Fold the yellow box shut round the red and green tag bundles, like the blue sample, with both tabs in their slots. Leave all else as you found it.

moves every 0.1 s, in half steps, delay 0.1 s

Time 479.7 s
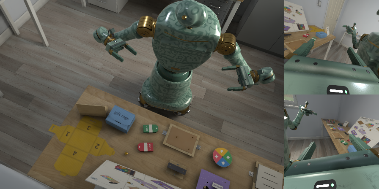C559 R496733451577507437443465426110e463785531 L622729421401507487487490599110e691784468

hold
R501496502 L501496502
R502486503e498486504 L500486504e507482508
R500472504498500501500e498470508 L500472504e513464513
R500460504e497456511 L500460504498500501500e515448517
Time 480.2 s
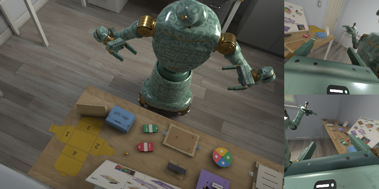C559 R496731451577507437443465426110e463784531 L622727421401507488487490599110e692783468

R500452504e494450509 L502452503e514444512
R501448502e491448505 L501448502e513440506
R500448500e492448507 L501450502e513442506
R498454501e495450508 L501454502e510446508
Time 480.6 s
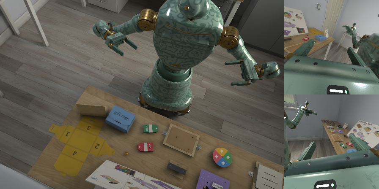C559 R496721451577507437443464426110e462773532 L622716422401506488487490599110e695771471

R499458503e498454508 L501458502e508450509
R500456500e498454508 L500456500e507448508
R500456500e496450509 L500456500e507446508
R501456502e496450509 L500456500e507446508
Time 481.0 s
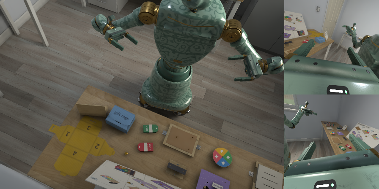C559 R496711451577507437443464426110e460763534 L623707422401506488487490599110e697760472

R500460500e499454510 L498460501e506450510
R500458500e498452508 L500458500e507448508
R500458500e498452508 L500458500e507448508
R500456500e498450508 L500458500e507448508
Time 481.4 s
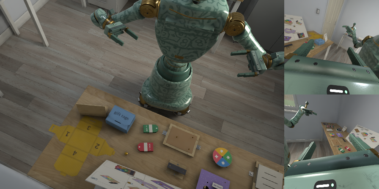C559 R496702451577507437443464426110e460752535 L622698422401506488487490599110e698748474

R500458500e498452508 L500460500e507448508
R500460500e499452510 L500460500e507448508
R500460500e498452508 L500460500e507448508
R499462498e499452510 L502464499e508448509
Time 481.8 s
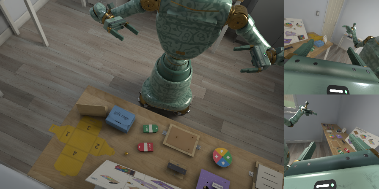C559 R496694451577507437443464426110e459742537 L622689422401506488487490599110e699737476

R499472498502500499500e503456512 L501472497502500499500e506452513
R499486498e502472511 L499484498e505468509
Re500488507 Le505484504
hold
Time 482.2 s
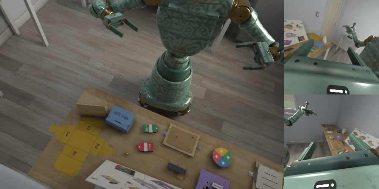C559 R496689451577508437443465426110e459733539 L622685421401507488487490599110e701728478

hold
hold
L501498502
B501500500
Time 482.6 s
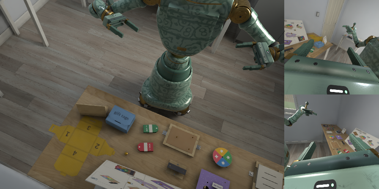C559 R496689451577508437443465426110e459733539 L622685421401507487487490599110e701728478

B504500499
B508499498
B512498496
B515498495
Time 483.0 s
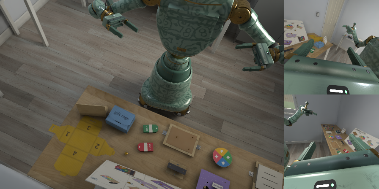C559 R495689449577508436442465426110e459733538 L621685419401507488487490599110e701728476

B518498495
B521498494
B524498493
B527497493
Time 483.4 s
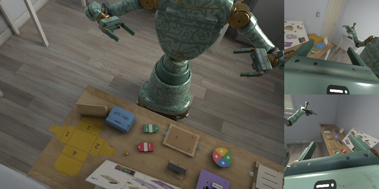C559 R491689443576508435441465427110e456733533 L617685410401507490489490599110e697728467

B529497492
B530496491
B531496491
B533496491
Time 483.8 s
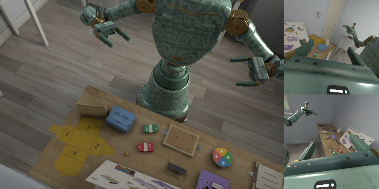C559 R484689433574508433439465429110e453733524 L610685398401507492491490599110e692728453

B533497491
B533497491
B534496491
B533496491
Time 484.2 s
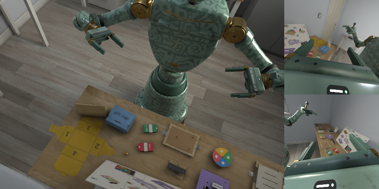C559 R477689422572508431437465430110e448733514 L602685383400507495494490599110e685728437

B532496491
B530497491
B528497492
B526497492
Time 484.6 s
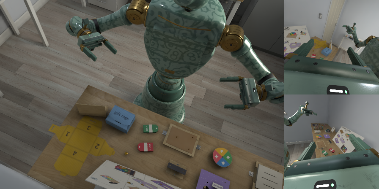C559 R470689412570508429436465432110e443733505 L593685370400507497497490599110e678728421

B524497493
B521498494
B518498495
B515499496
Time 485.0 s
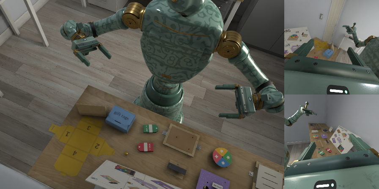C559 R464689405569508428434465433110e439733498 L587685361400507499499490599110e672728409

B512499497
B508499498
hold
hold
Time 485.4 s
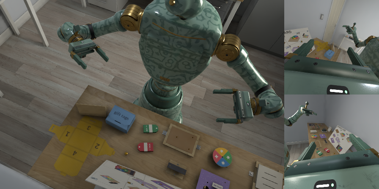C559 R462689401568508428434465434110e437733494 L584685356400507500499490599110e669728403

hold
hold
hold
hold
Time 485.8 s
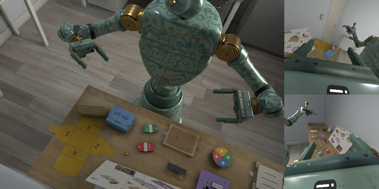C559 R462689402568508428434465434110e437733494 L584685356400507500499490599110e669728403

hold
R532472511482486494500 L503470536508518514500
R560446517464472487500 L505440570519536528500
R564430517457468475500 L513424583522544533500
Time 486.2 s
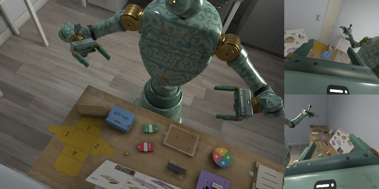C559 R466685403573500432437461433110e438734493 L584681361400500509508486599110e669728403

R552426515460474466500 L523422584519546535500
R533422513465480458500 L534420582517548536500
R520420509467484454500 L544422576516548535500
R507420503470488450500 L553420571515548536500
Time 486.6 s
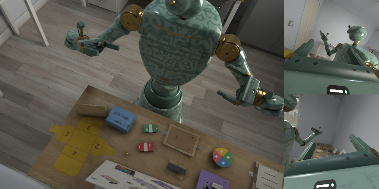C559 R476669406579463450438458433110e445745478 L590664378412473538544479587110e661735399

R495424496475490447500 L560420564516546537500
R483428487482492443500 L568416557518546538500
R474434476490494441500 L573412547520544537500
R471448459498496438500 L568404527527538537500
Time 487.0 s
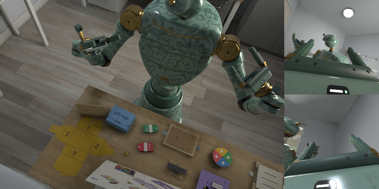C559 R475654404560429464429473435110e457752462 L603647391438447559574485565110e651739393

R471466440508496439500 L551400504534528533500
R475496420520498444500 L504412476541508517500
R480524402533500447500 L453430454543490502500
R487554398544502457500 L413462445539474491500
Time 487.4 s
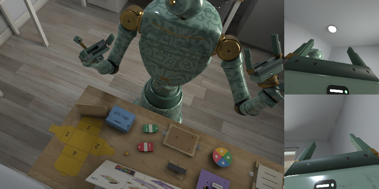C559 R469649389527413458426510433110e470755451 L608628390456425549584484551110e645738387

R490576403549506468500 L394492441532466483500
R485588418549510480500 L388512432529458478500
R486590434548512490500 L397524422527452474500
R518596452551508507500 L413536415525450471500
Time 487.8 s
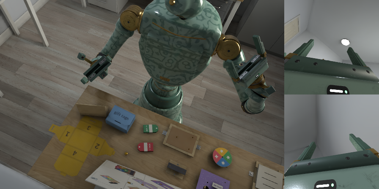C559 R467664371507428431429545446110e458753461 L586627376438423518566462565110e651732386

R552600466553502522500 L429548410523450472500
R569602475554498531500 L448558407522450470500
R572604475554498531500 L463564405522450468500
R569602479554498531500 L479570408524452467500
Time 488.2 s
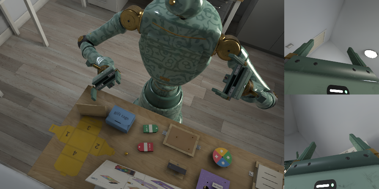C559 R478685363514460410421550465110e434732471 L573637357424438482531441574110e664720388

R570604481554496531500 L488574411521454466500
R570602483554494531500 L489570427517462466500
R570604483554494531500 L482566443514468466500
R568602485554496531500 L466566460509476462500
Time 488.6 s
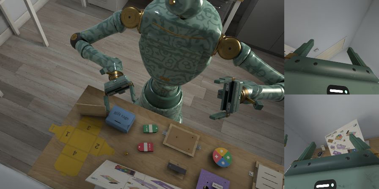C559 R492707359520500402411541482110e428720462 L569652340422461452494428569110e675699392

R569602486554496531500 L453572472504482456500
R568602489554494531500 L440586483500488446500
R566598490554494531500 L435600493498494438500
R566598493554496531500 L438604510494504436500
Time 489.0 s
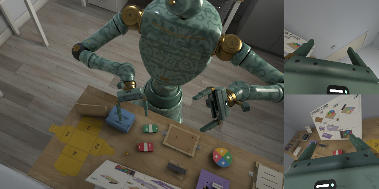C559 R506729356518541411404525492110e434719444 L558668335419489442462434565110e672691386

R564598494553496529500 L447602525492516437492
R560600494550498528500 L461590544492528441500
R555604495546498526500 L472578562490536445492
R541608498532498518500 L479572569489540448500
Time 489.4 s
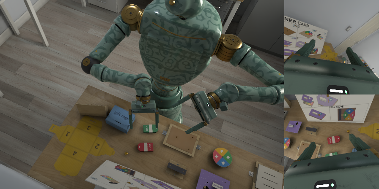C559 R520751354508574433400506495110e449720424 L548689341415523453448459575095e666685379

R522604501518498510500 L483568564491540451500e482476485
R507568503 L488544542495526468500
R501524502503500501500 L494516518499510487500
hold
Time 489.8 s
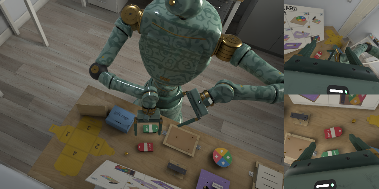C559 R524769354503582442400500495110e459725419 L545700351416545470457477587095e663680377

L501498502
hold
hold
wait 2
R496526482500500500491
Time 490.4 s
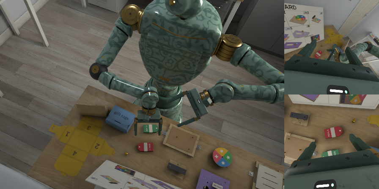C559 R524768354503582443400500495110e459725419 L545700352416546471457477587095e662680377

R493552462500500500487
R495560456
R498552462
R499546468
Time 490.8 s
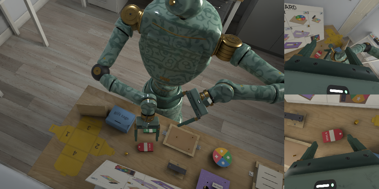C559 R523777348503582443400500495097e462727419 L545700352416546471457477587095e662680377

R501540471
R501524483
R501508495
hold
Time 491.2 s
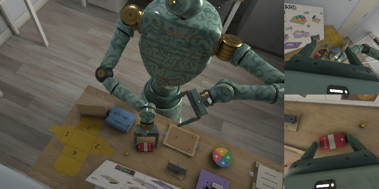C559 R523785342503582443400499495097e466729418 L545700352416545471457477587095e662680377

R498498501499500498482
hold
R500500500
hold
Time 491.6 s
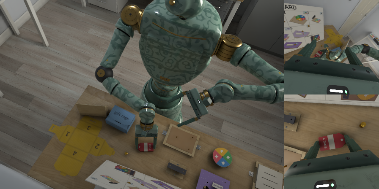C559 R523785342503582443400500495081e465729418 L545700352416545471457477587095e662680377

hold
hold
R499468503
R500436504 L499504505498504497494
R501414509 L491530527496518479500
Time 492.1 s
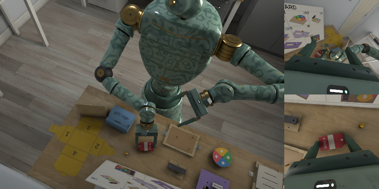C559 R523781342503582443400500495081e465728418 L545701352416546471457477588095e662680377

R499408514 L482560551492532460489
R492406514501502502500 L479578562490540450500
R485408514 L482586563489540448496
R465418512500508500500 L487600555492536456500
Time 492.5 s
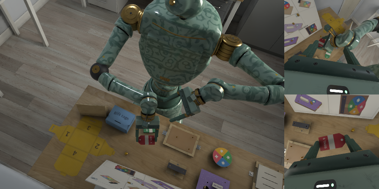C559 R522762345502582443400500496081e460721415 L541714362427567487475492596079e655677371

R442432509500512500500 L489612544495528465500e434512465
R423452505500516500500e455478523 L492618526496516479500e454534474
R409468501500520500500 L498618513498508489500
R404476500500520500500 L501620506
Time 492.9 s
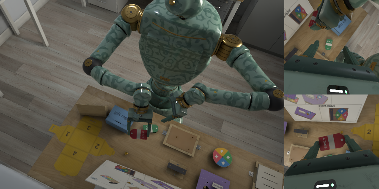C559 R509750346497582442400500505081e453714417 L539738369442582495491500600079e642679364

R411478500500518500500 L501618502
R443488502500512500500 L501620502
R479494501 L501610502
L501570502
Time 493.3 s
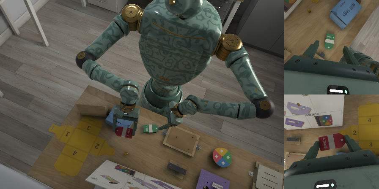C559 R494746347491582443401500516081e444711424 L539764370443582496492500600079e639696363

hold
R501500502 L500500500
hold
hold
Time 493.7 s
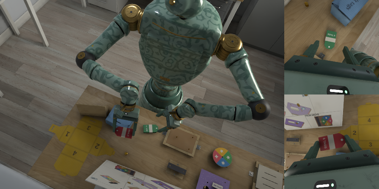C559 R494746346491582443401500516081e444710424 L539770370443582495492500600079e638702364

hold
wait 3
L488524496500498500489
L475550494500498500486
L469554495
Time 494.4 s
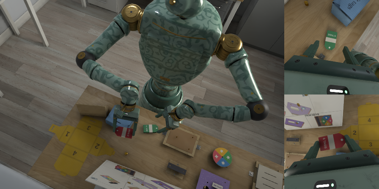C559 R494746346491582443401500516081e444710424 L537773369443582495491500600079e637703364

L472546496
L473540498
L476536498
L486520499
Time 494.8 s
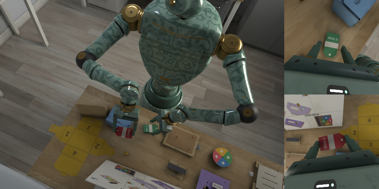C559 R494746346491582443401500516081e444710423 L531783368443582495491500600065e629710363

L496506500
hold
L501498502498500501477
hold
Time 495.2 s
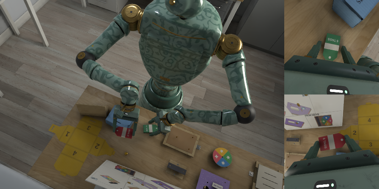C559 R494746346491582443401500516081e444710423 L530785368443582495491500600065e627712363

hold
hold
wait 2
L503462501
L507422500
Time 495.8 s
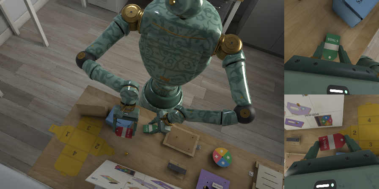C559 R494746346491582443401500516081e444711424 L530785368443582494491501600044e627712364

L513400502
L516394500502498499500
L518398487502488499500
L516410472500478500500
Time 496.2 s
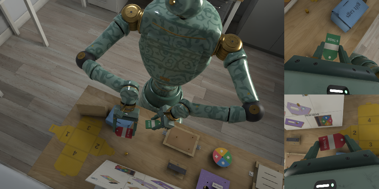C559 R494746346491582443401500516081e444711424 L532766368443582494490500600044e632700361

L513434459500470500500
L509458450500464500500
L507478449500462500500
L506486447500460500500
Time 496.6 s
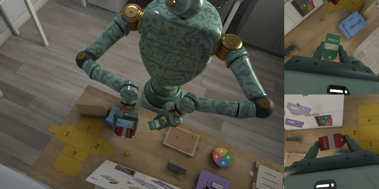C559 R494746346491582443401500516081e444711424 L535752360445582483470500595044e635691361

L506490447500460500500
L506490447500462500500
L506490447500462500500
L508490448499460498500
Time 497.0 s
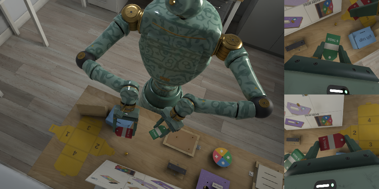C559 R494746346491582443401500516081e444711424 L536749349452582468444500583044e633690361

L507492449499460498500
L507490449500462500500
L507490449500462500500
L509490453500464500500
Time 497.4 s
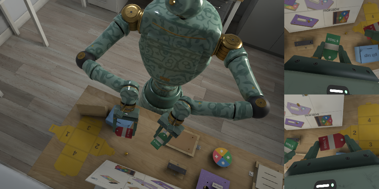C559 R494746346491582443401500516081e444710423 L538747337464582456423500563044e628688359

L506494471500476500500
hold
hold
hold
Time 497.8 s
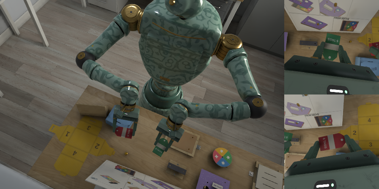C559 R494746346491582443401500516081e444710423 L539746331472582450412499548044e625687359

hold
hold
hold
L499498503
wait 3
B501497500
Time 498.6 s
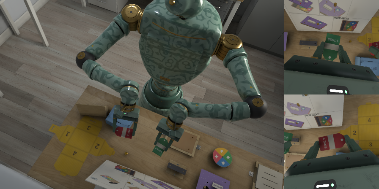C559 R494746346491582443401500516081e444710424 L539746331472582450413500549044e625687359

B502489500
B504477500
L497500502499500498500 B507464500
B509453499
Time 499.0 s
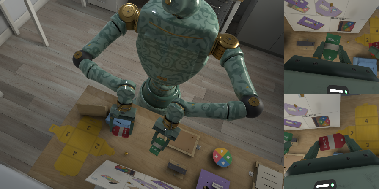C559 R488746347491582443401500516081e439711424 L533746332472582450413499549044e620687359

B510445499
L497498502 B511440499
B512437500
B512437500
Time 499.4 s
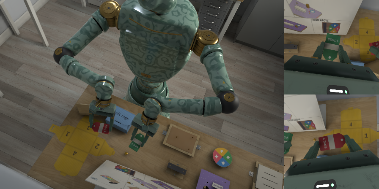C559 R463746351491582443401500516081e417710428 L508746336472582450413500549044e597687363

B512439499
B511443499
B509451499
B507461500
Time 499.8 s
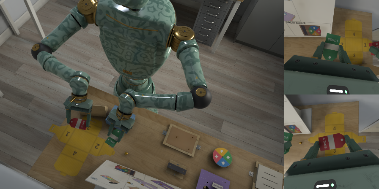C559 R437747355491582443401500516081e390710432 L482746339472582450413500549044e571687366

B506472500
B503484500
hold
hold
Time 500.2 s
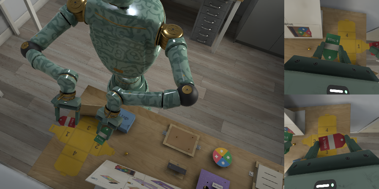C559 R426747357491582443401501516081e377710434 L471746341472582450413500549044e558687368

hold
hold
hold
hold
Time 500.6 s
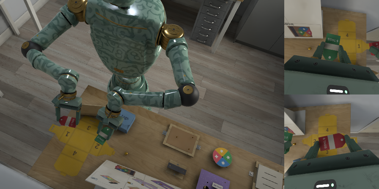C559 R427746357491582443401500516081e377711434 L472746341472582450413500549044e558687368

hold
hold
hold
R466526502500506500500 L471524506500494500500
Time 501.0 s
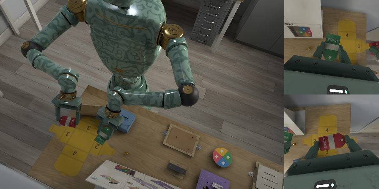C559 R427746357491582443401500516081e377710434 L472746341472582450413500549044e558687368

R434554503500514500500 L443550511500490500500
R416570504502518499500 L428564513500488500500
R416568504502516499500 L428562513501488502500
R420566504500516500500 L433560513501488502500
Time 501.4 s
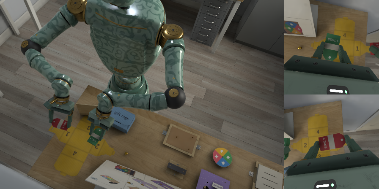C559 R413758357486582445403500526081e374714440 L460757343476582449410500543044e546692367

R425560504500516500500 L434560514500488500500
R451538504 L431562514498488501500
R482512501500504500500 L435558512498488501500
L459536509
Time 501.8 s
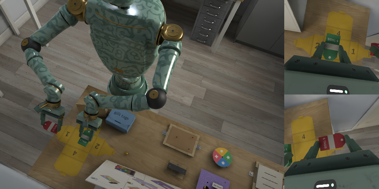C559 R401768358481582447406500534081e371718447 L446770345480582447406500535044e528702371

hold
L501500502
L501500502501500502500
L500500500
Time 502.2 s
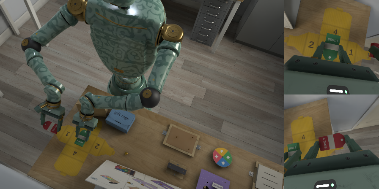C559 R401768358481582447406500534081e371718447 L442773346481582446405500533044e521705373

hold
hold
hold
hold
L499520503
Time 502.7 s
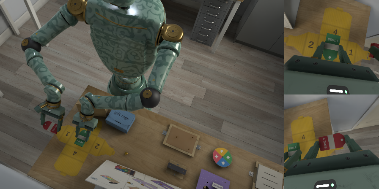C559 R401768358481582447406500534081e371718447 L442773346481582446405499533044e521705373

L499540503497500499500
L498550504
L497546502
L498528501
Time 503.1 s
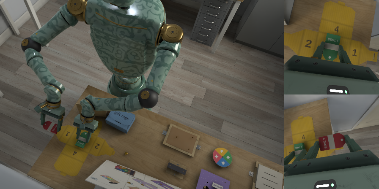C559 R401768358481582447406500534081e371718447 L442781346481582446405500533044e520710375

L501510502500500500509
hold
hold
hold
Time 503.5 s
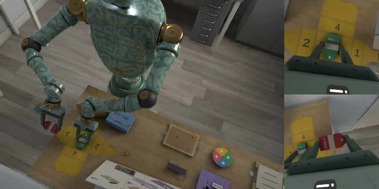C559 R401768358481582447406500534081e371718447 L442784346481582446405500532053e519712376

L500496500
L500484500
L504470500
L518454496501500502500
R507500500 L537444492504500502500
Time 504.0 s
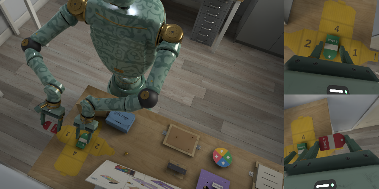C559 R401768358481582447406500534081e371718447 L442780346481582446405500533053e520710375

R542502488 L563454485509500506500
R579506476 L590470478512500509460e605468473
R598508469 L604480474515502510460
R598510469 L605482476515502510460
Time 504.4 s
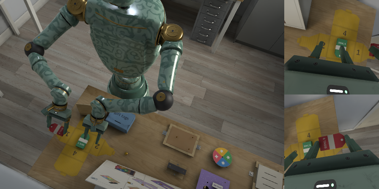C559 R412769354481583447406500534081e376720442 L457771342477584451406493533039e535704370

R596508470498500501500 L603480477513500511476
R596510470 L597480479512500509500
R582520473 L560488487
R565534479 L521496496504500502500
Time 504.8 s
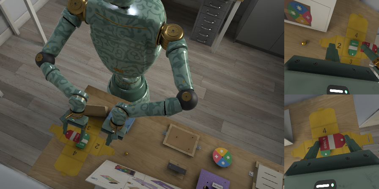C559 R432772347480582447406500534081e391723430 L478767338470586459407483532000e560699370

R533548489
R512552497 L498500501
R503532501
R499510503500500500509
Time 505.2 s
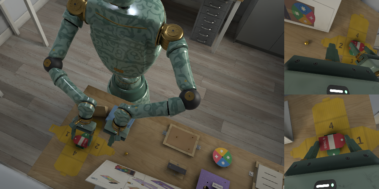C559 R439782345480582447406500534081e400727427 L479767338470587460407482532000e563699371

hold
hold
hold
R500496500
R500486500
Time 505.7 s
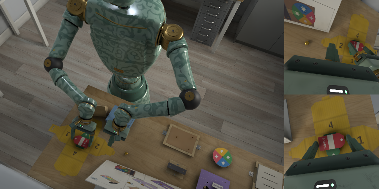C559 R439782345480582447406500534090e400727427 L479767338470587460407482532000e563699370

R498472501 L493500504
R485458509501500497500 L460502515507502503500
R466452518500498493500 L424502525512504509500
R436468530502498487500 L404502530514504512500
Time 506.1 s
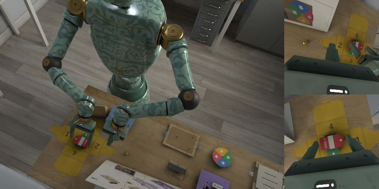C559 R438777346481582447406500534090e398726427 L475768339469587462407481532000e560699370

R415488538504500484460 L401504534516504514500
R407500543505500481460 L404504535514504512500
R405502544505498481460 L403502533514504512500
R406502545505498481460 L405502532514504512500
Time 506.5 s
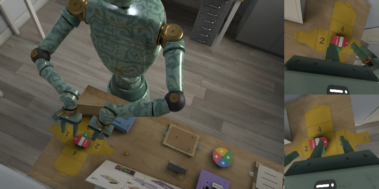C559 R421773353491585448406510534050e381723438 L455769345460587473411469532000e546703369

R405502544505498481460 L403502533516504514500
R410510541504498476482 L405502532516504514500
R417522536504496472500 L407504531516504514500
R426532529503496466500 L411512531514504512500
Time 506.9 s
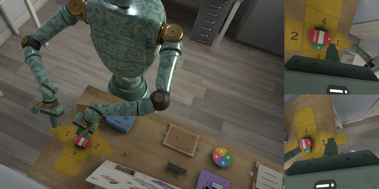C559 R402774362505587451408523533000e368719454 L434770352452586484415458530000e530707372

R442538521502496464500 L424522525511502510500
R465548512499496468500 L453544515507502508500e455528525
R486554504497496476500 L483556506
R500538500499498487500 L500540500
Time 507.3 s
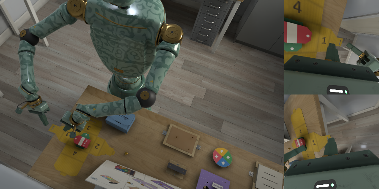C559 R389783367527583452416545531000e364720463 L418775357445583493419449528000e517712377

hold
hold
hold
R501500502
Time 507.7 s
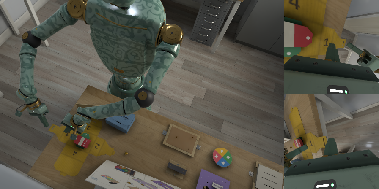C559 R389787367532581452419550530000e366723463 L418780357445583493419449528000e516715379

hold
hold
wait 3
L502498499
hold
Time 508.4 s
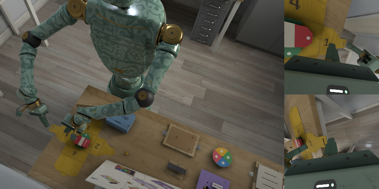C559 R389788367532582452419550530000e365723463 L418780357445583493419449528000e516715379

L500498500
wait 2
R509514499 L500514500502500499500
R515526498 L500526500
R520526495 L498526501
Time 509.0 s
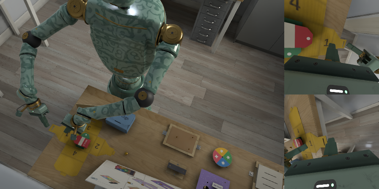C559 R389789367532582452419550530000e366723462 L418781357445583493419449528000e515716379

R519512493 L498514501
R517490497 L501506502
R511470498
R512456497
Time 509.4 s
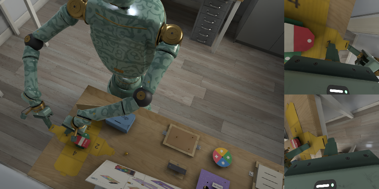C559 R393791366532582452419550530000e368725461 L418785357445583494419449528000e514718381

R520450495
R529448490
R535452488
R538456486
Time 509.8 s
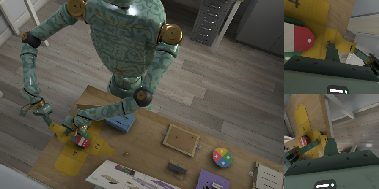C559 R397782365532582452419550530000e366722460 L418785357445583493419449528000e514718381

R541466487
R540476485
R535484484
R528490485
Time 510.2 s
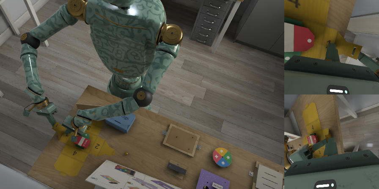C559 R405774362532581452419550530000e367720456 L418785357445583493419449528000e514718381

R520496490
R495500503
R471502513
R450514521
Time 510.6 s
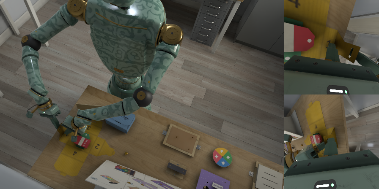C559 R408773360532582452419550530000e368720454 L418785357445583494419449528000e514718381

R442526524501500502500
R443538518503500510500
R452542510505500516500
R472530503505500511500
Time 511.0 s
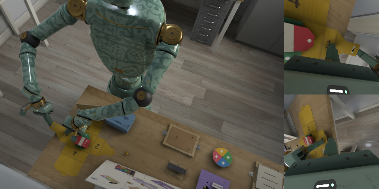C559 R397778364530583453417547530000e365720459 L418785357445583493419449528000e514718381

R489510502
hold
hold
hold
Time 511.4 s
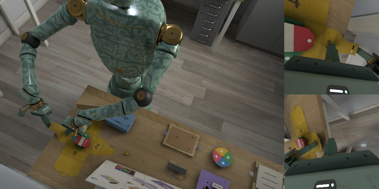C559 R393782365526585455415543531000e366721459 L418785357445583494419449528000e514718381

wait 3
R504502500 L501492502499500498500
R508504498 L506484506
R508506498 L526478512501502497500
R508506498 L550482521505504497500
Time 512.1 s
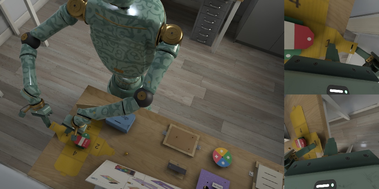C559 R394783364526585455415543531000e366721459 L419783358446584493418449528000e515717380

R509506499 L565488526505504497500
R509504499 L569498528505504497500
R508504498 L563512527505504497500
R508506498 L553524522507504496500
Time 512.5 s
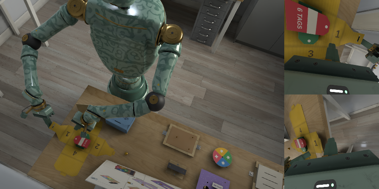C559 R396784364526585455415543531000e367722458 L432781363447585497418450529000e528715375

R508506498 L532522514
R511504498 L510514505
R520494495 L501506502
R533488489e507494484
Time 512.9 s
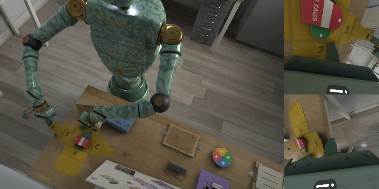C559 R398785363526585455415543531000e368723457 L437785365449586500418451529000e534717374

R545498485e513500476
R550508482
R538502486
R519486493
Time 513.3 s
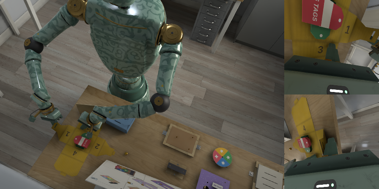C559 R407785359526585455415543531000e371723452 L437785365449586500418451529000e534717374

R511478498
R512476497
R517474494
R522474494
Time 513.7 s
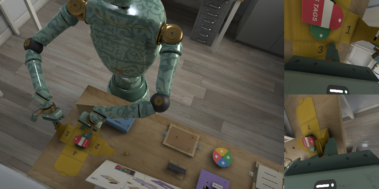C559 R410781358526585454415543531000e371722451 L437785365449586500418451529000e534717374

R528478492498500497500
R532480490496500493500
R535486488494500487500
R537492487494500483500
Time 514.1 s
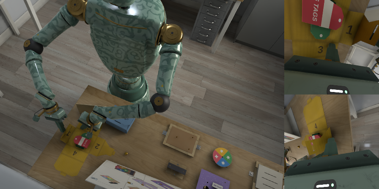C559 R416776356529583453417546531000e372722449 L437785365449586500418451529000e534717374

R535498488495500484500
R532502490496500486500
R524508493497500490500
hold
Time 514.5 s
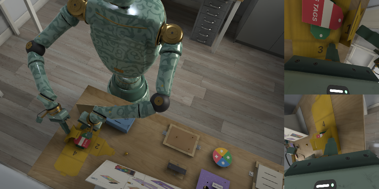C559 R423775354538577449423557529000e374724448 L437785365449586500418451529000e534717374

R485504507503500510500
R460496515508500521500
R441496522509500523500 L501492502
R436494530510500520500 L503478501499500498500
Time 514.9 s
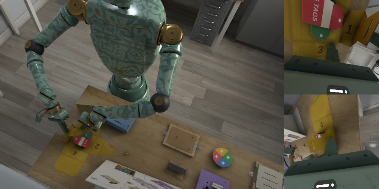C559 R418774355532582452418549530000e373723448 L437785365449586500418451529000e534717374

R458480558516496518500 L514456489494498494500
R493464581521494515500 L530444477488498491500
R536464567519494507500 L551458464481498484500
R571478532515494498500 L564484454476496480500e524456485
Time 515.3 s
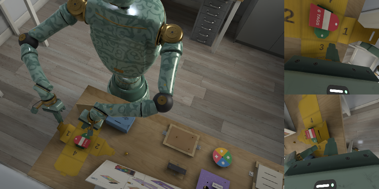C559 R412769368523590462413536533000e367716452 L442776362453588494415457531000e537711372

R596492496509494492500 L570496446474496476500
R601500469504496488500 L572498445474496476500
R597508452500498484500 L571496447474498476500
R592514439499498482500 L571496447472498477500
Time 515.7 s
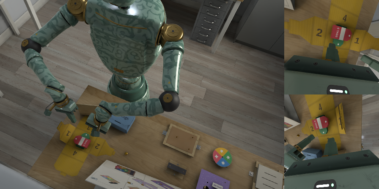C559 R432768366530590468414540532000e372716444 L457775351468592476409478534000e542703369

R584520430496498482500 L571494447471496475500
R577522423493498481500 L571496447474496476500
R574524422492500479500 L576502447476496480500
R571526424493500481500 L581514448480496482500
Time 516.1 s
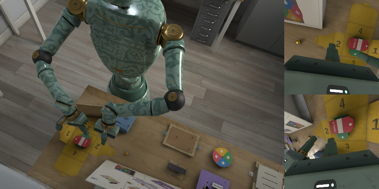C559 R449773350542584466420552529000e387722432 L472774339485589457406501535000e547699368

R555540441493500485500 L578526455488498488500
R535550462495502491500 L569538463
R516538483497502495500 L543546478499500498500
L518546491
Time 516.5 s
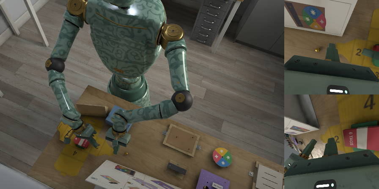C559 R460782340550579464425560528000e403727425 L488780330491587451406509533000e555701369

R497502499 L504530500
L501510502
hold
L501504502500500500500
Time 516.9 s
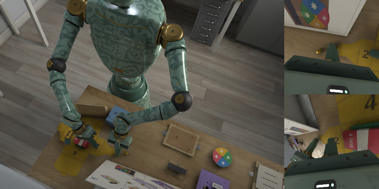C559 R460782339550578463426561528000e404728425 L489785330492586450406510533000e556704370

hold
hold
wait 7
R503510498499500503500 L495502503
R507520496 L490500506
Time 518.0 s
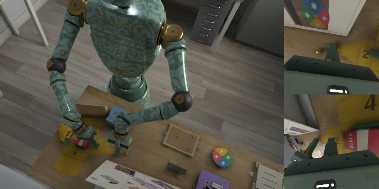C559 R460782339550578463426561528000e404728425 L489785330491586450406510533000e556704370

R505520497 L485500507
R500512500 L484500508
R498506501 L487498506501500502500
L492494502
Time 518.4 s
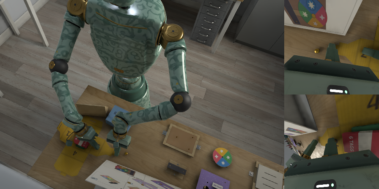C559 R461786339550579463425560527000e407729425 L487785330492586450406510533000e554704370

L497490502
L497486502
L497486502
L495484503
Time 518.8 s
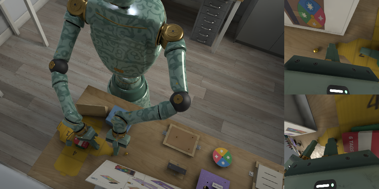C559 R461786339550578463425560527000e407729425 L486783331492586450406510533000e554704370

L494484501
L492484502
L490486503
hold
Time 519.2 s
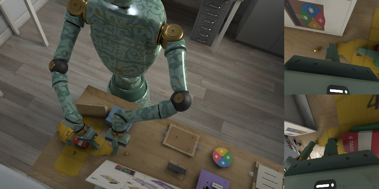C559 R461786339550578463425560527000e407729425 L485780331492586450406510533000e554702370

L508506498502500503500
L521516492502500508500
L517522494503500510500
L506520499502500508500
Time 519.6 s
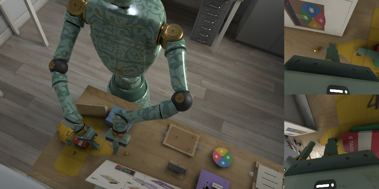C559 R461786339550578463425560527000e407729425 L487781331489587451406507533000e556703370

L492512502501500506500
L486498504501500506500e493496497
L483492506503500510500
L485494507505500511500
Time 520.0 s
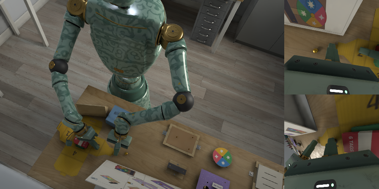C559 R461786339550578463425560527000e407729425 L486784331485587453406501533000e557704370

L487500506506500513500
L487502506505500511500
L487504506
L487506506
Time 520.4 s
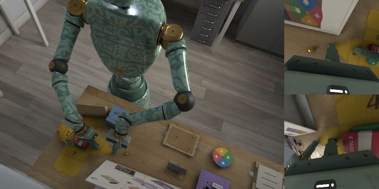C559 R461786339550578463425560527000e407729425 L483783332477587456406492533000e559704371

L490504503499500498500
L498500501
L510488497498500497500
L519476489497500490500
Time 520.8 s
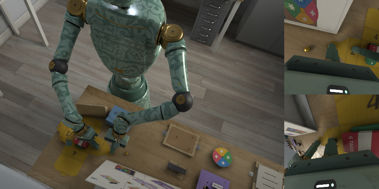C559 R461786339550578463425560527000e407729425 L481784333477587456406492533000e557705370

L525478471493500481500
L525490457492500475500
L519514465493500481500
L510534485497500490500
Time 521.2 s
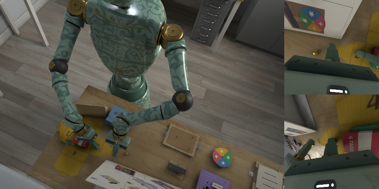C559 R461786339550578463425560527000e407729425 L486781327488587452406505533000e555702369

L502528496
hold
hold
hold
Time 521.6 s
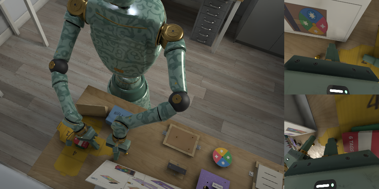C559 R461786339550578463425560527000e407729425 L487785325492586450406510533000e553704370

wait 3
L483502506
L468500510
L465500512
L476500507
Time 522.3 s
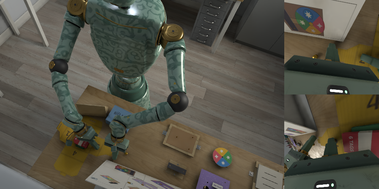C559 R461786339550579463425560527000e407729425 L484785326492586450406510533000e550704370

L490498503
L494494501
L495490503
L497488502
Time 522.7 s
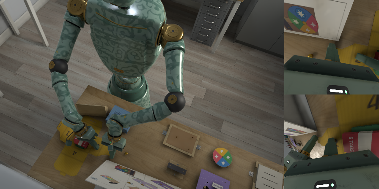C559 R460786339549579463425560528000e407729425 L481785327492586450406510533000e548705369

L506498499
L516506495
L512508497
L499506503
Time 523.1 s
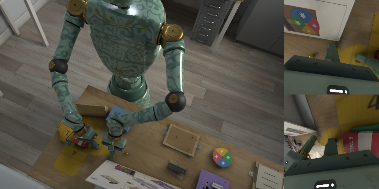C559 R460786339550579463425560527000e407729425 L482784326492586450406510533000e550704369

L489504505
L486500504
L490494503501500502500
L494486501503500505500
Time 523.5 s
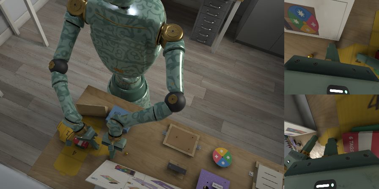C559 R460786339549579463425560527000e407729425 L481785327492586450406510533000e548705370

L491480501508500516500
L489478502515500528500
L489478502521500534500
L488480503525502534500
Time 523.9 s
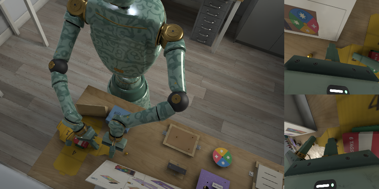C559 R460786339549579463425560528000e406729425 L481782327483588455406498533000e553703370

L485482502524502532500
L480484503524502532500
L473488502525504534500
L465492505522504533500
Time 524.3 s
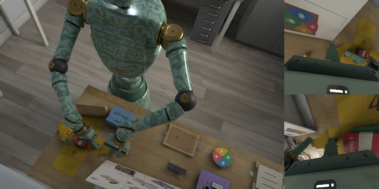C559 R460786339549579463425560528000e406729425 L478778327462588471410471531000e560703371

L467490504515502524500
L471490506508502514500
L474490516
L480492524
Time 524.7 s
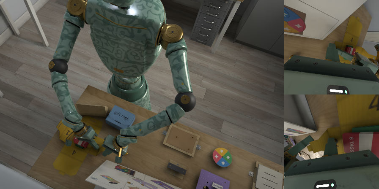C559 R460786339549579463425560528000e406729425 L471776328446582483417451528000e560707371

L479494527e492488495
L484496519
L505498509
L532500502
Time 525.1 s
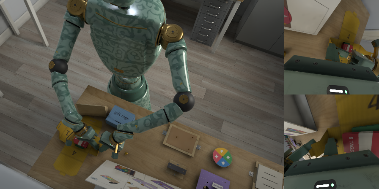C559 R460786339549579463425560527000e406729425 L467775333446582483417451528000e558705371

L550510498
L555518495500500500500
L551524495498500492500
L546522498495500484500
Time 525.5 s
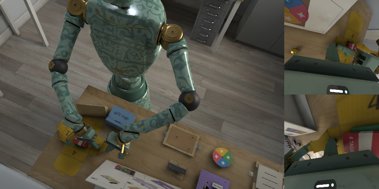C559 R460786339549579463425560527000e406729425 L476777332446582483417451528000e566706372

L526514501494500487500
hold
hold
hold
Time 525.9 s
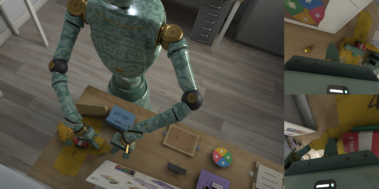C559 R460786339549579463425560527000e406729425 L482780332452586480414459530000e568705373

hold
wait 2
L512480493507502515500
L518462487511504530500
L513456490513502537500
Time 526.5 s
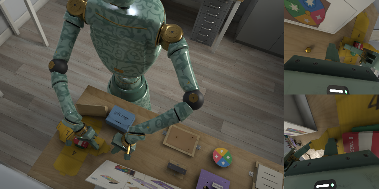C559 R460786339550579463425560527000e407729425 L483777331446583484417452529000e569705373

L496460498512500535500
L482478504511500530500
L476498507508500525500
L479508508504500514500
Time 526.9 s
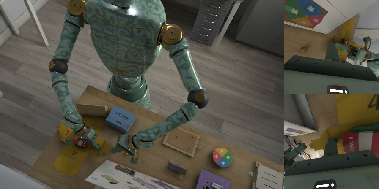C559 R460786339549579463425560527000e407729425 L482771331428569491432431524000e576709377

L487508506
L491502505
L493500504
L495500503501500497500
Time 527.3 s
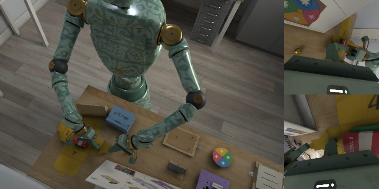C559 R460786339550579463425560527000e407729425 L479772332425566491434428524000e575713378

L497504502500500496500
L497510502499500494500e491490494
L498514501496500493500e490488492
L502518499495500489500e489490493
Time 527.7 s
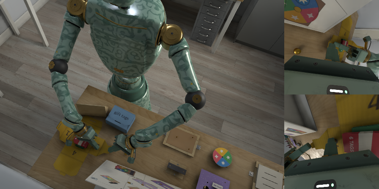C559 R460786339549579463425560527000e407729425 L478774333427568490432431524000e574712377

L504522500497500488500e489492493
L504524500496500486500
L504526500494500487500
L502524499494500487500
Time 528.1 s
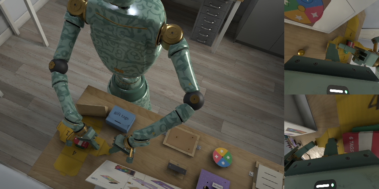C559 R460786339550579463425560527000e407729425 L479778332434574488426438526000e571710376

L502526499496500486500
L498518501496500486500
L494510501494500487500
L495508503497500490500
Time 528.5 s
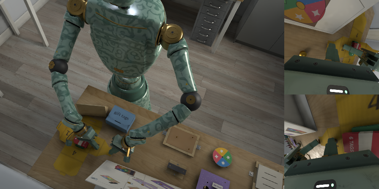C559 R460786339550579463425560527000e407729425 L479783332442580485420447528000e567709374

L495508503499500494500
L497504502
L498498501
L500486500
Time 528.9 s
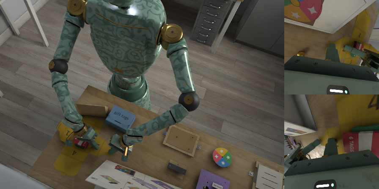C559 R460786339549579463425560527000e407729425 L478784333445582484418450529000e565708373

L500474500
L500462500
L500454500
L500450500499500498500
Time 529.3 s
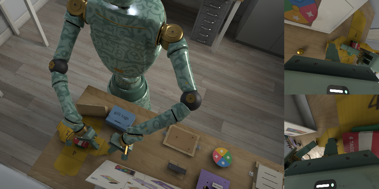C559 R460786339550579463425560527000e407729425 L478778333445582484418450529000e566705373

L505456497498500497500
L527490491499500494500e512482500
L545522485498500492500
L536524485
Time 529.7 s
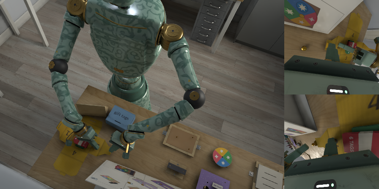C559 R460786339550578463425560527000e407729425 L481773331447583483417453529000e569700372

hold
hold
hold
hold
hold
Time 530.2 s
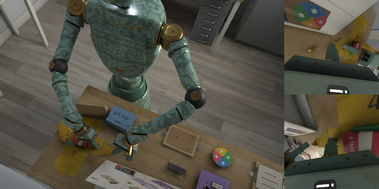C559 R460786339550579463425560527000e407729425 L485775330449584483416455530000e571701373

hold
L496522486493500492500
L491542473487498487500
L484542477487496487500
L478530487491498489500
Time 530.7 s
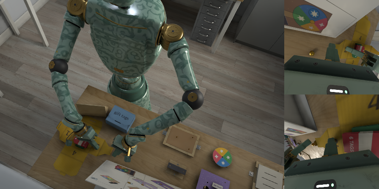C559 R460786339549579463425560527000e407729425 L484779327453585479414460531000e566703372

L480514498
L485500502500500500500
L488488503503500505500
L486482504505500509500
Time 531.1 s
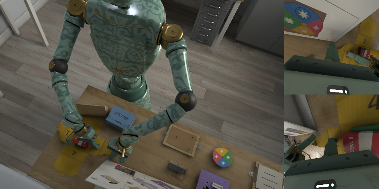C559 R460786339550579463425560527000e407729425 L480783326457587475412465532000e561704371

L483480506505500509500
R503504501 L480480505505502509500
L478480506506502510500
L475482506509502511500
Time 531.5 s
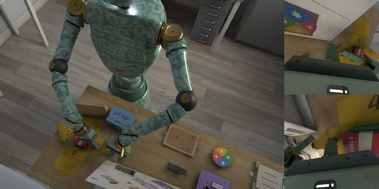C559 R460786339549579463425560527000e407729425 L477779327452585479414459531000e561704371

L474488507509502511500
L472490508505500509500
L475492517503500505500e491494496
L478490525
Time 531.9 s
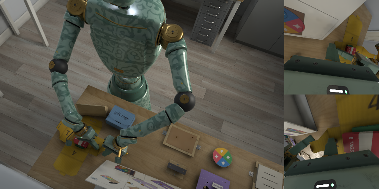C559 R460786339549579463425560527000e407729425 L471777328446582484418451529000e559705371

L481494526
L484496519
L506500510
L531502500
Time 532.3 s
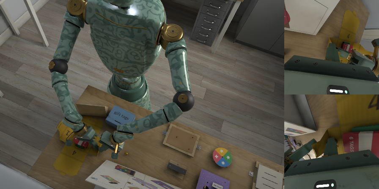C559 R460786339549579463425560527000e407729425 L467775333445582484418451529000e558703370

L551510495
L555518495499500498500
L552524497497500490500
L543522497495500484500
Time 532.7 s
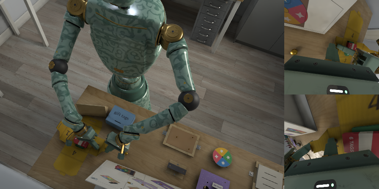C559 R460786339549579463425560527000e407729425 L476777332445582484418451529000e565704372

L527514498495500489500
hold
hold
hold
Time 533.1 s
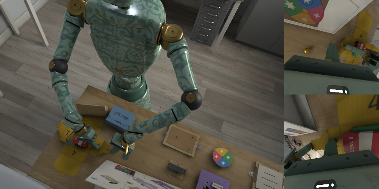C559 R460786339549579463425560527000e407729425 L482780332451585481415458531000e567704372

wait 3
R500494500500502500500 L497502502
R497484507503502501500 L495504503
R487480529507500503500 L493506504
R476482557510496505500 L493506504
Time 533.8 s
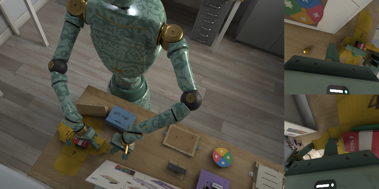C559 R460785339549579463425560529000e405729425 L481781332451585482415458531000e566704372

R469492573511494507500 L493506504
R470502577512494509500e443492530 L494506501
R473514570512494509500 L494506501500502500500
R477522558511494507500 L495504503
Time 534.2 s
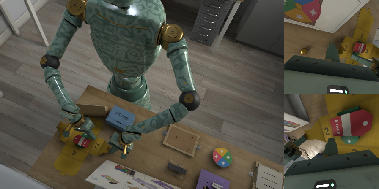C559 R454783352546584470421554531000e394728431 L479783333451585482415458531000e565705372

R485524537 L493504504
R495516515 L490504503
L483498506
L474492511e480492494
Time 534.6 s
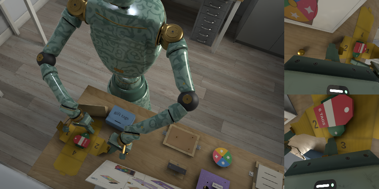C559 R451786360544586475419550531000e390728435 L478784333451585482415458531000e563706372

L464498515e471494492
L460506515
L471500513
L484484508
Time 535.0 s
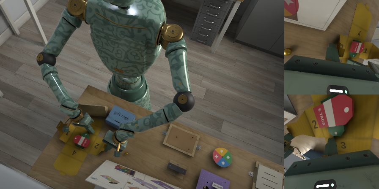C559 R451786360544586475419550531000e389729435 L471784336451585482415458531000e558705371

L487476506
L487474506
L483474506
L479474508
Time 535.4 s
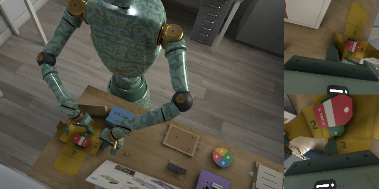C559 R451786360544586475419550531000e389729435 L468780337451585482415458531000e556703370

L473476509502500503500
L470480511504500507500
L464486515506500513500
L460490515505500516500
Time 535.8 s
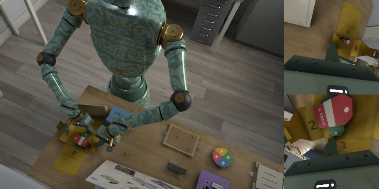C559 R451786360544586475419550531000e389729435 L462775339449585483416456531000e554702369

L463498516505500516500
L468502513504500514500
L477506509503500510500
hold
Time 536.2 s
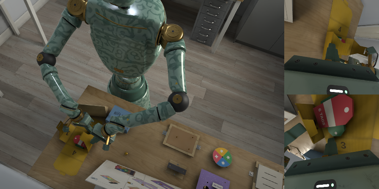C559 R451786360544586475419550531000e389729435 L455773342440579486421445529000e552705370

L516500495498500492500
L542492484495500480500
R499498503 L561492477493500476500
R498484504501500502500 L567494476494500483500
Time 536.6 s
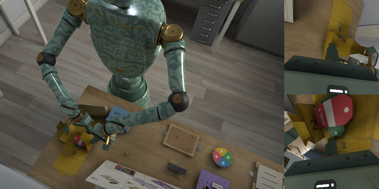C559 R451786360544586475419550531000e389729435 L457773341444581485419449530000e553703369

R479454508502502508500 L547490485501500502500
R455426515502502515500 L521482499508500521500
R435426523500502519500 L508478505511500530500e545512512
R422440529497504518500 L505478504511500530500
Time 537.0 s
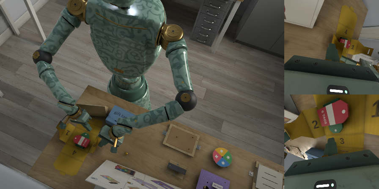C559 R447778362539589476417545532000e384723435 L467771338443581485419449529000e561701370

R411460531496504516500 L503484501506500522500
R403476533493504516500 L501494502
R399484533490504515500
R402492524490506515500
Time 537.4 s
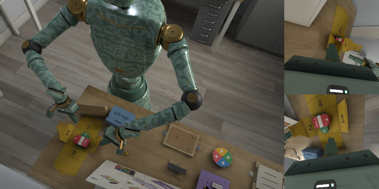C559 R428768368527592472413536534000e372715443 L467768339432572489428436526000e567704372

R416504493487506522500
R438516460483508527500
R476522445484508524500
R503520447485506518500
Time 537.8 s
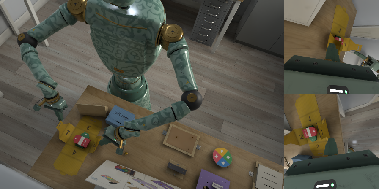C559 R411769367512592462410526535000e367714450 L467768339432572489428436526000e567704372

R510510466
hold
R502500499498500501500
hold
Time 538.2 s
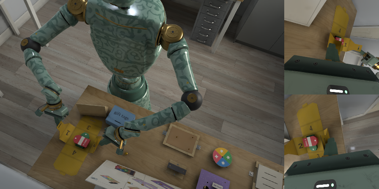C559 R411771360503590456409521535000e371716445 L467768339432572489428436527000e567704372

hold
hold
hold
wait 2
R503502501 L496500505500498500500
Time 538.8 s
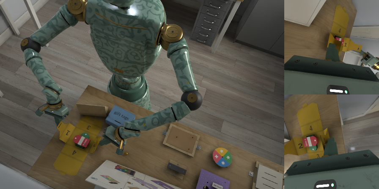C559 R411772360503590456409520535000e371717445 L467768339432572489428436527000e567704372

R504502500500498500500 L491502508
R512498497500498504500 L485500509
R522492494502500508500 L480496510
R527492491503500510500 L479494508501500502500
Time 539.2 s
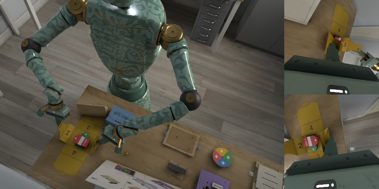C559 R413772359502590456408518535000e372717444 L465768340432572489428436526000e566704372

R527494491505500511500 L479494508
R527496491506500510500 L477496509501500502500
R527500491506500510500 L476498510
R525502492505500511500 L477502509499500503500
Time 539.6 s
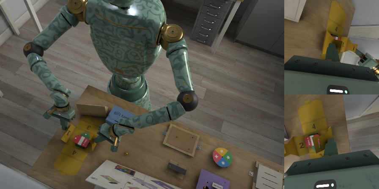C559 R419771357495591460407510535000e377716438 L460767342431572489428435525000e562704371

R525506492505500511500 L478502511
R524508493505500509500 L478504511501500502500
R522510494505500509500 L479504508501500502500
R518512496505500511500 L481506507501500502500
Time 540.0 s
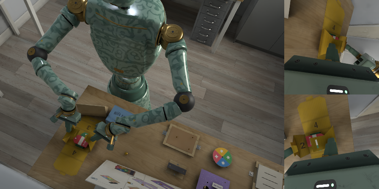C559 R424772355488592463407502535000e383716431 L455768344430571490429434525000e559705371

R516512495505500511500 L484504508501500502500
R511508495 L485504507
R506504499502500503500 L485504507501500502500
L485506507
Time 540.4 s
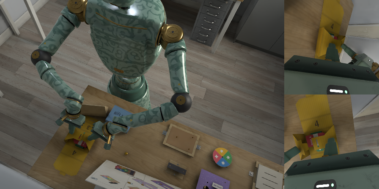C559 R427774354482592466407495535000e388716427 L452769345429570490430433525000e556707371

R501500502502500499500 L490506506499500503500
L495504503
hold
hold
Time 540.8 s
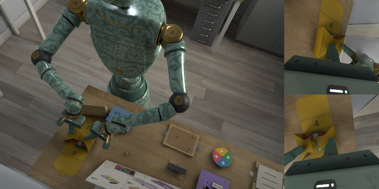C559 R427775354482593467407495535000e389716427 L450770346428569490431432525000e554708371

hold
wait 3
L495502503
L493504504
hold
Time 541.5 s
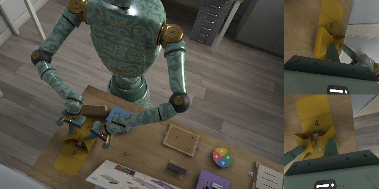C559 R427775354482593467407495535000e389716427 L449770346428569490431432525000e554708371

L498500501
hold
hold
hold
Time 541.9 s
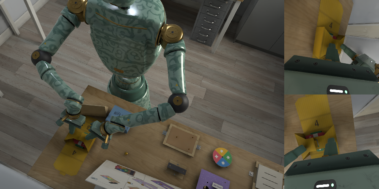C559 R427775354482593467407495535000e389716427 L449771346428569490431432525000e553709371

hold
hold
L501502502
L501506502e497496499
hold
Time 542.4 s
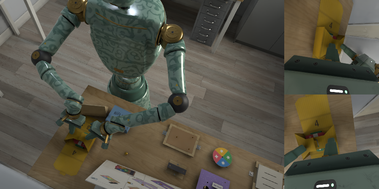C559 R427775354482593467407495535000e389716427 L449771346428569490431432525000e553709371

L498502501
hold
hold
L498500501
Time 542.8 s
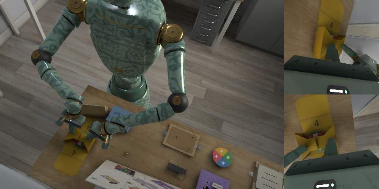C559 R427775354482593467407495535000e389716427 L448772346428569490431432525000e553708371

L498502501
L500504500
L500504500
hold
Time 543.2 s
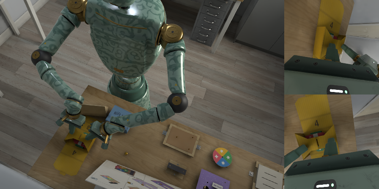C559 R427775354482593467407495535000e389716427 L448772346428569490431432525000e552709371

R500498500
R500492500 L503494501
R500482500 L503482501
R500472500 L500470500
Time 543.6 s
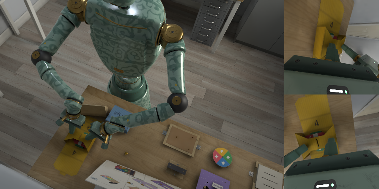C559 R427774354482593467407495535000e389716427 L448772346428569490431432525000e552709371

R500468500 L498466501
R501478502 L500476500
hold
R498498501
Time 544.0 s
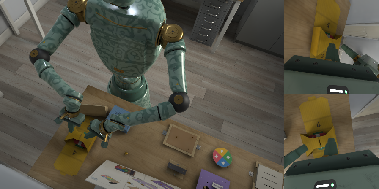C559 R427769354483593467407495535000e388713426 L448766346428569490431432525000e554705370

L499500503
hold
R501500502
hold
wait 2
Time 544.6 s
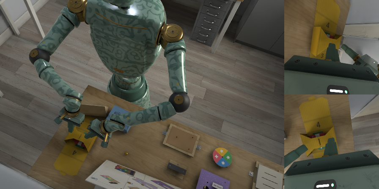C559 R427769354482593467407495535000e388713426 L448766346428569490431432525000e554705370

R508500498497526490511 L545504489498500489500
R516500495495550480523 L591510477496502482500
R522500494494560475500 L612512472494502478500
R520500495493562476511 L612514472494502475500
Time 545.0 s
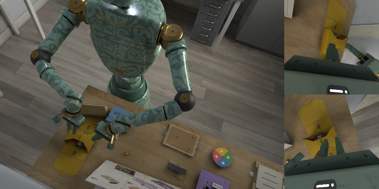C559 R429769353484593468417505556023e390714425 L460768343434575489426439527000e559703370

R517500494493562476500 L609514471494502475500e556474511
R517500494493562474511 L603512473495502477500e549476512
R519500493493562474500 L567506483e530486507
R520502495492564475511
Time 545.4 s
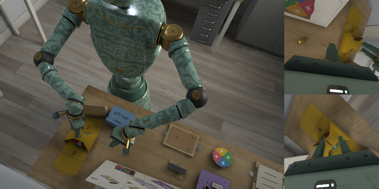C559 R433769352487595471453520586045e393715424 L482770337447584487417452530000e571699373

R519504493493562476500 L503502501499500498500
R517504494493562476510
R517512494493562476500
R516524495494560478500
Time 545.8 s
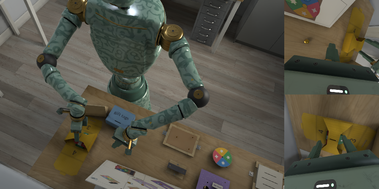C559 R437770351490595471501529596066e396717423 L483771337448584486417453530000e573698373

R510540497496548486500
R504546500498532497473
R501532502500516500500
hold
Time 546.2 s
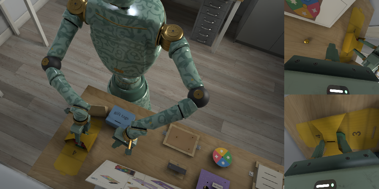C559 R438779350488595472532531590040e401722423 L483771337448584486417453530000e573698373

hold
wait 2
R500500500500498500500
R498500497500488500500
R494500494500476500500
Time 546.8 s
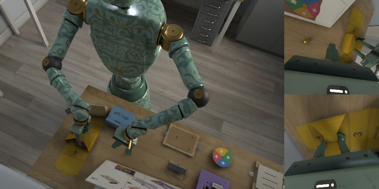C559 R438779350489595471532531590040e401722423 L483771337448584486417453530000e573698373

R490500492500464500500 L500498500
R487500489500454500500
R481500488500444500500
R478500490500438500500
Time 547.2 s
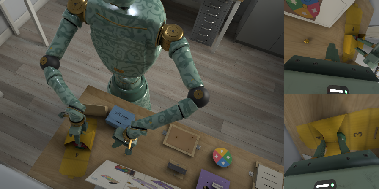C559 R436779348497595469505531595040e398722424 L483771337448584486417453530000e573698373

R472500496501434502500
R470500504501428502500
R472500512502428499500
R474500518502428499500
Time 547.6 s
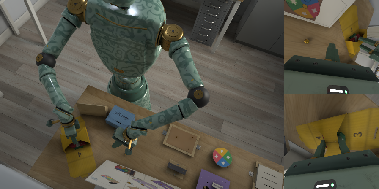C559 R430779347512595472459530586040e393721427 L483771337448584486417453530000e573698373

R476500519500430500500
R478500518501434502500
R486500516501440502500
R491500512500448500500
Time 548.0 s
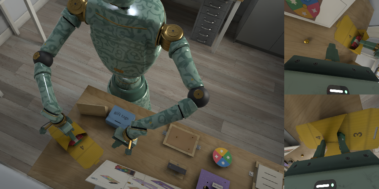C559 R425779351524595482423530557040e389721429 L483771337448584486417453530000e573698373

R495500508500458500500
R499500505501470502522
R499500503501484502500
hold
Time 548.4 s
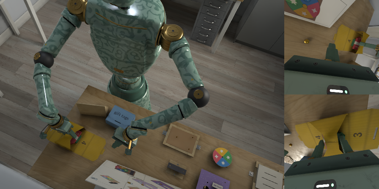C559 R425779353528596490411530534063e391720428 L483771337448584486417453530000e573698373

hold
R498494501 L498500501499500498500
R493472504 L493510497490500487500
R489452505498500501478 L489518493481498476500
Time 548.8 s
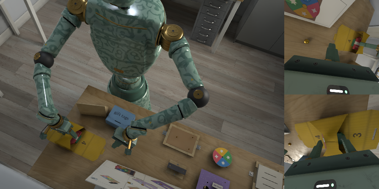C559 R424779353528596490410529533062e391720428 L483771337449585485416455530000e573698373

R505452497494502501500 L483520492475498471500
R532468487488504503460 L482520490474498469500
R555486478483506503470e512498493 L484520489474498469500
R566504474483506503488e523506488 L486518488475496471500
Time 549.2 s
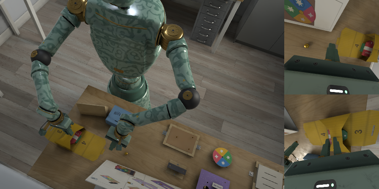C559 R428770351526595483411530533010e388717428 L480776335468590470409479535000e562697370

R566524478 L484518489473496472500
R563544488501500497500 L485524490475498471500
R552554494509496492500 L490536495482498478500
R542556500514494492500 L495544499491498489500
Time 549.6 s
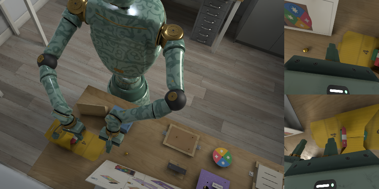C559 R441777347526594480411532533000e396720424 L476780332488588453406505535000e548698368

R527534502509496495500 L498532501495500496500
R511510503
hold
hold
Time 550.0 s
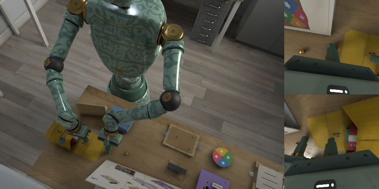C559 R446783347530594485411533533000e403722422 L476785332491586450406509534000e543702369

hold
R500500500
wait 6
R498514497501504497500 L495500499503502501500
R497526495501508497500 L489494497501506502500
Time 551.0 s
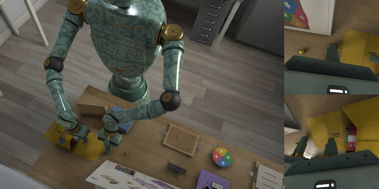C559 R446783347530594485411533533000e403722422 L476785332491586450406509534000e543702369

R497524495501506497500 L484496496
R499512498 L486500499
R499510503 L486504504
L488502503
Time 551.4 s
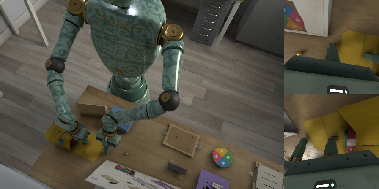C559 R445787346531594484413535536000e405724422 L473785331489586450407509536000e541702369

L492496502
L494494501
L494490501
L494488501
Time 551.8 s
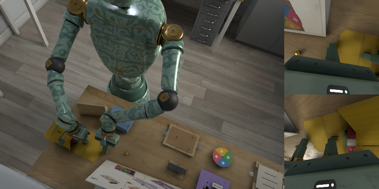C559 R445787346531594484413535536000e405724422 L472784332489586450407509536000e540702369

R501508502 L494486501
L495484503
L493482504
L492482502
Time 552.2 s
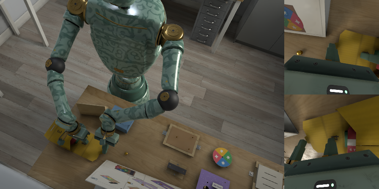C559 R445787346531594484413534536000e405724422 L472782332489586450407509536000e540700369

L489488505
L489494505
L502506499503500505500
L517514494503500510500
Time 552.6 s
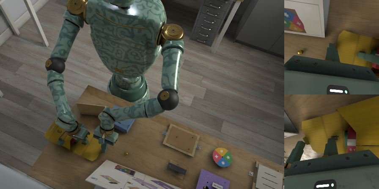C559 R445787346531594484413534536000e405724422 L470779332489586450407509536000e540699368

L519522493503500510500
L506522499503500510500
L492512502502500508500
L484498505501500506500
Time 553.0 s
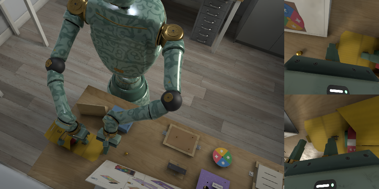C559 R445787346531594484413535536000e405724422 L473784331484586452407502536000e544702369

L483494506502500508500
L483496506505500511500
L481500507507500515500
L484504508506500513500
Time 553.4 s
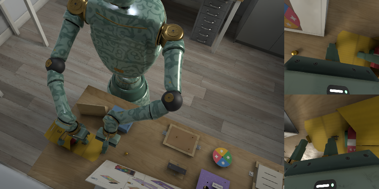C559 R445787346531594484413534536000e405724422 L470783332479586454407496536000e545702369

L487506506
L487506506500500500500
L490504503
L498500501
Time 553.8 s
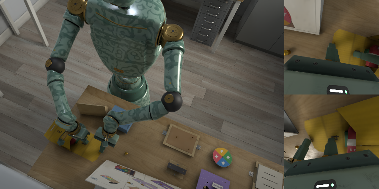C559 R445787346531594484413534536000e405724422 L467784334474586456407491536000e544704369

L510488497500502496500
L523476495497500490500
L541480513494500483500
L555492532490500476500e511476495
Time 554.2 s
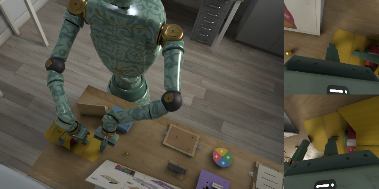C559 R445787346531594484413535536000e405724422 L469782334477586455407494536000e545702369

L544514530493500481500
L521534515497500490500
L508528505500500496500
L503510501
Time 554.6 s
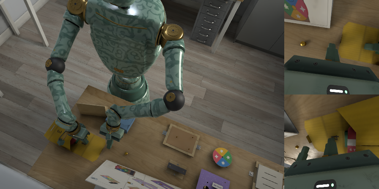C559 R445787346531594484413535536000e405724422 L477784339488586451407508537000e546701369

hold
hold
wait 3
L483500503
L469500507501502497500
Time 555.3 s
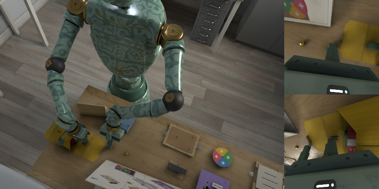C559 R445787346531594484413535536000e405724422 L477785339488586451407508537000e546701369

L467500508
L478500506
L490498503
L495494503
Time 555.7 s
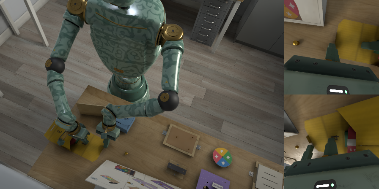C559 R445787346531594484413535536000e405724422 L472785340489586451408510537000e541702369

L495490503
L497490502
L503498498
L511506495
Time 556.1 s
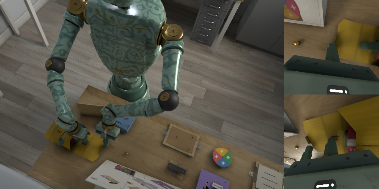C559 R445787346531594484413534536000e405724422 L472783340490586451408510537000e541701369

L510510497
L500508500
L490502503
L485498507
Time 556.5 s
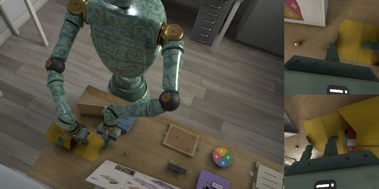C559 R445787346531594484413534536000e405724422 L473785340489586451408509537000e542702369

L489494505501500502500
L490486503504500507500
L490476503510500517500
L486470504518500529500
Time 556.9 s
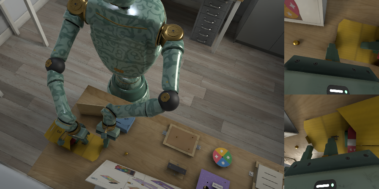C559 R445787346530594484413534536000e405724422 L472784340488587452407508537000e542701369

L484470505522502533500
L484474505525502534500
L481476507524502532500
L476478507524504532500
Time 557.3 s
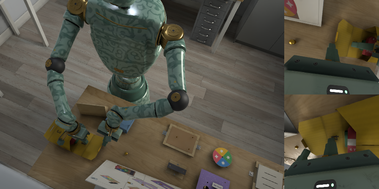C559 R445787346530594484413534536000e405724422 L470778341470589465408483537000e552700369

L470482511527504533500
L462486514526504531500
L465486512516504523500
L476488507508502514500
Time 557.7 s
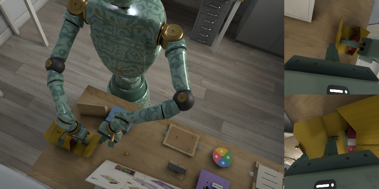C559 R445787346531594484413534536000e405724422 L464774343449584483416457533000e557701369

L502502499
L531520486
L550534479499500498500
L549534477499500494500e519504505
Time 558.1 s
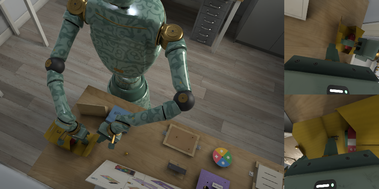C559 R445787346531594484413534536000e405724422 L464775343444582486419451532000e559703370

R503498501500502500500 L526494473e506484499
R500482500498502501500 L492448475503502501500
R488448500490506506500 L463434501508504505500
R473420502479508512500 L440446532510504505500
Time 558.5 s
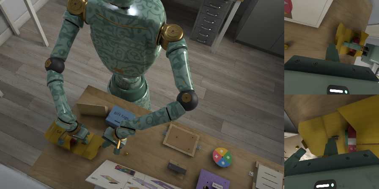C559 R445785346530594484413534537000e404723422 L470774338446583487419452532000e561701370

R453422515477508512500 L426468552510504508500
R436444530482508509500 L420484560510504508500
R423472542487506506500 L418492562510504508500e446504496
R418492550490504503500 L420492560511504510500e444502497
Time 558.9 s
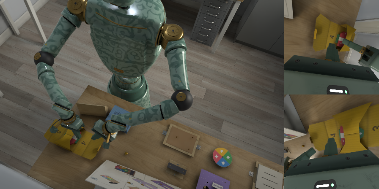C559 R436770349521592468413532537000e389720429 L455766347441581494422445531000e553699369

R415502556493502504500 L420492560511504510500
R415504556495502503500 L423496558510504508500
R415504556495502503500 L439512546507504508500
R414504555494502501500 L460528531506502506500
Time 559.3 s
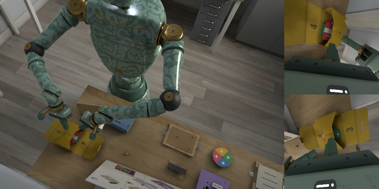C559 R418770360517591462413532537000e374720444 L438765359436577502427438529000e541701369

R417512553494502501500 L482524516
R420524549493502500500
R426544540495502496500
R437562531496500493500
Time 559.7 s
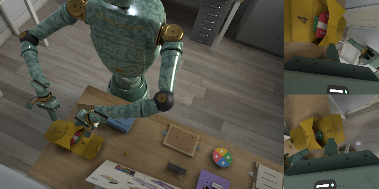C559 R400772371516589457413534537000e364719461 L432769363434575505429436528000e536705370

R464568517
R487564506499500498500
R500538500
hold
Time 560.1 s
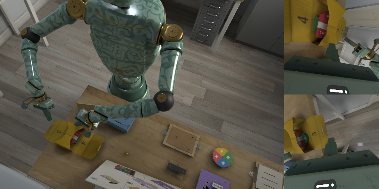C559 R391786375519587455415537536000e364722468 L432769363434575505429436528000e536705370

R500500500
hold
hold
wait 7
R503508498 L498510501
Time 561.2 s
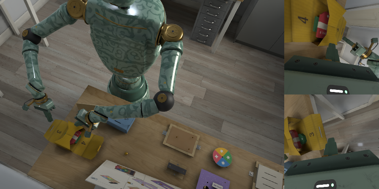C559 R391788375519587455415537536000e364723468 L432769363434575505429436528000e536705370

R508518493499498498500 L497520502
R512520493 L497520502500498500500
R513510494498498501500 L498512501
R510490497502500508500 L501506502
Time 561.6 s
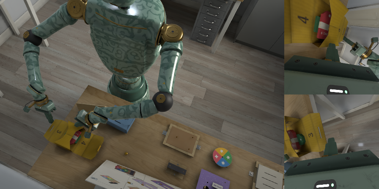C559 R393791374520587455414538536000e365725466 L432772363434575504428436528000e535707371

R506474499507500515500
R506468499507500519500
R511468498507500519500
R514468496506500513500
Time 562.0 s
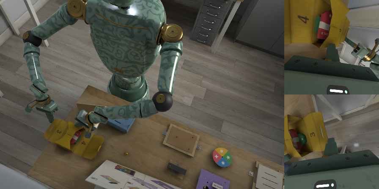C559 R394787373512590458411528536000e366723464 L432773363434575504428436527000e535707371

R516472495501500502500
R514484496496500486500
R512496497492498475500
R516506495489500474500
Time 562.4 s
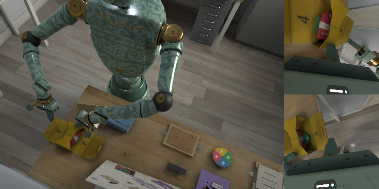C559 R396781372510591459411526537000e365721462 L432773363434575504428436528000e536707371

R522510494490500476500
R525506492
R521496492497500495500
R517486494
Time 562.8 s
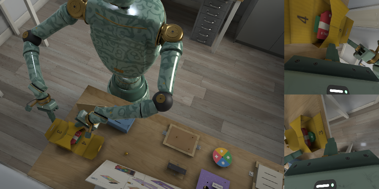C559 R399783371523586454416542535000e365723465 L432773363434575504428436527000e535707371

R516478495
R521470492
R530466489
R540468485502500503500
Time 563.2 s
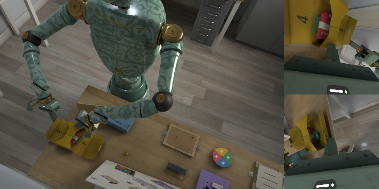C559 R403778370523585453416542535000e365723463 L432773363434575504428436527000e536707371

R546476484504500507500
R548486483509500518500
R545492485512498528500
R529498487511500530500
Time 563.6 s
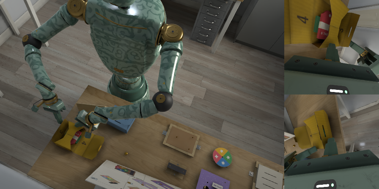C559 R412773366518588456414536536000e369722455 L432773363434575504428436527000e535707371

R515502493508500525500
R508506498506500517500
R504508500505500511500
R503510501504500507500
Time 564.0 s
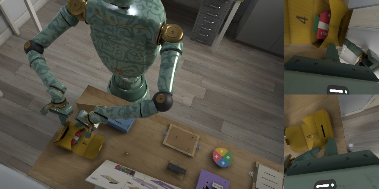C559 R415773365501593462409516537000e374721445 L432773363434575504428436528000e536707371

R503510501504500507500
hold
hold
hold
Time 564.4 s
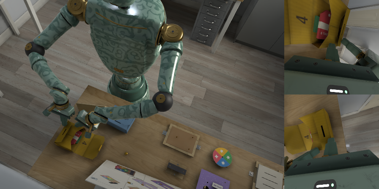C559 R416774364496593464408510538000e376721442 L432773363434575504428436528000e535707371

hold
hold
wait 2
L503492501500498500500
L510482497499496498500
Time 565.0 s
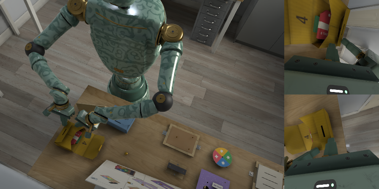C559 R416774364496593464408511538000e376721442 L432773363434575504428436528000e535708371

L534474482493496492500
L558474469489496486500
L580484458486496481500e547448488
L591496454482496478500
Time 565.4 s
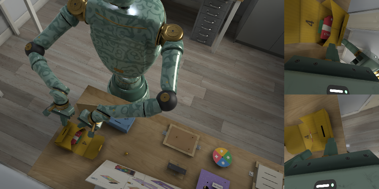C559 R416774364496593464408511538000e376721442 L439768360438579498424441528000e540702369

L592502451481496476500
L594504450481494476500
L594506450483494480500
L589512450486496485500
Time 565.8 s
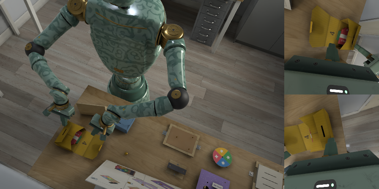C559 R416774364496593464408511538000e376721442 L458768350452586485415458532000e551694368

L573530458489496493500
L551548469492498498500
L524560485
L504560495
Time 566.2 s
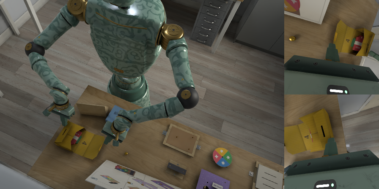C559 R416774364496593464408511538000e376721442 L474774341458588477412466533000e560695369

L487538506502500503500
L476506510502500508500
L465474512507500512500
L458456516513502513500
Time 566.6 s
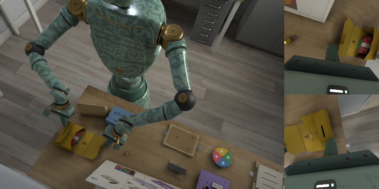C559 R416774364496593464408511538000e376721442 L472782341456587477413464533000e558701370

R499506503 L458470516509502511500
R497506502 L457494517505500509500
L457496517504500507500e473506498
L455484518502500508500e472494496
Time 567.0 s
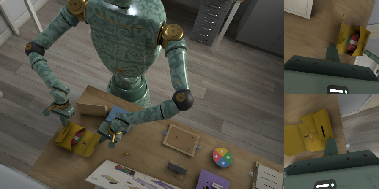C559 R416774364496593464408511538000e375721443 L463777344449584483416455531000e555700369

L451468520502500508500e474488495
L448456522503500510500
L442454521505500511500
L437462524505500516500
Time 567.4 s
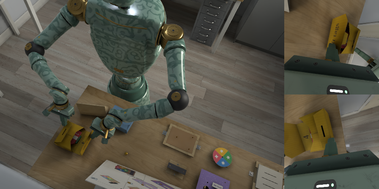C559 R416774365496593464408511538000e375721443 L453770348444581485419449529000e550698368

L429474526506500517500
L429486529507500519500
L442502524507500519500
L458512516506500517500
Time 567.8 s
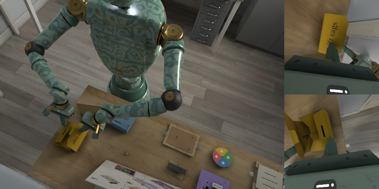C559 R416774365496593464408511538000e375721443 L439765354435575488425439527000e543700368

L475512508504500514500
L484508508505500511500
L489510505
L493512504
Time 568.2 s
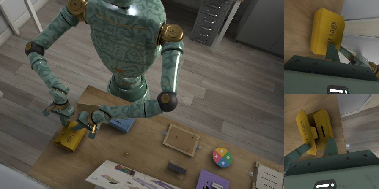C559 R416774365496593464408511538000e375721443 L432767356427568491432430524000e540706370

L497508502
hold
hold
hold
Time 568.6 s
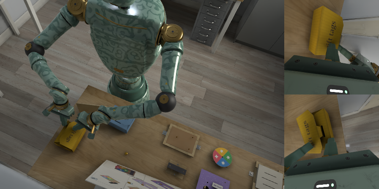C559 R416774365496593464408511538000e375721443 L431768357426567491433430524000e539707370

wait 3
L498504501
L497506502
L497504502
hold
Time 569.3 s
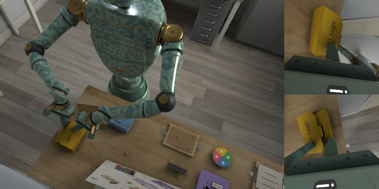C559 R416774365496593464408511538000e375721443 L431769357427567491433430524000e538708370

hold
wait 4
L500502500
L502504499
L500504500
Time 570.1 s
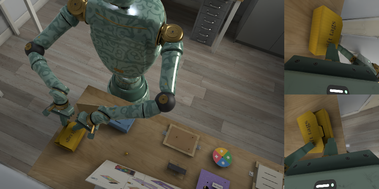C559 R416774365496593464408511538000e375721443 L431769357426567491433430524000e538708371

L500504500
L498502501
L497502502
L497502502
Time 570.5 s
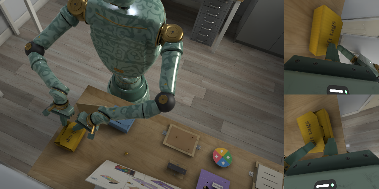C559 R416774365496593464408511538000e375721443 L431770357427567491433430524000e538708371

L497502502
L498504501
hold
L500504500
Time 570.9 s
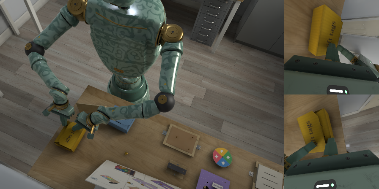C559 R416774365496593464408511538000e375721443 L430770357426567491433430524000e538709371

hold
hold
hold
hold
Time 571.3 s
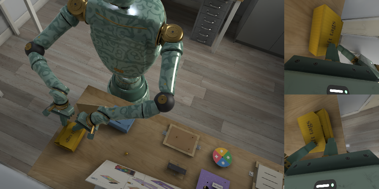C559 R416774365496593464408511538000e375721443 L430771357426567491433430524000e537709371

R499498503 L500494500
R499486503500500500513 L500482500499500498510
R494452506498500501500 L508454498495500496500
R485424509495500503532 L520434497491498489519
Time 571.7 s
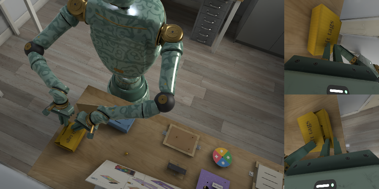C559 R416772365496593464408511538013e375720443 L430768357427568491432430524010e538708371

R475422517490498503500 L533440496487498482500
R468436524488498503535 L540460497484496477520
R462444526486500504500 L544470492482496474500
R462446526484500505535 L547472493479496473520
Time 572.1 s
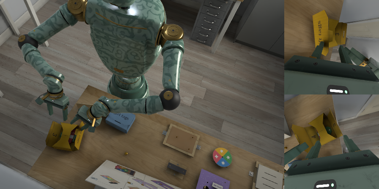C559 R410756369494590457408511536077e369713447 L437757356437575482423443529050e541698368

R463446525484500505500 L549472491479496473500
R465448524485500507500 L549472491478496471520
R479468515 L547472493480496470500
R491490505 L547472493481494472520
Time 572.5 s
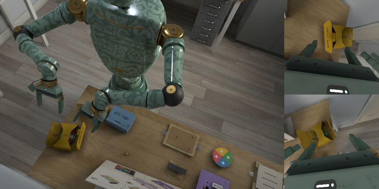C559 R402746373490584447407511535110e362708457 L447751354453582468413464534090e542687367

R500500500500500500500 L549472491481494472500
R500500500 L547474493482496474500
L528482497487498482500
hold
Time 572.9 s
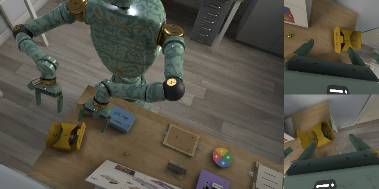C559 R402745374491584447407511535110e361708458 L457745352470584455407485535110e541677368

L502498499
hold
L501498502
hold
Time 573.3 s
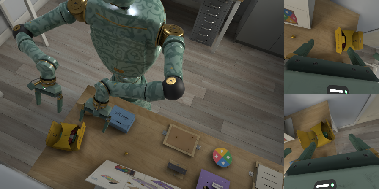C559 R402745374490584447407511535110e361708458 L457745352471584455407487534110e541676368

hold
hold
R484516489504490491467 L502508503508492509468
R465532477507480481460 L503516505515486517460
R454538470509476476460 L505520504519484519460
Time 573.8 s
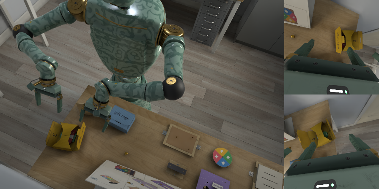C559 R401746373494585448406513533096e361708459 L457746353470585456407484532093e541676368

R455536469507476477460 L505522504520484521460
R456540470507478477460 L500524504519484524461
R462544472507478477471 L496532505519486524471
R482562478507482477500 L487550506516490523500e514550501
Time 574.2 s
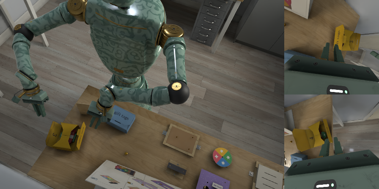C559 R391755366517587454406528518016e361710460 L458750354462585463408466518014e548683367

R507578484506488480500 L475566506514494522500
R532572490502494485500 L462560507510498517500
R544552495501498490500 L455544506506500513500
R531526500 L468520505
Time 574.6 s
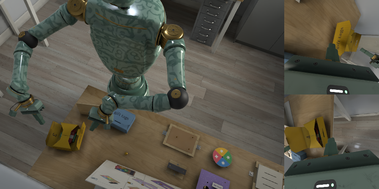C559 R391770362534585461410541510000e366718456 L453763354451582470413451508000e548695368

L489506505
hold
hold
hold
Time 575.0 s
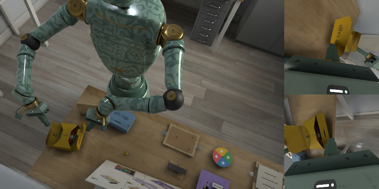C559 R395773362536585461410543510000e367720455 L449766355449581471415449508000e545698368

hold
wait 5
R512500500 L488502500
R521502499503500501500 L477504500502500499500
R521500499503500505500 L473500502501500502500
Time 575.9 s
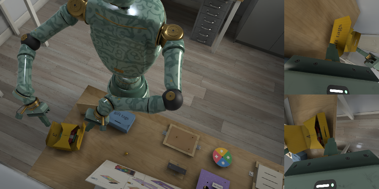C559 R397773362536585461410543510000e367720455 L447766355449581471415449508000e544698368

R518496499502500511500 L476494503501500506500
R519494500501500513500 L479494504501500509500
R521496499501500513500 L479494504500500507500
R519498500501500513500 L477496505500500507500
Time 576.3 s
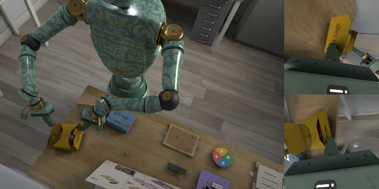C559 R400773362529588462407536511000e368719453 L442766355446579471417445508000e541699368

R519498500501500513500 L477498505501500509500
R519500500503500512500 L477500505501500509500
R518502499503500512500 L476500503501500509500
R516502500501500513500e506492482 L476502503501500509500
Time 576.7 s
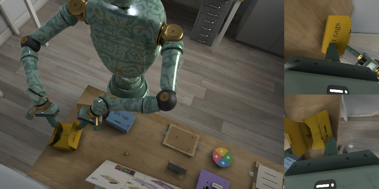C559 R404773362521591464404527512000e369719450 L437765356441576472420440507000e538702369

R513504499501500513500 L479504504500500507500
R513506499501500513500 L479506504500500507500
R516504500501500513500 L479506504501500509500
R512504500502500511500 L480506503501500509500
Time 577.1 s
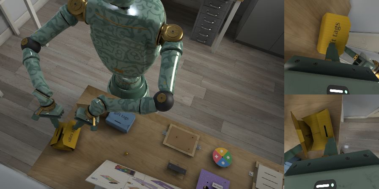C559 R407773361512593464402517512000e371717447 L432767356437572472423436507000e536705370

R507504500501500506500 L483504503501500509500
R503504501500500504500 L485504502502500508500
R498506501500500504500 L485504502501500506500
L485506502500500507500
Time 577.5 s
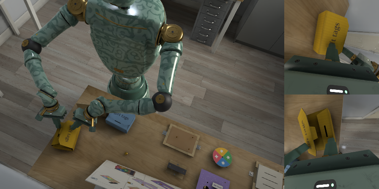C559 R409774361507593465401512512000e372718445 L428768357433569473427431507000e535709371

L488508503500500507500
L492504502500500504500
hold
L500500500
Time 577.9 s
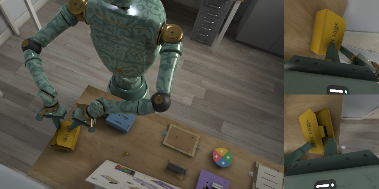C559 R409774361506593465401511512000e372718444 L426769357430566473430429507000e534712372

hold
hold
hold
hold
R503504501 L502502499
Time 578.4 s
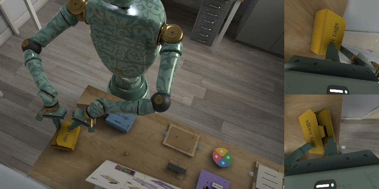C559 R409774361506593465401511512000e372718444 L426769357430566473430429507000e534712372

R504504500 L503504498
L504506500
L504506500
hold
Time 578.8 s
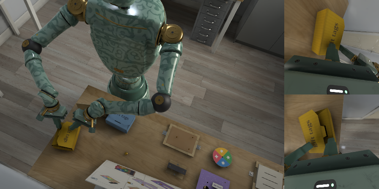C559 R409774361506593465401511512000e372718444 L427770357430566473430429507000e534712372

hold
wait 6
L498502501
L500504500
L500504500
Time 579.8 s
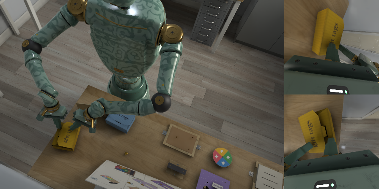C559 R409774361506593465401511512000e372718444 L427770357430566473430429507000e534713373

L498502501
L494502501
L493504500
L494508501
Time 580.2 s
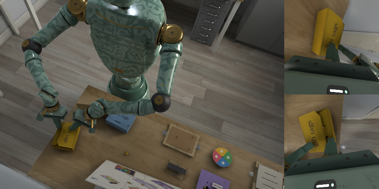C559 R409774361506593465401511512000e372718444 L427771357430566473430429507000e534713373

L496508500
L496510500
hold
hold
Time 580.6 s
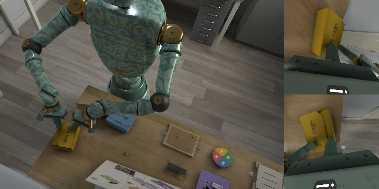C559 R409774361506593465401511512000e372718444 L426772357430566473430429507000e533714373

R500504500
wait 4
R500500500 L500504500
R498498501 L500502500
R498494501 L500500500500500500500
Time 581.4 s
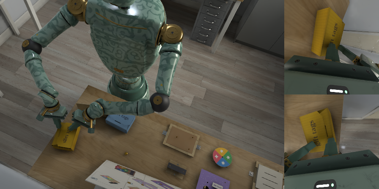C559 R409774361506593465401511512000e372718444 L426772357430566473430429507000e533714373

R498492501 L500498500
R497490499 L500496500
R498492501 L500494500
hold
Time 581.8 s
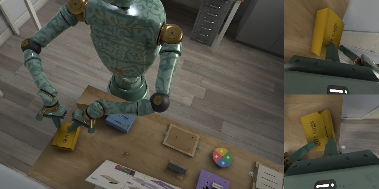C559 R409772361506593465401511512000e372717444 L426771357430566473430429507000e533714373

hold
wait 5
R500492500 L501490502
R500478500500500500513 L501478502500500500510
R493450504498500501500 L508454502499500494500
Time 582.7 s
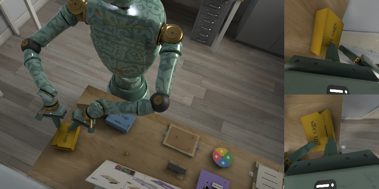C559 R409772361507593465401511512000e372717444 L426770357430566473430429507000e533713373

R484428508494500501540 L517436501494498487527
R471428513488502500500 L530440503492496479500
R459442518486502499535 L538460505488496472520
R455454518483502499500 L543472505487496468500
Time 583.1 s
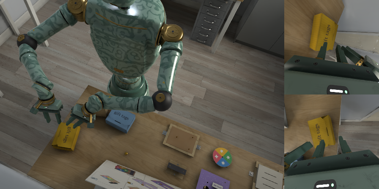C559 R405759362506592461401511512046e367711447 L429759357436570470425435508029e534703370

R455458518483502499535 L545474505487496468520
R455456518483504499500 L545474505487496468500
R459458518484504500500 L545476505487496468520
R474474511 L545474505487494468500
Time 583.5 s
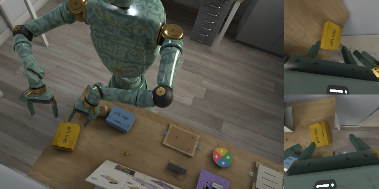C559 R396749366506586449402514512110e361708459 L438753358454580461412454511070e533692368

R490490503497500499500 L545474505487494468520
L544472504487496468500
L543474502489496470500
L528482504492496479500
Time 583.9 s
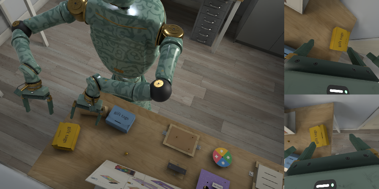C559 R392746367505584446402514512110e359706462 L448747359474584452404476510110e529681369

hold
hold
hold
hold
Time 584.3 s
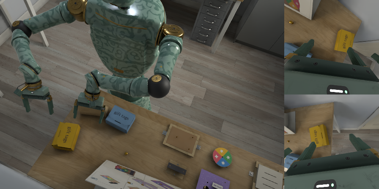C559 R392746367505584446402514512110e359706462 L451745360482584449402485509110e527677370

hold
hold
hold
hold
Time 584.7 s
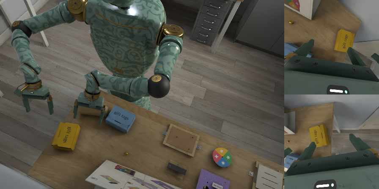C559 R392746367505584446402514512110e359706462 L451745360482584449402485509110e527677370

hold
hold
hold
hold
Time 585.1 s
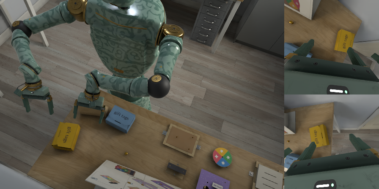C559 R392746367505584446402514512110e359706462 L451745360482584449402485509110e527677370

done
